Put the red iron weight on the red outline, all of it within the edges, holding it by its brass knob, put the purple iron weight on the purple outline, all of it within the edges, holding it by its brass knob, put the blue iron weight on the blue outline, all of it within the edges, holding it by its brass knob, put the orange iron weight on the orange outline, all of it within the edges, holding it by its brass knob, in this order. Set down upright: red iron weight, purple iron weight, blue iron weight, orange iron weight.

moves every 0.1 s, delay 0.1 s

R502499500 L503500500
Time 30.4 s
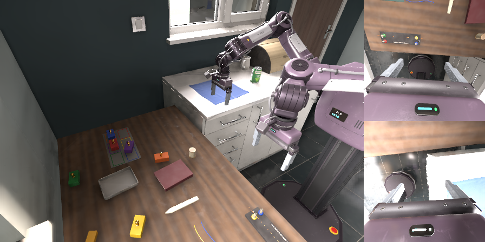C538 R547639479500600500453500588110e616552510 L569622361500600500453500588110e647557361

B502499501
B506497504
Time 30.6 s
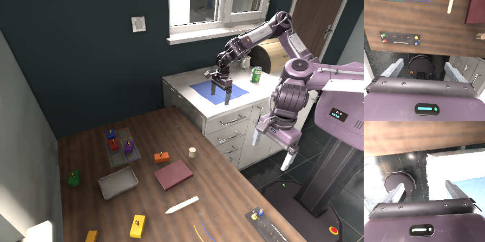C538 R547639479500600500453500588110e616552510 L569622361500600500453500588110e647557361

L501500499 B512493507
B518490510
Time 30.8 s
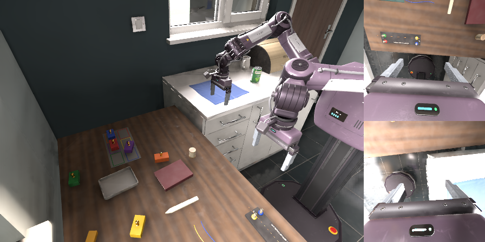C538 R546639478500600500452500588110e614552510 L568622360500600500452500588110e646557361

B525486514
B530484517
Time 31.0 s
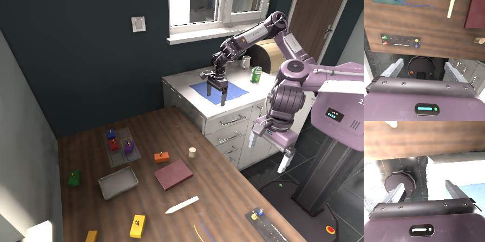C538 R540639475500600500450500587110e608552508 L564622358500600500451500587110e643557361

B535481520
B539479522
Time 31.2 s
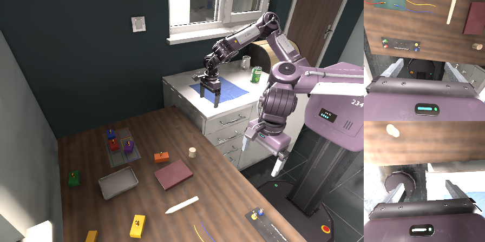C538 R530639471500600500448500585110e599552506 L557622354500600500448500586110e637558360

B543477525
B546476527
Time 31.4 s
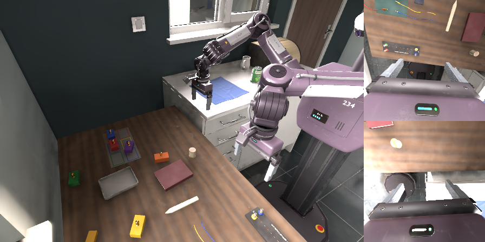C538 R518639465500600500445500584110e587552503 L550622349500600500445500584110e630557357

R501499499 B548474528
B550473529
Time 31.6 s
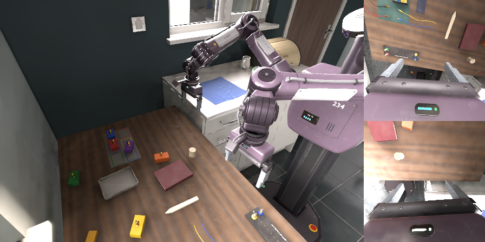C538 R505639458500600500441500581110e572552498 L542622343500600500442500581110e621557355

B552473529
B552473530
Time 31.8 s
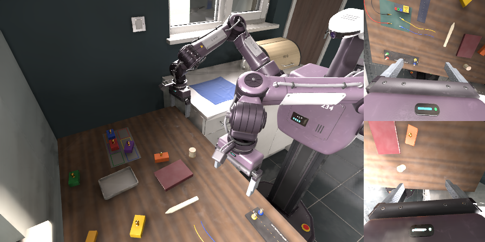C538 R491639449500600500438500578110e557552493 L533622336500600500438500579110e612557352

B551473530
B550473529
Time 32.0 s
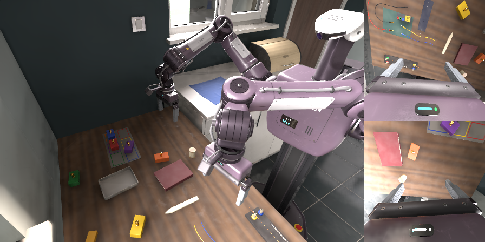C538 R477639439500600500434500575110e541552486 L524622329500600500435500576110e603557348

B549474527
B546475526
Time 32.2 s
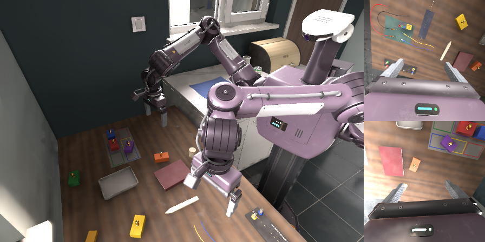C538 R465639430500600500431500572110e526552480 L516622321500600500431500573110e594557343

B542477524
B538480522
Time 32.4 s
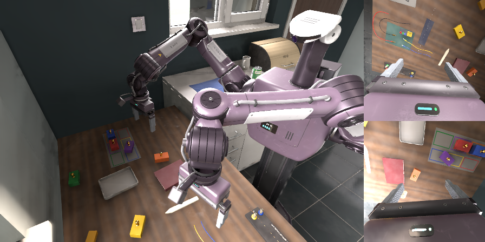C538 R453639421500600500428500570110e512552473 L509622314500600500429500570110e586557339

B534482520
B529484517
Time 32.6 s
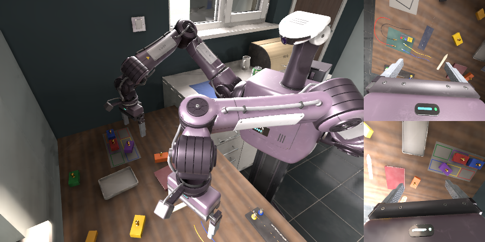C538 R444639413500600500426500567110e501552466 L503622308500600500426500568110e579557336

B523487514
B517491510
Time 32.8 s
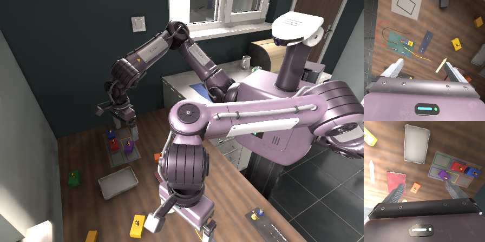C538 R438639407500600500424500565110e493552461 L500622303500600500425500566110e574557333

B512494507
B506497503
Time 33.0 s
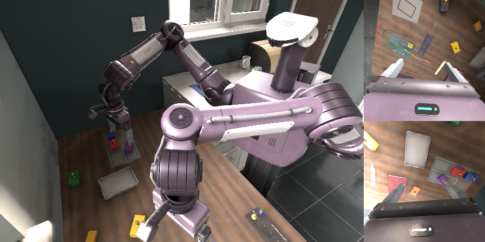C538 R434639403500600500424500564110e488552458 L497622301500600500424500565110e571557331

hold
hold
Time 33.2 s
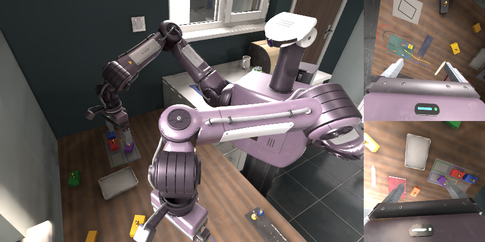C538 R433639402500600500423500564110e486552457 L497622300500600500424500564110e570557330

hold
hold
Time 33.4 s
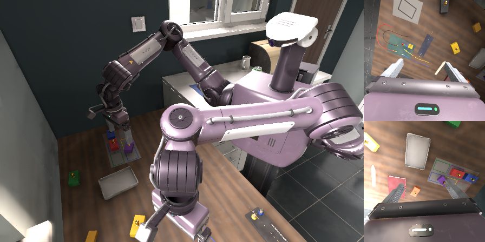C538 R434639403500600500423500564110e486552457 L498621301500600500424500564110e570557330

hold
hold
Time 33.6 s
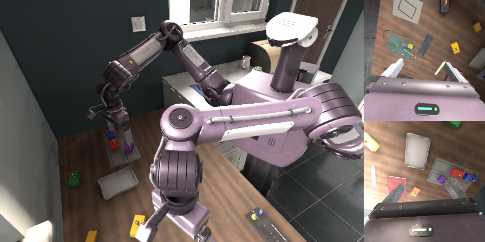C538 R434639403500600500423500564110e486552457 L497622300500600500424500564110e570557330

hold
hold
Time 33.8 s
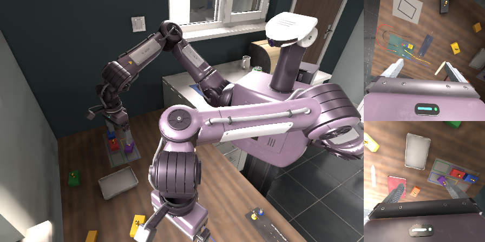C538 R434639402500600500423500564110e486552456 L497622300500600500424500564110e570557330

hold
R495508510500502500460
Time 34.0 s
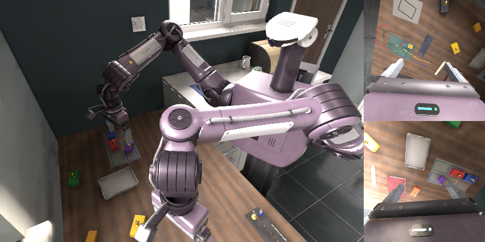C538 R434639402500600500423500564110e486552457 L497622300500600500424500564110e570557330

R487517520500504500460
R481523528500507500460
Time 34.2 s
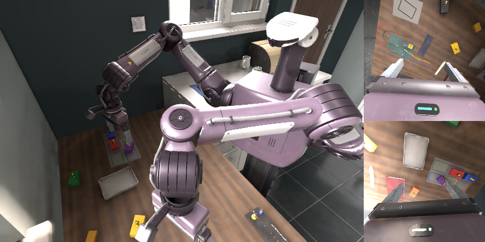C538 R432642405501600500425500566110e485553457 L497622300500600500424500564110e570557330

R479525532500510500500
R478526533500512501460
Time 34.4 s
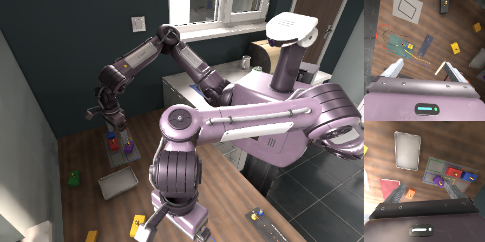C538 R427647411501600500429501570097e483556459 L497622300500600500424500564110e570557330

R479527533500512501460
R479527533500512501464
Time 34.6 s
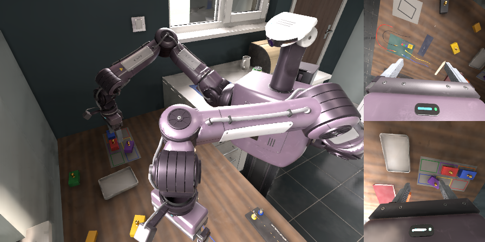C538 R422653419501600500436501577069e481560461 L497622300500600500424500564110e570557330

R479527533501512501500
R479527532501511501500
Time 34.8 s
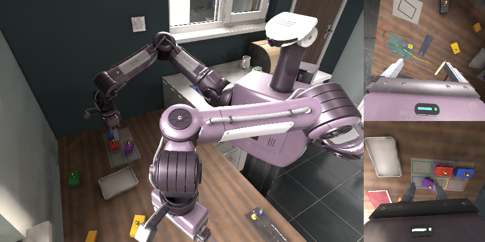C538 R417659426500600500443501582040e479564463 L497622300500600500424500564110e570557330

R480526530500510501500
R484522525500508500500
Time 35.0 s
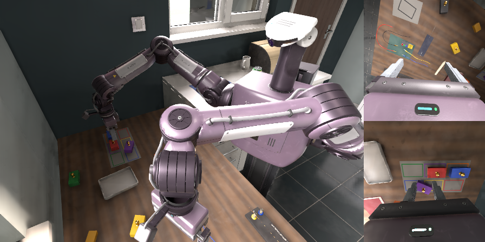C538 R412666433500600500450500586040e477568463 L497622300500600500424500564110e570557330

R488517519500505500500
R495508511
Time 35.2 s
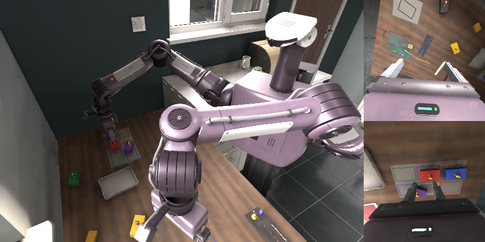C538 R408671438501600500455500589040e475572463 L497622300500600500424500564110e570557330

R500501503500500501500
R502498500
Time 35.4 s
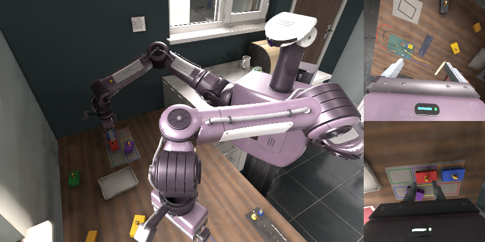C538 R407672440501600500455500590040e474574463 L497622300500600500424500564110e570557330

hold
R502500501
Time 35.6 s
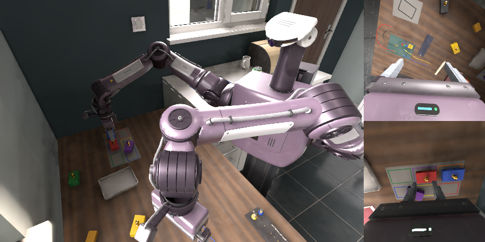C538 R407672439500600500455500589040e474574463 L497622300500600500424500564110e570557330

R500508504e496502494
R498516506
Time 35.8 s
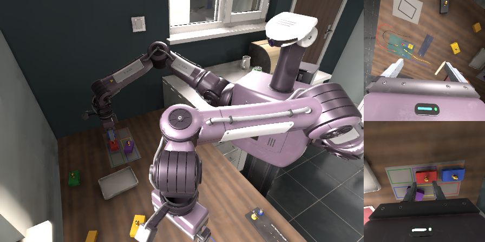C538 R407673440500600500455500589040e474574463 L497622300500600500424500564110e570557330

R499518505
R501517502500499501460
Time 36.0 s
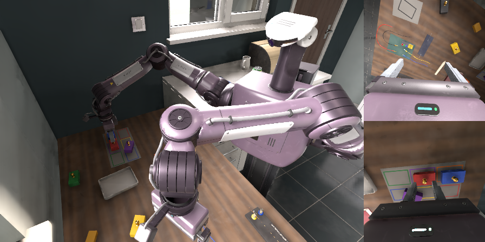C538 R406677441500600500455500589040e473575462 L497622300500600500424500564110e570557330

R502513501
R502508500
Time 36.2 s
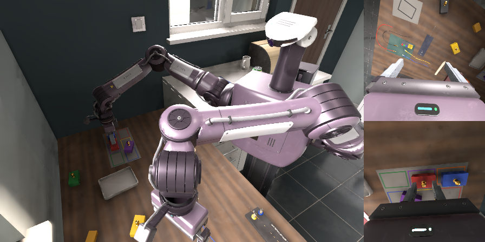C538 R406681441500600500454500589040e472577462 L497622300500600500424500564110e570557330

R502503500
hold
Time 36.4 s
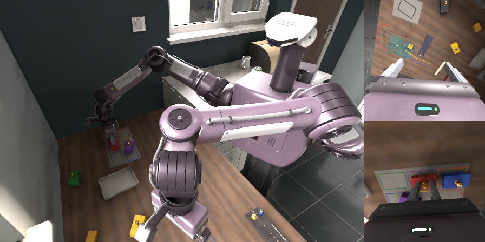C538 R406683441500600500454500589019e472578462 L497622300500600500424500564110e570557330

hold
hold
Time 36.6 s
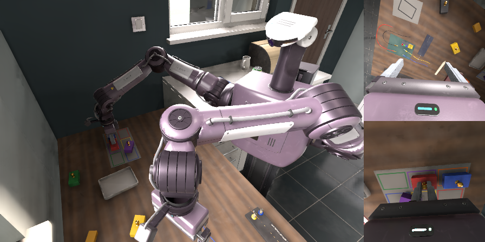C538 R406683441500600500454500589013e472578462 L497622300500600500424500564110e570557330

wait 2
R504498501
hold
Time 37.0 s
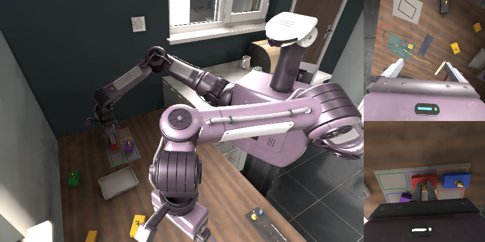C538 R406683441499600500454500589013e472578462 L497622300500600500424500564110e570557330

hold
R503497501
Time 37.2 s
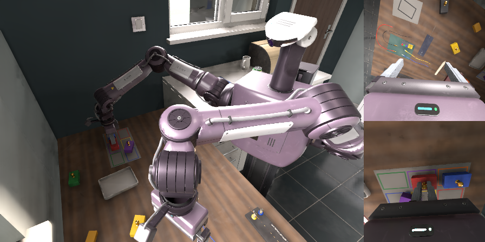C538 R406683441499600500454500589013e472578463 L497622300500600500424500564110e570557330

hold
hold
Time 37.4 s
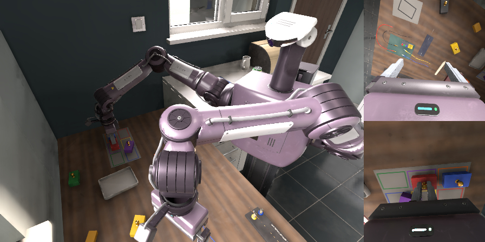C538 R406683441500600500454500589013e472578463 L497622300500600500424500564110e570557330

R502485503
R503471507
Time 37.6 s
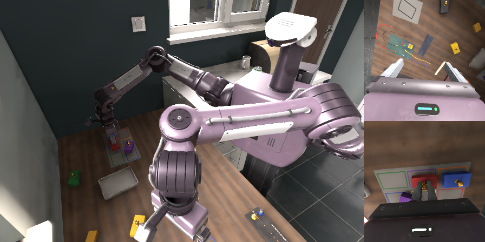C538 R406683442500600500454500589013e472578463 L497622300500600500424500564110e570557330

R506469522
R510478540
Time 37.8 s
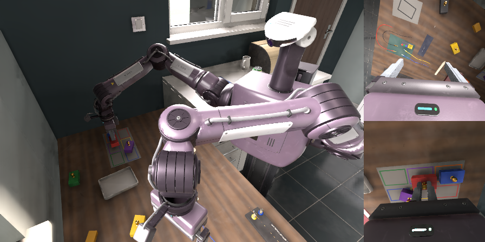C538 R406676444499600500454500589013e474576465 L497622300500600500424500564110e570557330

R512490551e513495517
R511499552e511496513
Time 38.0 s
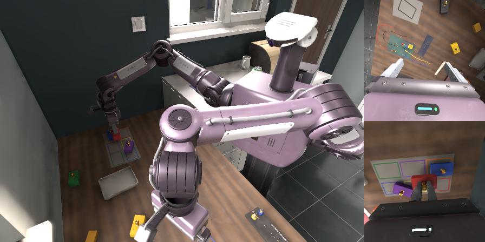C538 R408673454499600500454500589013e477574469 L497622300500600500424500564110e570557330

R509509538
R506517519
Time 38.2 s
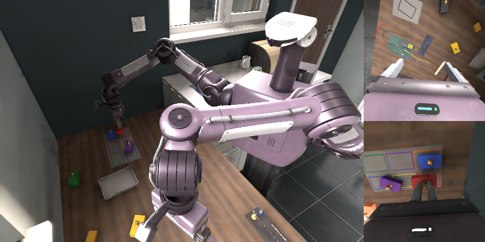C538 R410674465500600500455500589013e481572473 L497622301500600500424500564110e570557330

R503514507
R502504502
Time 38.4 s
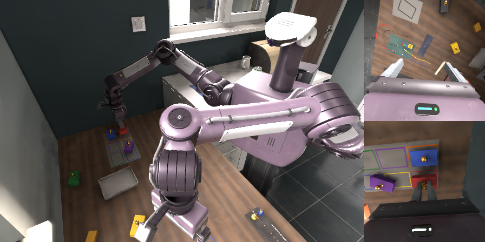C538 R411679468500600500454500589013e481574475 L497622301500600500424500564110e570557330

R502497500
hold
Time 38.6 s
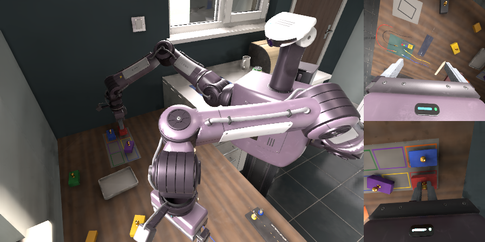C538 R411679468500600500454500589013e481575475 L497622300500600500424500564110e570557330

hold
hold
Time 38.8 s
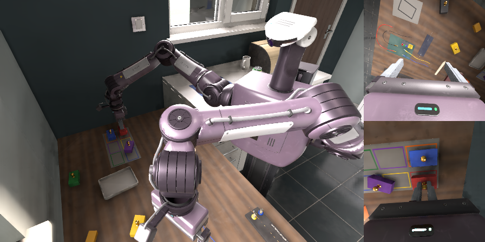C538 R411679468500600500454500589013e481575475 L497622300500600500424500564110e570557330

R503502500
R505506499
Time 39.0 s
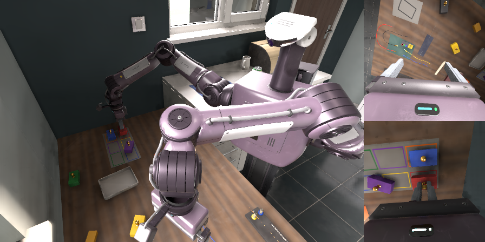C538 R411679468499600500454500589013e481575475 L497622300500600500424500564110e570557330

R505505499
R503502500
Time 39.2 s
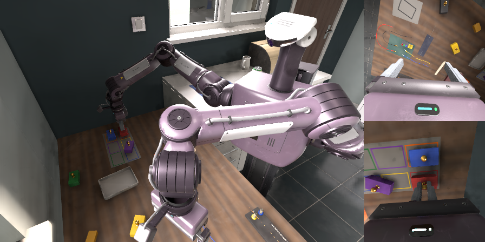C538 R411682468500600500454500589013e481576475 L497622300500600500424500564110e570557330

R503500500
R502500500500499500527
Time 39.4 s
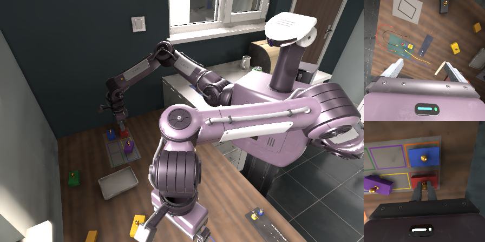C538 R412683468500600500454500589013e480576475 L497622300500600500424500564110e570557330

R502499500
R502499500500500500500
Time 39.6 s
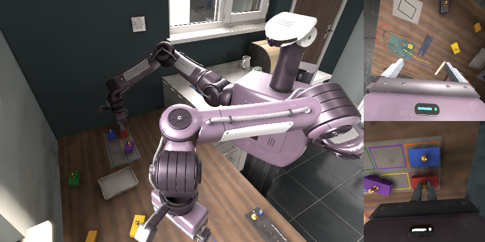C538 R412683468500600500454500589013e480577475 L497622300500600500424500564110e570557330

hold
R503499501
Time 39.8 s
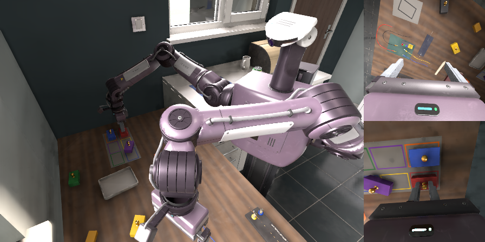C538 R412683468500600500454500589029e480577475 L497622300500600500424500564110e570557330

hold
hold
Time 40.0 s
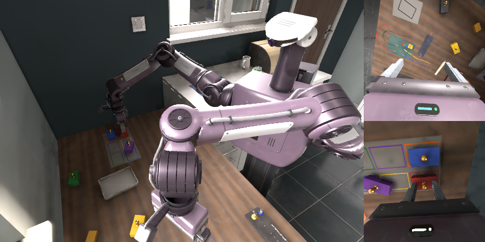C538 R412683468500600500454500589040e480577475 L497622300500600500424500564110e570557330

hold
R503485497500503500500
R506473492500506500500
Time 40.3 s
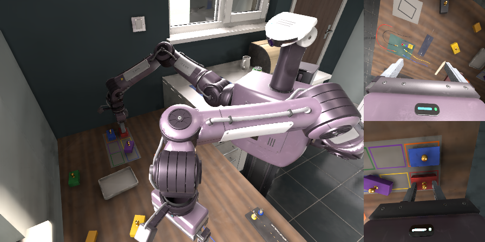C538 R412683468500600500454500589040e480577475 L497622300500600500424500564110e570557330

R511472481500510500500
R517479472500514500500
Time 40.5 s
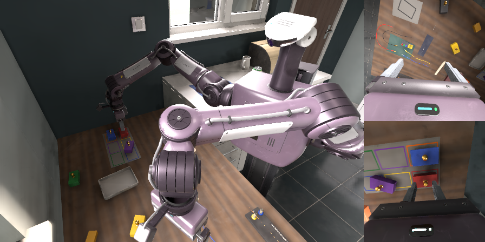C538 R412677466500600500458500591040e482574475 L497622300500600500424500564110e570557330

R519487466500516500500
R520493464500517500500e501501502
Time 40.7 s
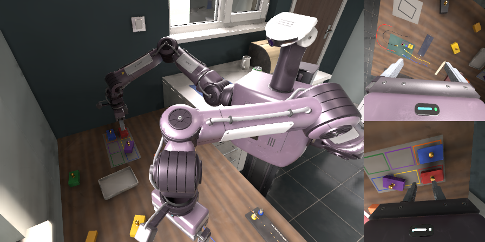C538 R416673460500600500468500595040e484571477 L497622300500600500424500564110e570557330

R520499463500517500500e498504501
R520500464500515500500
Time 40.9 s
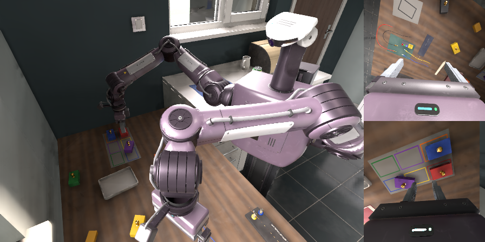C538 R420671452500600500480500598040e485571478 L497622300500600500424500564110e570557330

R518502469499511500500
R514503476499506500500
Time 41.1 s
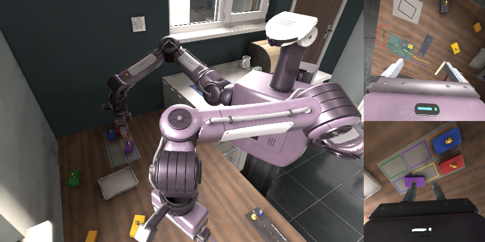C538 R424672444500600501492499600040e485572478 L497622300500600500424500564110e570557330

R508503486
hold
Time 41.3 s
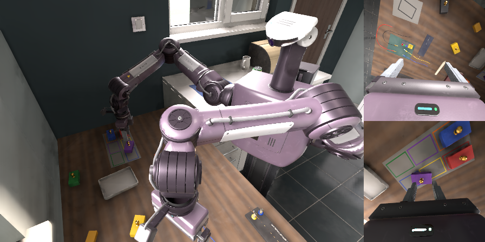C538 R427672438499600500497500600040e484574478 L497622300500600500424500564110e570557330

hold
R502499501500500500500
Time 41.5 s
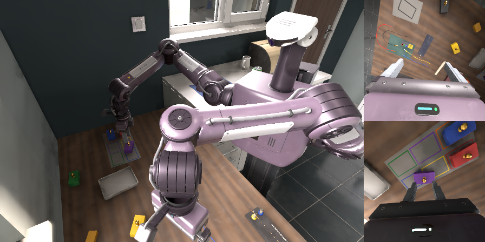C538 R427673437500600500498500600040e484574478 L497622300500600500424500564110e570557330

R502500500
R503507499
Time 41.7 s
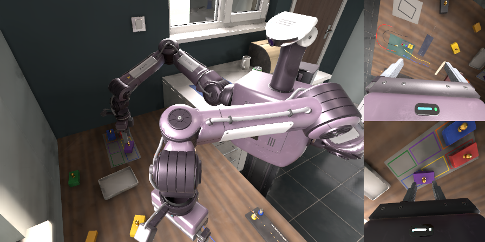C538 R427673437500600500498500600040e484574478 L497622300500600500424500564110e570557330

R503516499
R503518500
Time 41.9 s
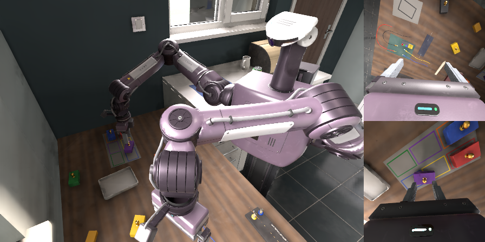C538 R428675437500600500498500600040e483575478 L497622300500600500424500564110e570557330

R502516500500501500460
R502512500
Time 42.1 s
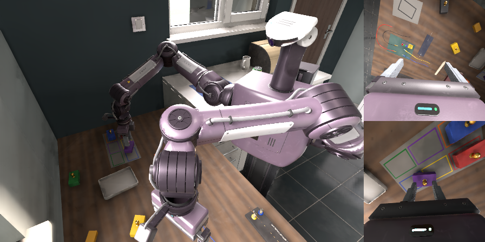C538 R428680437500600500498500600040e482577478 L497622300500600500424500564110e570557330

R502508500500500500500
hold
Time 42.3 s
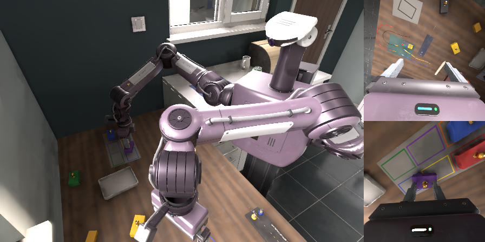C538 R428682437500600500498500600040e481579478 L497622300500600500424500564110e570557330

hold
hold
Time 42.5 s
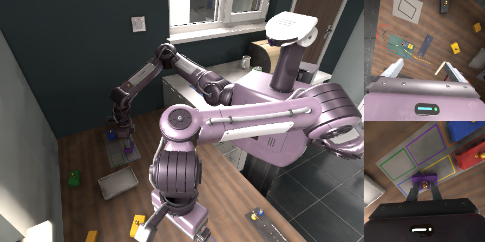C538 R428683437500600500498500600022e481580478 L497622300500600500424500564110e570557330

hold
hold
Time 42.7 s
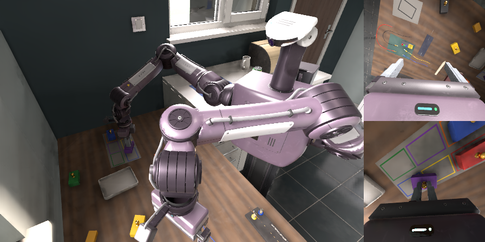C538 R428683437500600500498500600013e481580478 L497622300500600500424500564110e570557330

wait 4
R501498500
hold
hold
hold
R495488501500499500500
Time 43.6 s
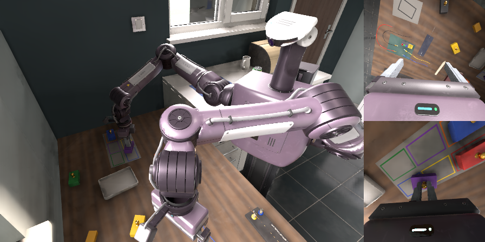C538 R428683437500600500498500600013e481580478 L497622300500600500424500564110e570557330

R488478502500497500500
R484480503500491500500e495497492
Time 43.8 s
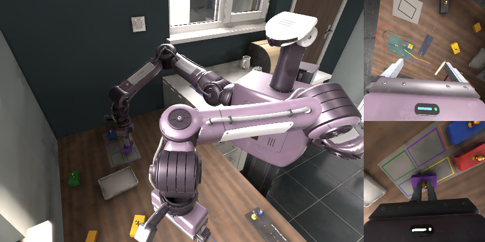C538 R426680437501600500497500600013e481580478 L497622300500600500424500564110e570557330

R482487503500484501500
R481492503500481501500
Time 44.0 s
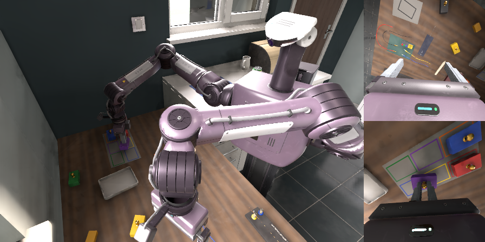C538 R422677438501600500488500599013e480579476 L497622300500600500424500564110e570557330

R480496503500482500500
R480498504500482500500
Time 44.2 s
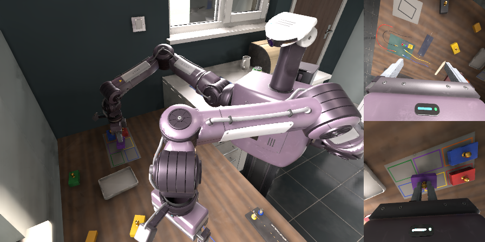C538 R417676438500600500474500596013e478579474 L497622300500600500424500564110e570557330

R480499504500483501500
R481504503500489501500
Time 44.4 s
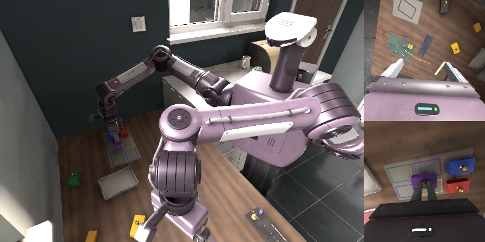C538 R412677439501600500461500592013e476580471 L497622300500600500424500564110e570557330

R484508503
R491505502
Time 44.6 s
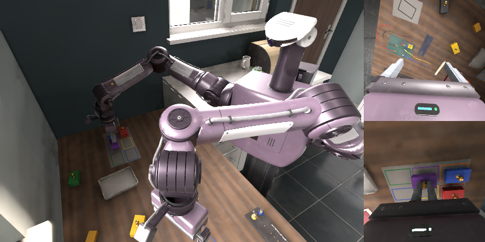C538 R407679439501600500455500589013e473580467 L497622300500600500424500564110e570557330

hold
hold
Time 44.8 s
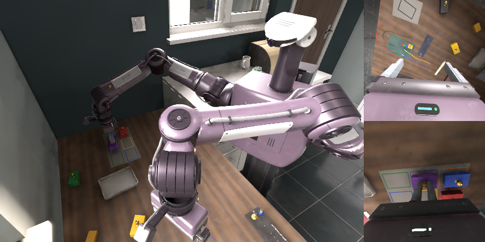C538 R405680439501600500455500589013e472581464 L497622300500600500424500564110e570557330

R503497501
hold
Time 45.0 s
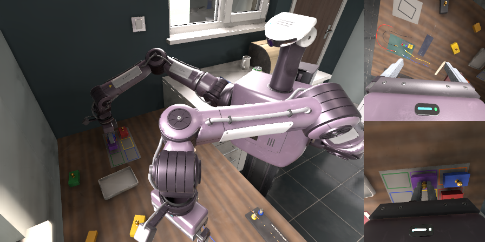C538 R405680439500600500455500589013e472580464 L497622300500600500424500564110e570557330

hold
R503500501
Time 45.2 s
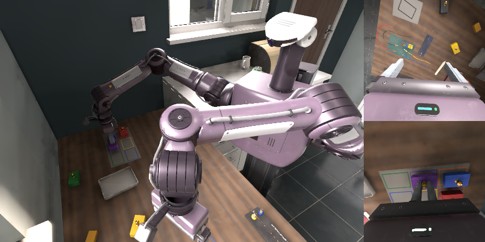C538 R405680439500600500455500589013e472581464 L497622300500600500424500564110e570557330

R504504501
R505504501
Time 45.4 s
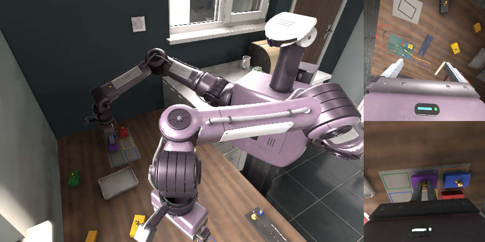C538 R406681439500600500455500589013e472581464 L497622300500600500424500564110e570557330

R504501500
R502499500
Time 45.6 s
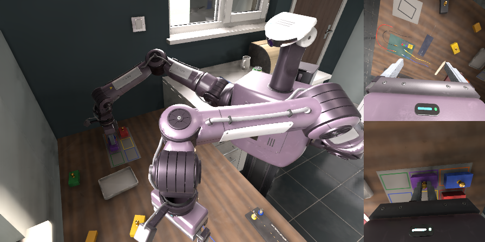C538 R406683440500600500455500589013e471582464 L497622300500600500424500564110e570557330

R502500500500500500527
hold
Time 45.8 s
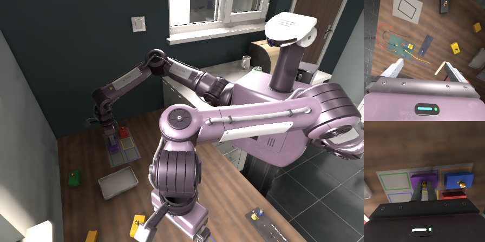C538 R406683439500600500455500589013e471582464 L497622300500600500424500564110e570557330

hold
hold
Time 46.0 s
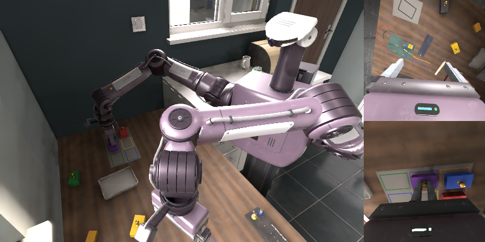C538 R406683439500600500455500589014e471582464 L497622300500600500424500564110e570557330

hold
hold
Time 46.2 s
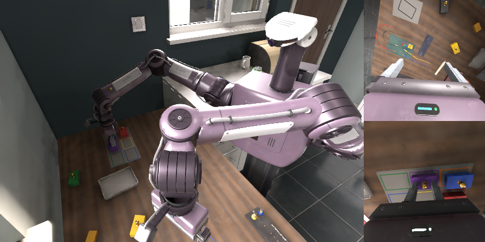C538 R406683439500600500455500589040e471582464 L497622300500600500424500564110e570557330

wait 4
R503498501
hold
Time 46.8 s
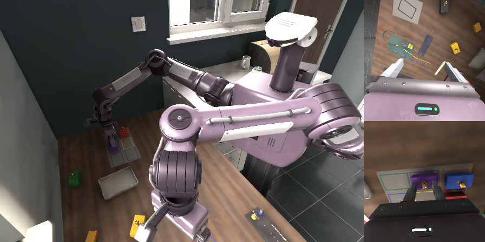C538 R406683439501600500455500589040e471582464 L497622300500600500424500564110e570557330

hold
hold
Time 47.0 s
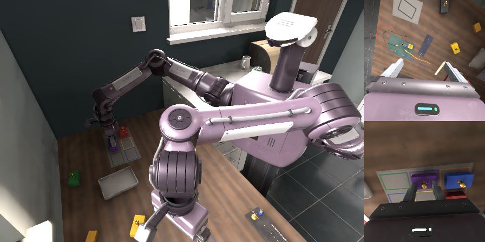C538 R406683439500600500455500589040e471582464 L497622300500600500424500564110e570557330

R501486503
R499473507
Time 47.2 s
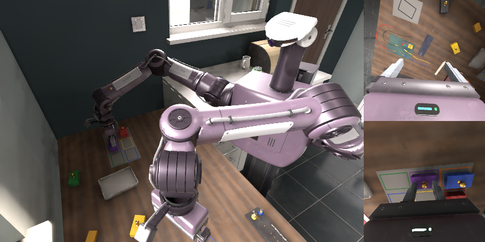C538 R406683440501600500455500589040e471582464 L497622300500600500424500564110e570557330

R494471518
R490477530
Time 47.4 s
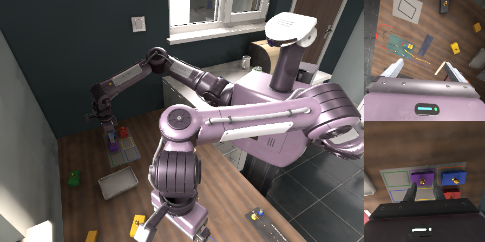C538 R405676442500600500455500589040e472580465 L497622300500600500424500564110e570557330

R486487537500499500500
R485495538
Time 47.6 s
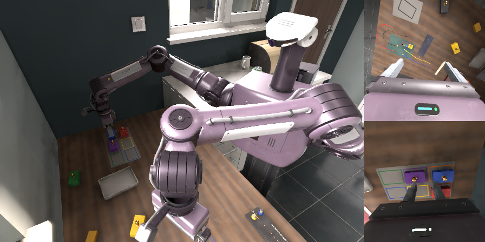C538 R402672449500600500455500589040e473578465 L497622300500600500424500564110e570557330

R487501533
R491503524500500501500
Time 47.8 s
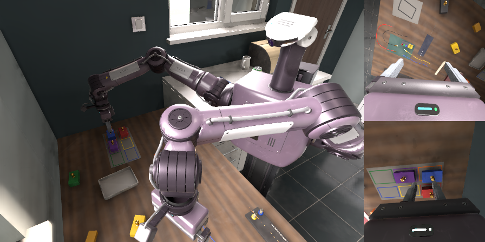C538 R398672457501600500454500589040e472579463 L497622300500600500424500564110e570557330

R497501513
R501499504
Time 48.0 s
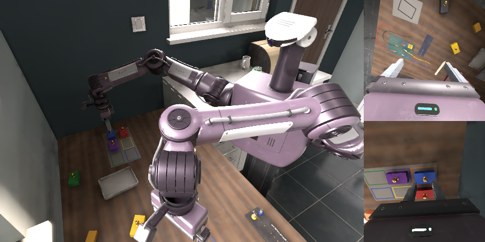C538 R396673461500600500454500589040e471581462 L497622300500600500424500564110e570557330

hold
hold
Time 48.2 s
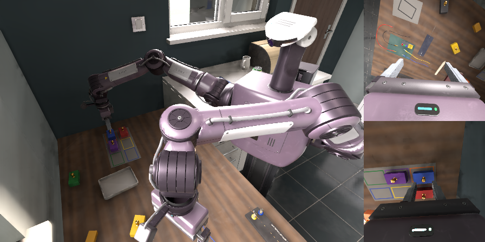C538 R396673462500600500454500589040e471581462 L497622300500600500424500564110e570557330

hold
hold
R503499500
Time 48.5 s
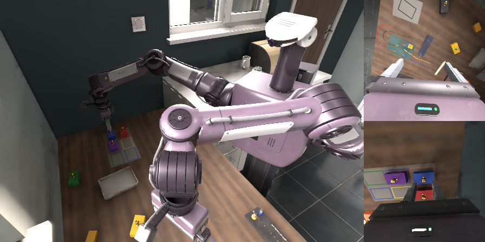C538 R396673462500600500454500589040e471581462 L497622300500600500424500564110e570557330

hold
R503499500
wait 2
R503507500
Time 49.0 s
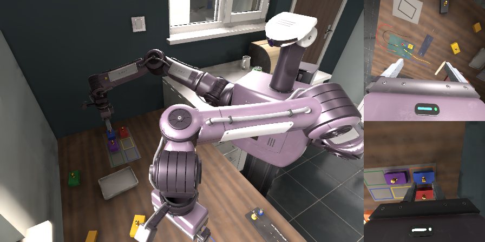C538 R396673462500600500454500589040e471581462 L497622300500600500424500564110e570557330

R504516499
R504518500
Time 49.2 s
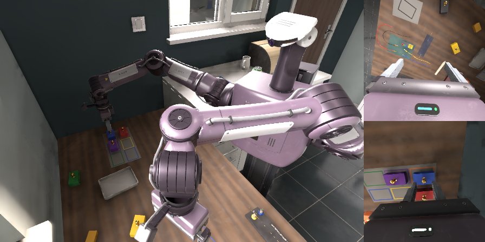C538 R396676461500600500454500589040e470582462 L497622300500600500424500564110e570557330

R503515500500500500460
R503511500
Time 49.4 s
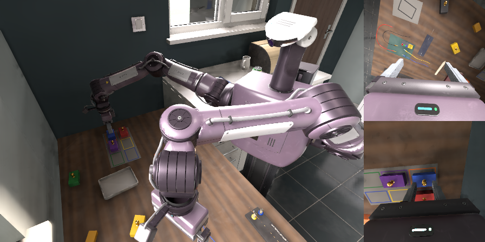C538 R396680461500600500454500589040e470583462 L497622300500600500424500564110e570557330

R502507500
R502502500
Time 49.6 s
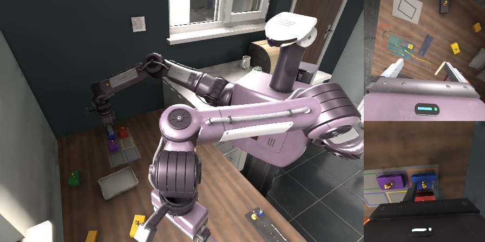C538 R396682461500600500454500589040e469585462 L497622300500600500424500564110e570557330

hold
hold
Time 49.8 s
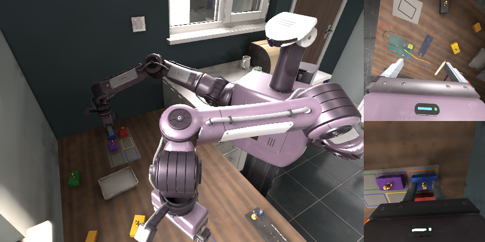C538 R396683461500600500454500589040e469585462 L497622300500600500424500564110e570557330

hold
hold
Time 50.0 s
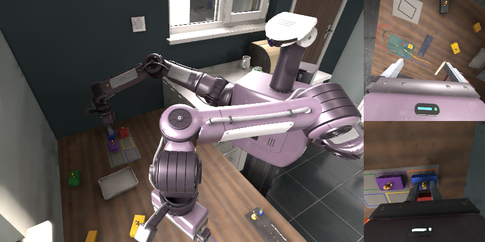C538 R396683461500600500454500589022e469585462 L497622300500600500424500564110e570557330

hold
hold
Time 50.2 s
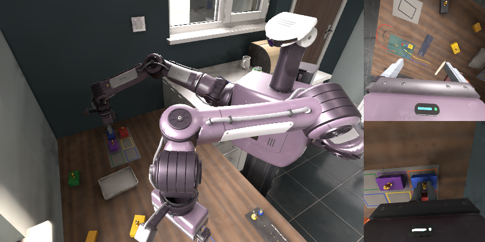C538 R396683461500600500454500589013e469585462 L497622300500600500424500564110e570557330

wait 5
R504485499
R507472496
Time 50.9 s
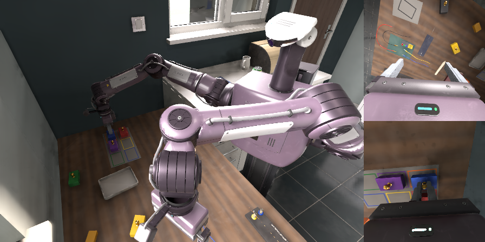C538 R396683461501600500454500589013e469585462 L497622300500600500424500564110e570557330

R515464486e510481509
R525464478e515480515
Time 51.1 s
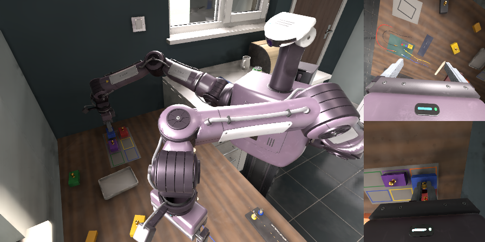C538 R397676460500600500455500589013e471583463 L497622300500600500424500564110e570557330

R532472472e516486518
R536483469e515492517
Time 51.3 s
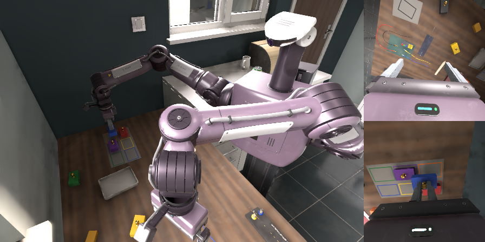C538 R403669454500600500454500589013e474578467 L497622300500600500424500564110e570557330

R537492467e512494513
R536496467e510488506
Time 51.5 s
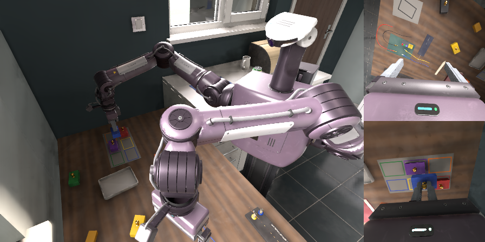C538 R411667447500600500454500589013e478576472 L497622300500600500424500564110e570557330

R537500467e507490503
R537505467e503499504
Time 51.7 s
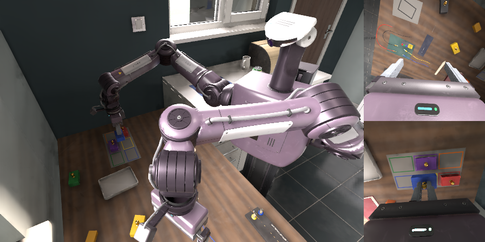C538 R418667440500600500455500589013e481574474 L497622300500600500424500564110e570557330

R533513470e498508503
R527519476e494514501
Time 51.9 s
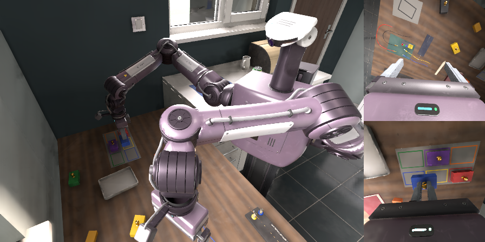C538 R426669433500600501455499589013e482573475 L497622300500600500424500564110e570557330

R518522485e493515500
R509520493e493513498
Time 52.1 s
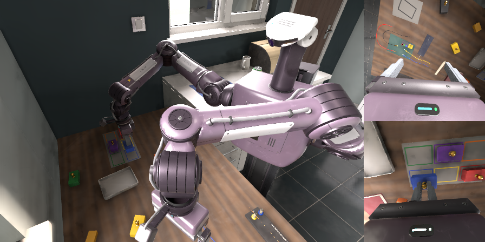C538 R431675428500600500454500589013e481576476 L497622300500600500424500564110e570557330

R504511498
hold
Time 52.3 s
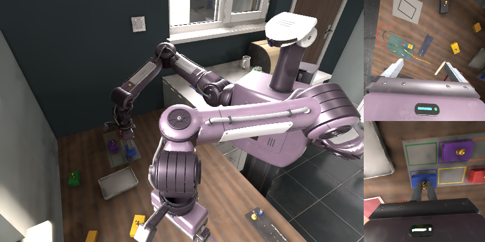C538 R432679427500600500454500589013e480578476 L497622300500600500424500564110e570557330

hold
hold
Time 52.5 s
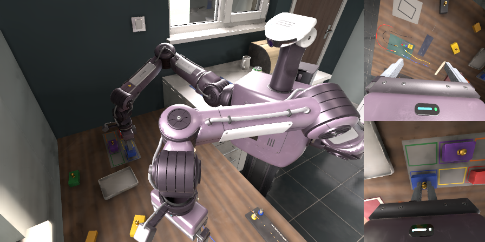C538 R432680427500600500455500589013e480579476 L497622300500600500424500564110e570557330

R503502500
R502506500
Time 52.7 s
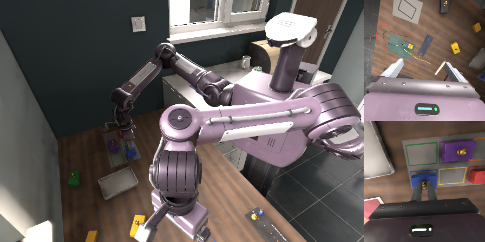C538 R432680427500600500454500589013e480579476 L497622300500600500424500564110e570557330

R502506500
R502502500
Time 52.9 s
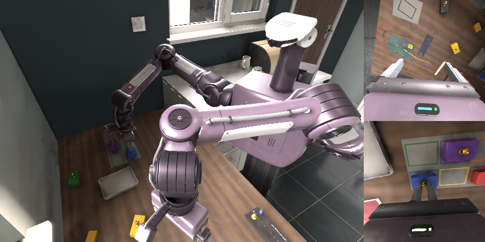C538 R432682427500600500455500589013e479580476 L497622300500600500424500564110e570557330

R502500501
R502500501500500501527
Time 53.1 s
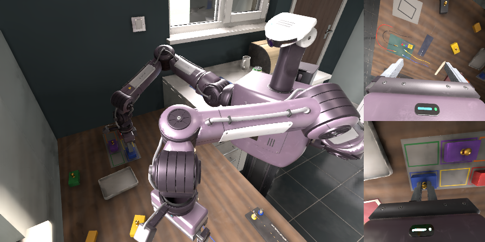C538 R432683427500600500455500589013e479580476 L497622300500600500424500564110e570557330

hold
R502499501500500500500
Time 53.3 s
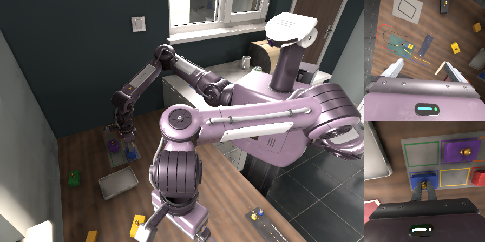C538 R432683427500600500455500589013e479580476 L497622300500600500424500564110e570557330

hold
hold
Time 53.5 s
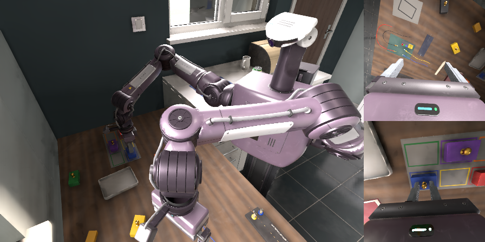C538 R432683427500600500455500589033e479580476 L497622300500600500424500564110e570557330

hold
hold
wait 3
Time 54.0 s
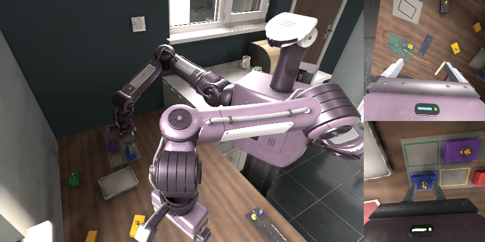C538 R432683427500600500455500589040e479581476 L497622300500600500424500564110e570557330

R501500501
hold
hold
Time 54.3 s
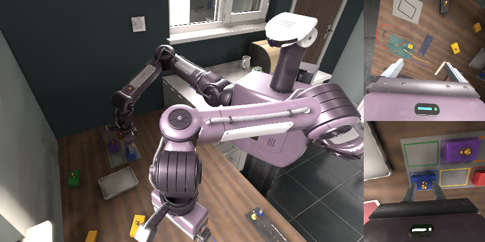C538 R432683427500600500455500589040e479581476 L497622300500600500424500564110e570557330

hold
R506484500500501500500
R513471498500503500500
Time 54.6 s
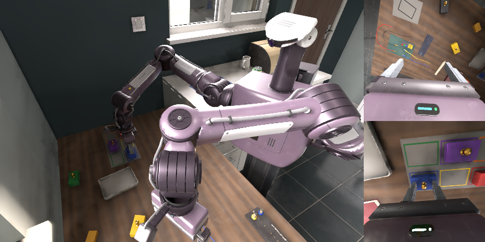C538 R432683427500600500455500589040e479581476 L497622300500600500424500564110e570557330

R528471495500506500500
R542480493500508500500
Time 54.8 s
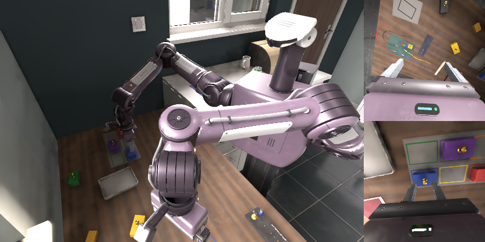C538 R434677427500600500456500590040e481577477 L497622300500600500424500564110e570557330

R548488491500508500500
R550495491500509500500
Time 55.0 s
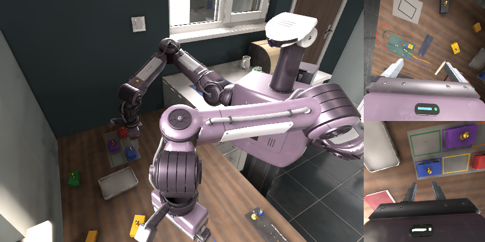C538 R443673425500600500462500592040e486573479 L497622300500600500424500564110e570557330

R549499491500509500500e510493505
R547501491500508499500
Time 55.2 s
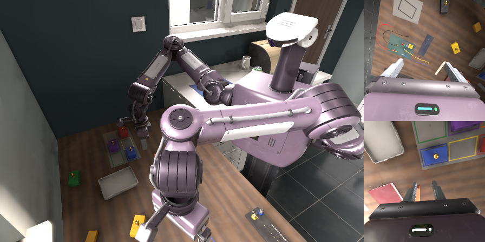C538 R453672423499600500468500595040e489571481 L497622300500600500424500564110e570557330

R540503492500505499500
R531504494500503500500
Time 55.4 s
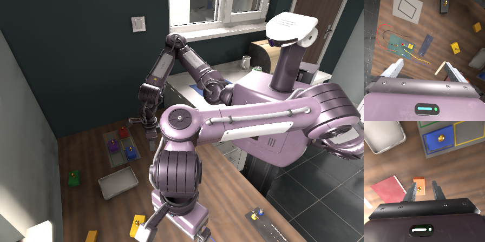C538 R464672421499600500474500597040e491569482 L497622300500600500424500564110e570557330

R518503497
hold
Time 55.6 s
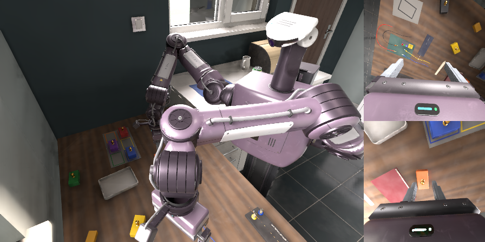C538 R470673420499600500477499597040e491570483 L497622300500600500424500564110e570557330

hold
hold
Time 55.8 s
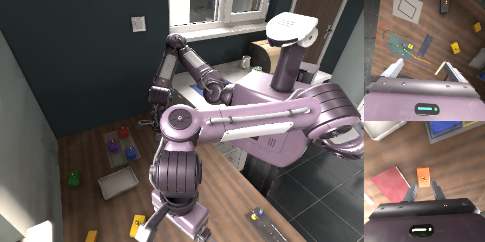C538 R472673420499600500477500597040e491570483 L497622300500600500424500564110e570557330

hold
hold
R502508500
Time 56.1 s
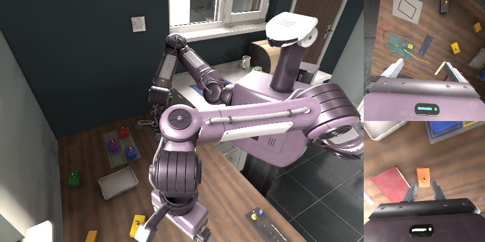C538 R472673420500600500477500597040e491570483 L497622300500600500424500564110e570557330

R502516499
R502518499
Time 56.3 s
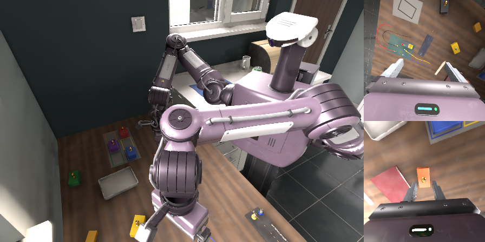C538 R472675419500600500477500597040e490571482 L497622300500600500424500564110e570557330

R501516500499500500460
R501512500
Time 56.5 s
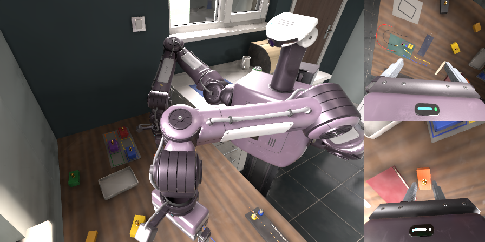C538 R472679419500600500477500597040e488573482 L497622300500600500424500564110e570557330

R502507500500500500500
R502503500
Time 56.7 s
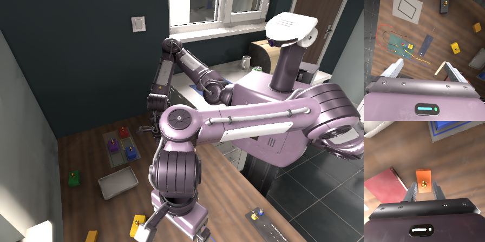C538 R472682419500600500477500597033e487574481 L497622300500600500424500564110e570557330

hold
hold
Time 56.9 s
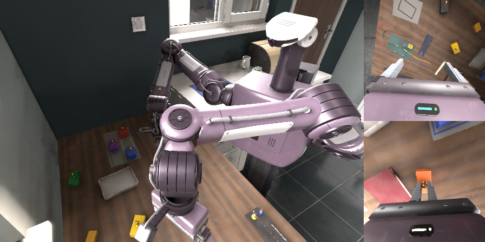C538 R472683419500600500477500597014e486575481 L497622300500600500424500564110e570557330

R499486501
R496473503500498500500
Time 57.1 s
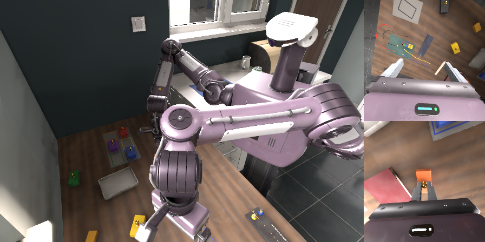C538 R472683419500600500477500597013e486575481 L497622300500600500424500564110e570557330

R491469506500491500500
R487470509500484500500
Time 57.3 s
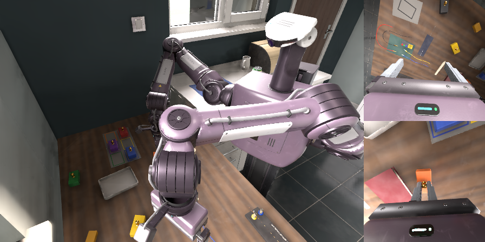C538 R471678420501600500476500597013e489572482 L497622300500600500424500564110e570557330

R481476511500482501500
R477482512500482501500
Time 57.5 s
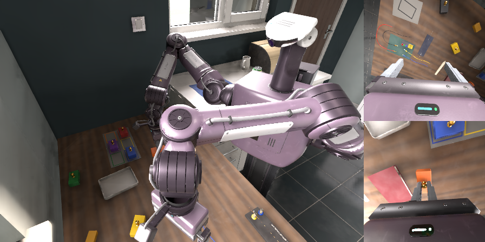C538 R468672421501600500464500593013e493568483 L497622300500600500424500564110e570557330

R475487514500482500500
R474490515500482500500
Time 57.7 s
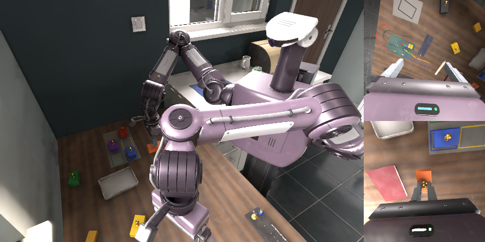C538 R463668424500600500452500588013e495566483 L497622300500600500424500564110e570557330

R474493515500482501500
R474495515500482501500
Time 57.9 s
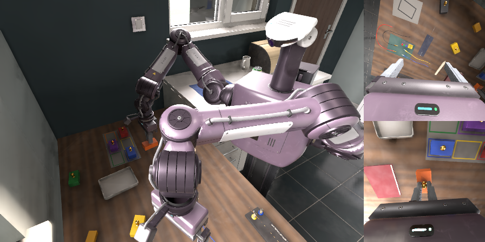C538 R457666427501600500440501580013e496564482 L497622300500600500424500564110e570557330

R474496515500483501500e494495491
R474497515500483501500
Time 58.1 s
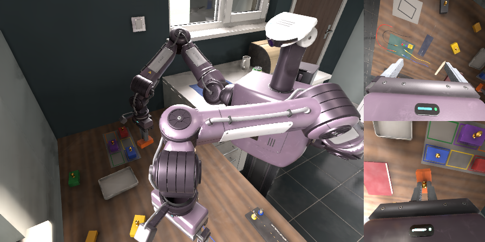C538 R451666430501600500430501571013e495563482 L497622300500600500424500564110e570557330

R474497515501482500500
R474497515501482500500
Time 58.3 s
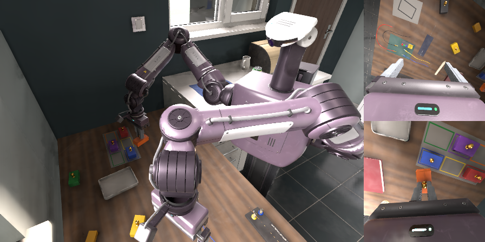C538 R444666434500600500421501561013e494562480 L497622300500600500424500564110e570557330

R474497515500482501500
R474497516500482501500
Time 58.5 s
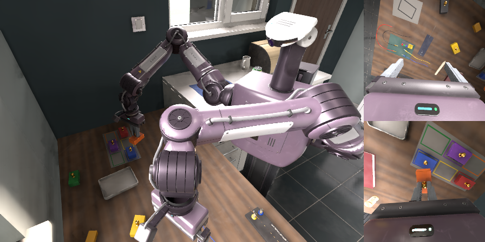C538 R438666437501600500413501550013e492562478 L497622300500600500424500564110e570557330

R474497516500482501500
R474498515500482500500
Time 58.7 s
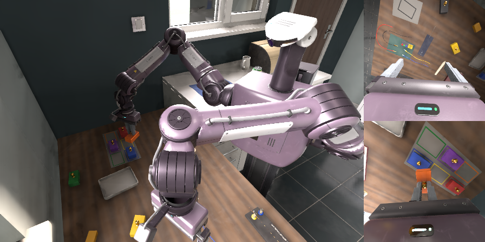C538 R432666440501600500407500537013e490562476 L497622300500600500424500564110e570557330

R474498515500482500500
R474497515500482501500e485501483
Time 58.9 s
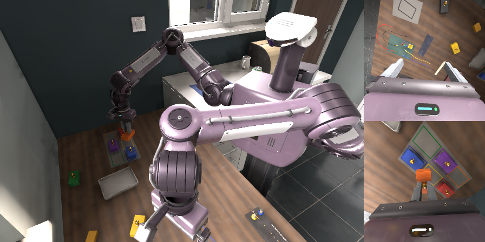C538 R426666443501600500403501524013e488562473 L497622300500600500424500564110e570557330

R474497515500482501500e485501481
R474498514500482501500
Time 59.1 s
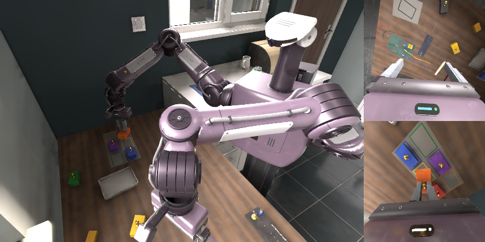C538 R420666447501600500401501511013e485562470 L497622300500600500424500564110e570557330

R474500515500482501500
R474501515500482501500
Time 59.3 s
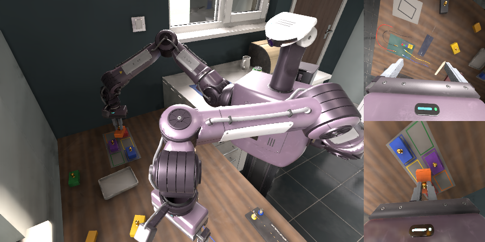C538 R414666450501600500400501497013e482563466 L497622300500600500424500564110e570557330

R475504515500482501500
R476507514500482501500
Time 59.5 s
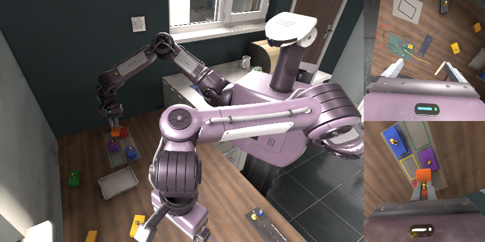C538 R407667453501600500401501483013e479565463 L497622300500600500424500564110e570557330

R479511513501482500500
R482515511501484500500
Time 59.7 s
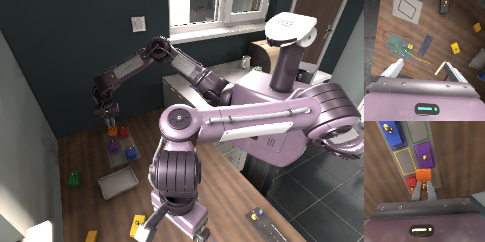C538 R401669456500600500405500469013e475568459 L497622300500600500424500564110e570557330

R488520508500490501500
R494520505
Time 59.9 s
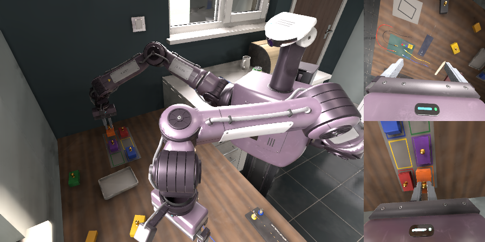C538 R397673458501600501410501457013e472572455 L497622300500600500424500564110e570557330

R499511502
R502501500
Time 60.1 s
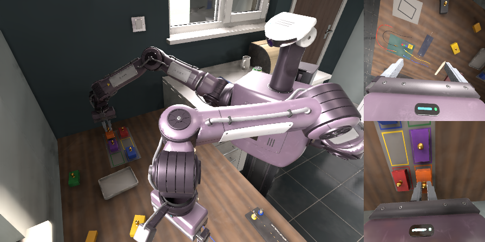C538 R395679460500600500411501454013e470576455 L497622300500600500424500564110e570557330

hold
hold
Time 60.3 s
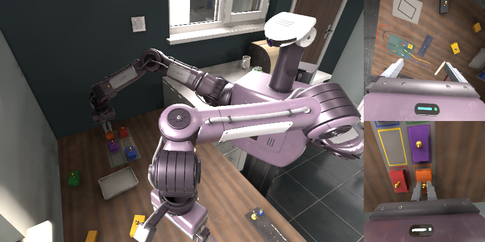C538 R394680460500600500411500455013e469577455 L497622300500600500424500564110e570557330

hold
hold
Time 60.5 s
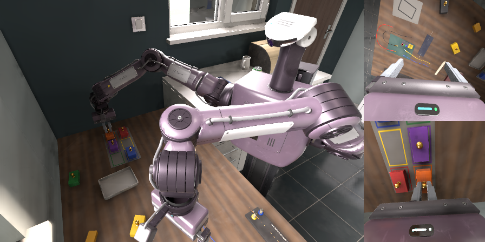C538 R395680460500600500411500455013e469576455 L497622300500600500424500564110e570557330

R504501501
R505504501
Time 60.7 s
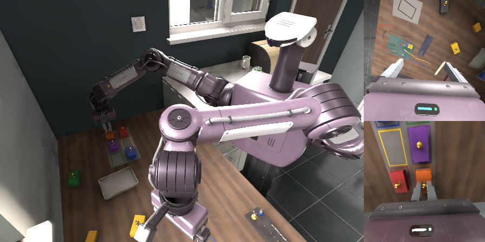C538 R395680460500600500411500455013e469576455 L497622300500600500424500564110e570557330

R505503500
R503501499
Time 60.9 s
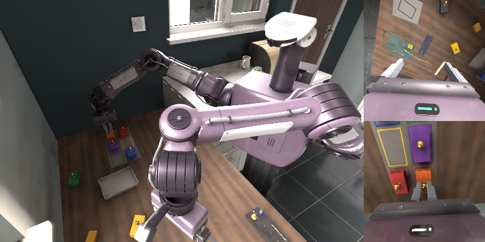C538 R395682460500600500411500455013e469577456 L497622300500600500424500564110e570557330

hold
R502499501500500500527
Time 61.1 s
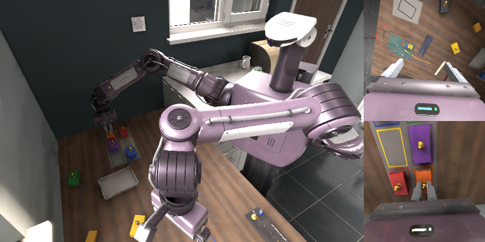C538 R395682460500600500411500455013e469577456 L497622300500600500424500564110e570557330

R502499501
hold
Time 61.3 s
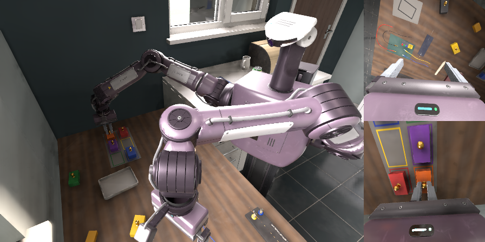C538 R395682460500600500411500455013e469578456 L497622300500600500424500564110e570557330

hold
hold
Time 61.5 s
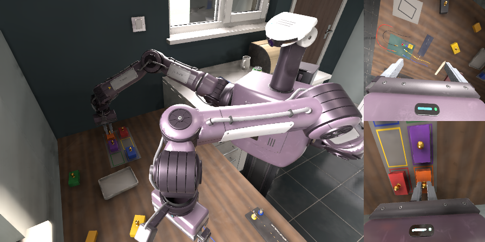C538 R395682460500600500411500455018e469578455 L497622300500600500424500564110e570557330

R503499500
hold
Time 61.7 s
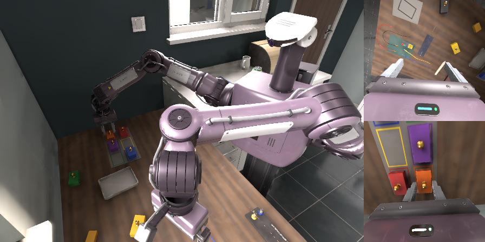C538 R395683460500600500411500455040e469578455 L497622300500600500424500564110e570557330

hold
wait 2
R502482500
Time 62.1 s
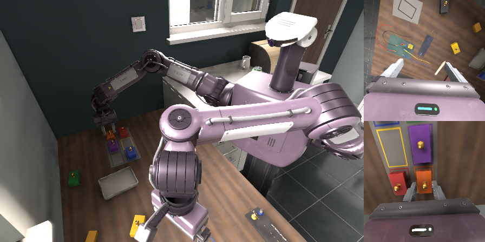C538 R396683460500600500411500455040e469578455 L497622300500600500424500564110e570557330

R503465500
R509455498
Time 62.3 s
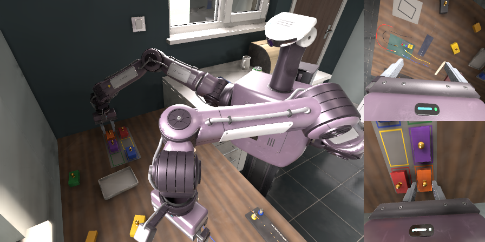C538 R395678460500600500411500455040e470576456 L497622300500600500424500564110e570557330

R517455496
R521462495
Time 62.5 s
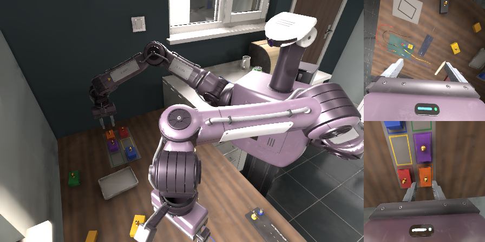C538 R398668459500600500411500455040e472570456 L497622300500600500424500564110e570557330

R521473495
R514485497
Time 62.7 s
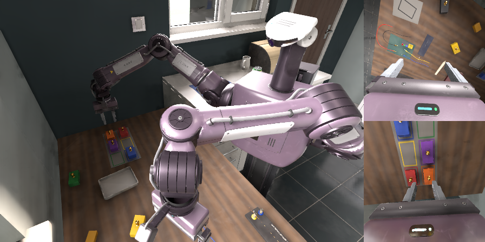C538 R402661458500600500411500455040e477564458 L497622300500600500424500564110e570557330

hold
hold
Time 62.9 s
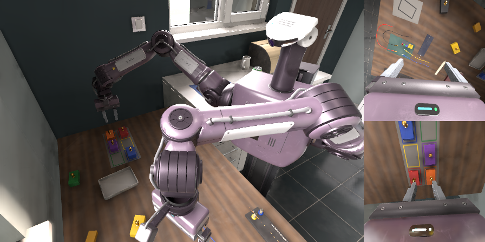C538 R404659457500600500411500455040e480561459 L497622300500600500424500564110e570557330

hold
hold
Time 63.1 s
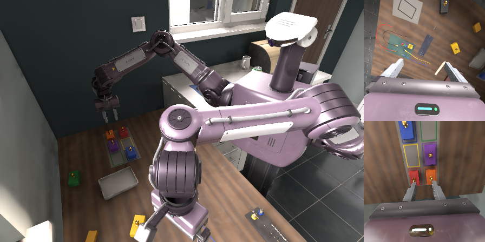C538 R404659457500600500411500455040e480561459 L497622300500600500424500564110e570557330

hold
R503498500
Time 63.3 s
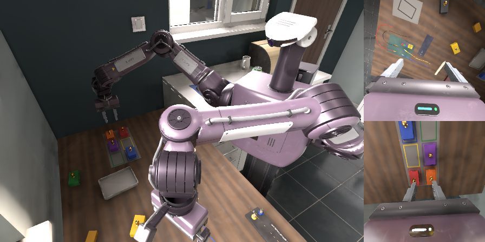C538 R404659457500600500411500455040e480561459 L497622300500600500424500564110e570557330

hold
R502498500
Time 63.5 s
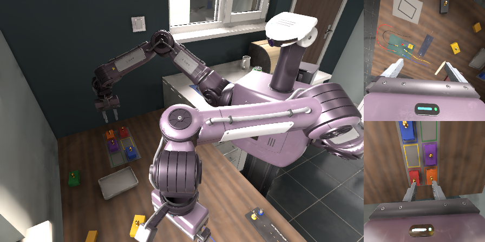C538 R404659457500600500411500455040e480561459 L497622300500600500424500564110e570557330

hold
hold
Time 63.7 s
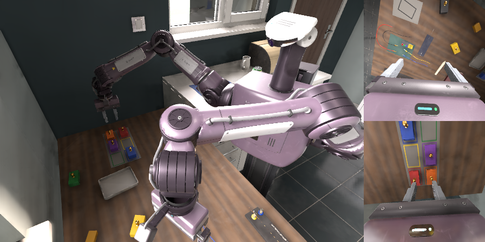C538 R404659457500600500411500455040e480560459 L497622300500600500424500564110e570557330

hold
hold
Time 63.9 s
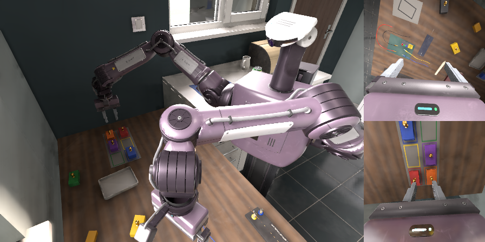C538 R404659457500600500411500455040e480560459 L497622300500600500424500564110e570557330

hold
hold
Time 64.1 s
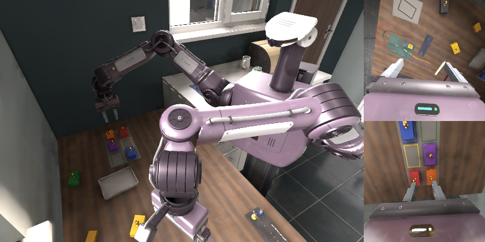C538 R404659457500600500411500455040e480560459 L497622300500600500424500564110e570557330

done
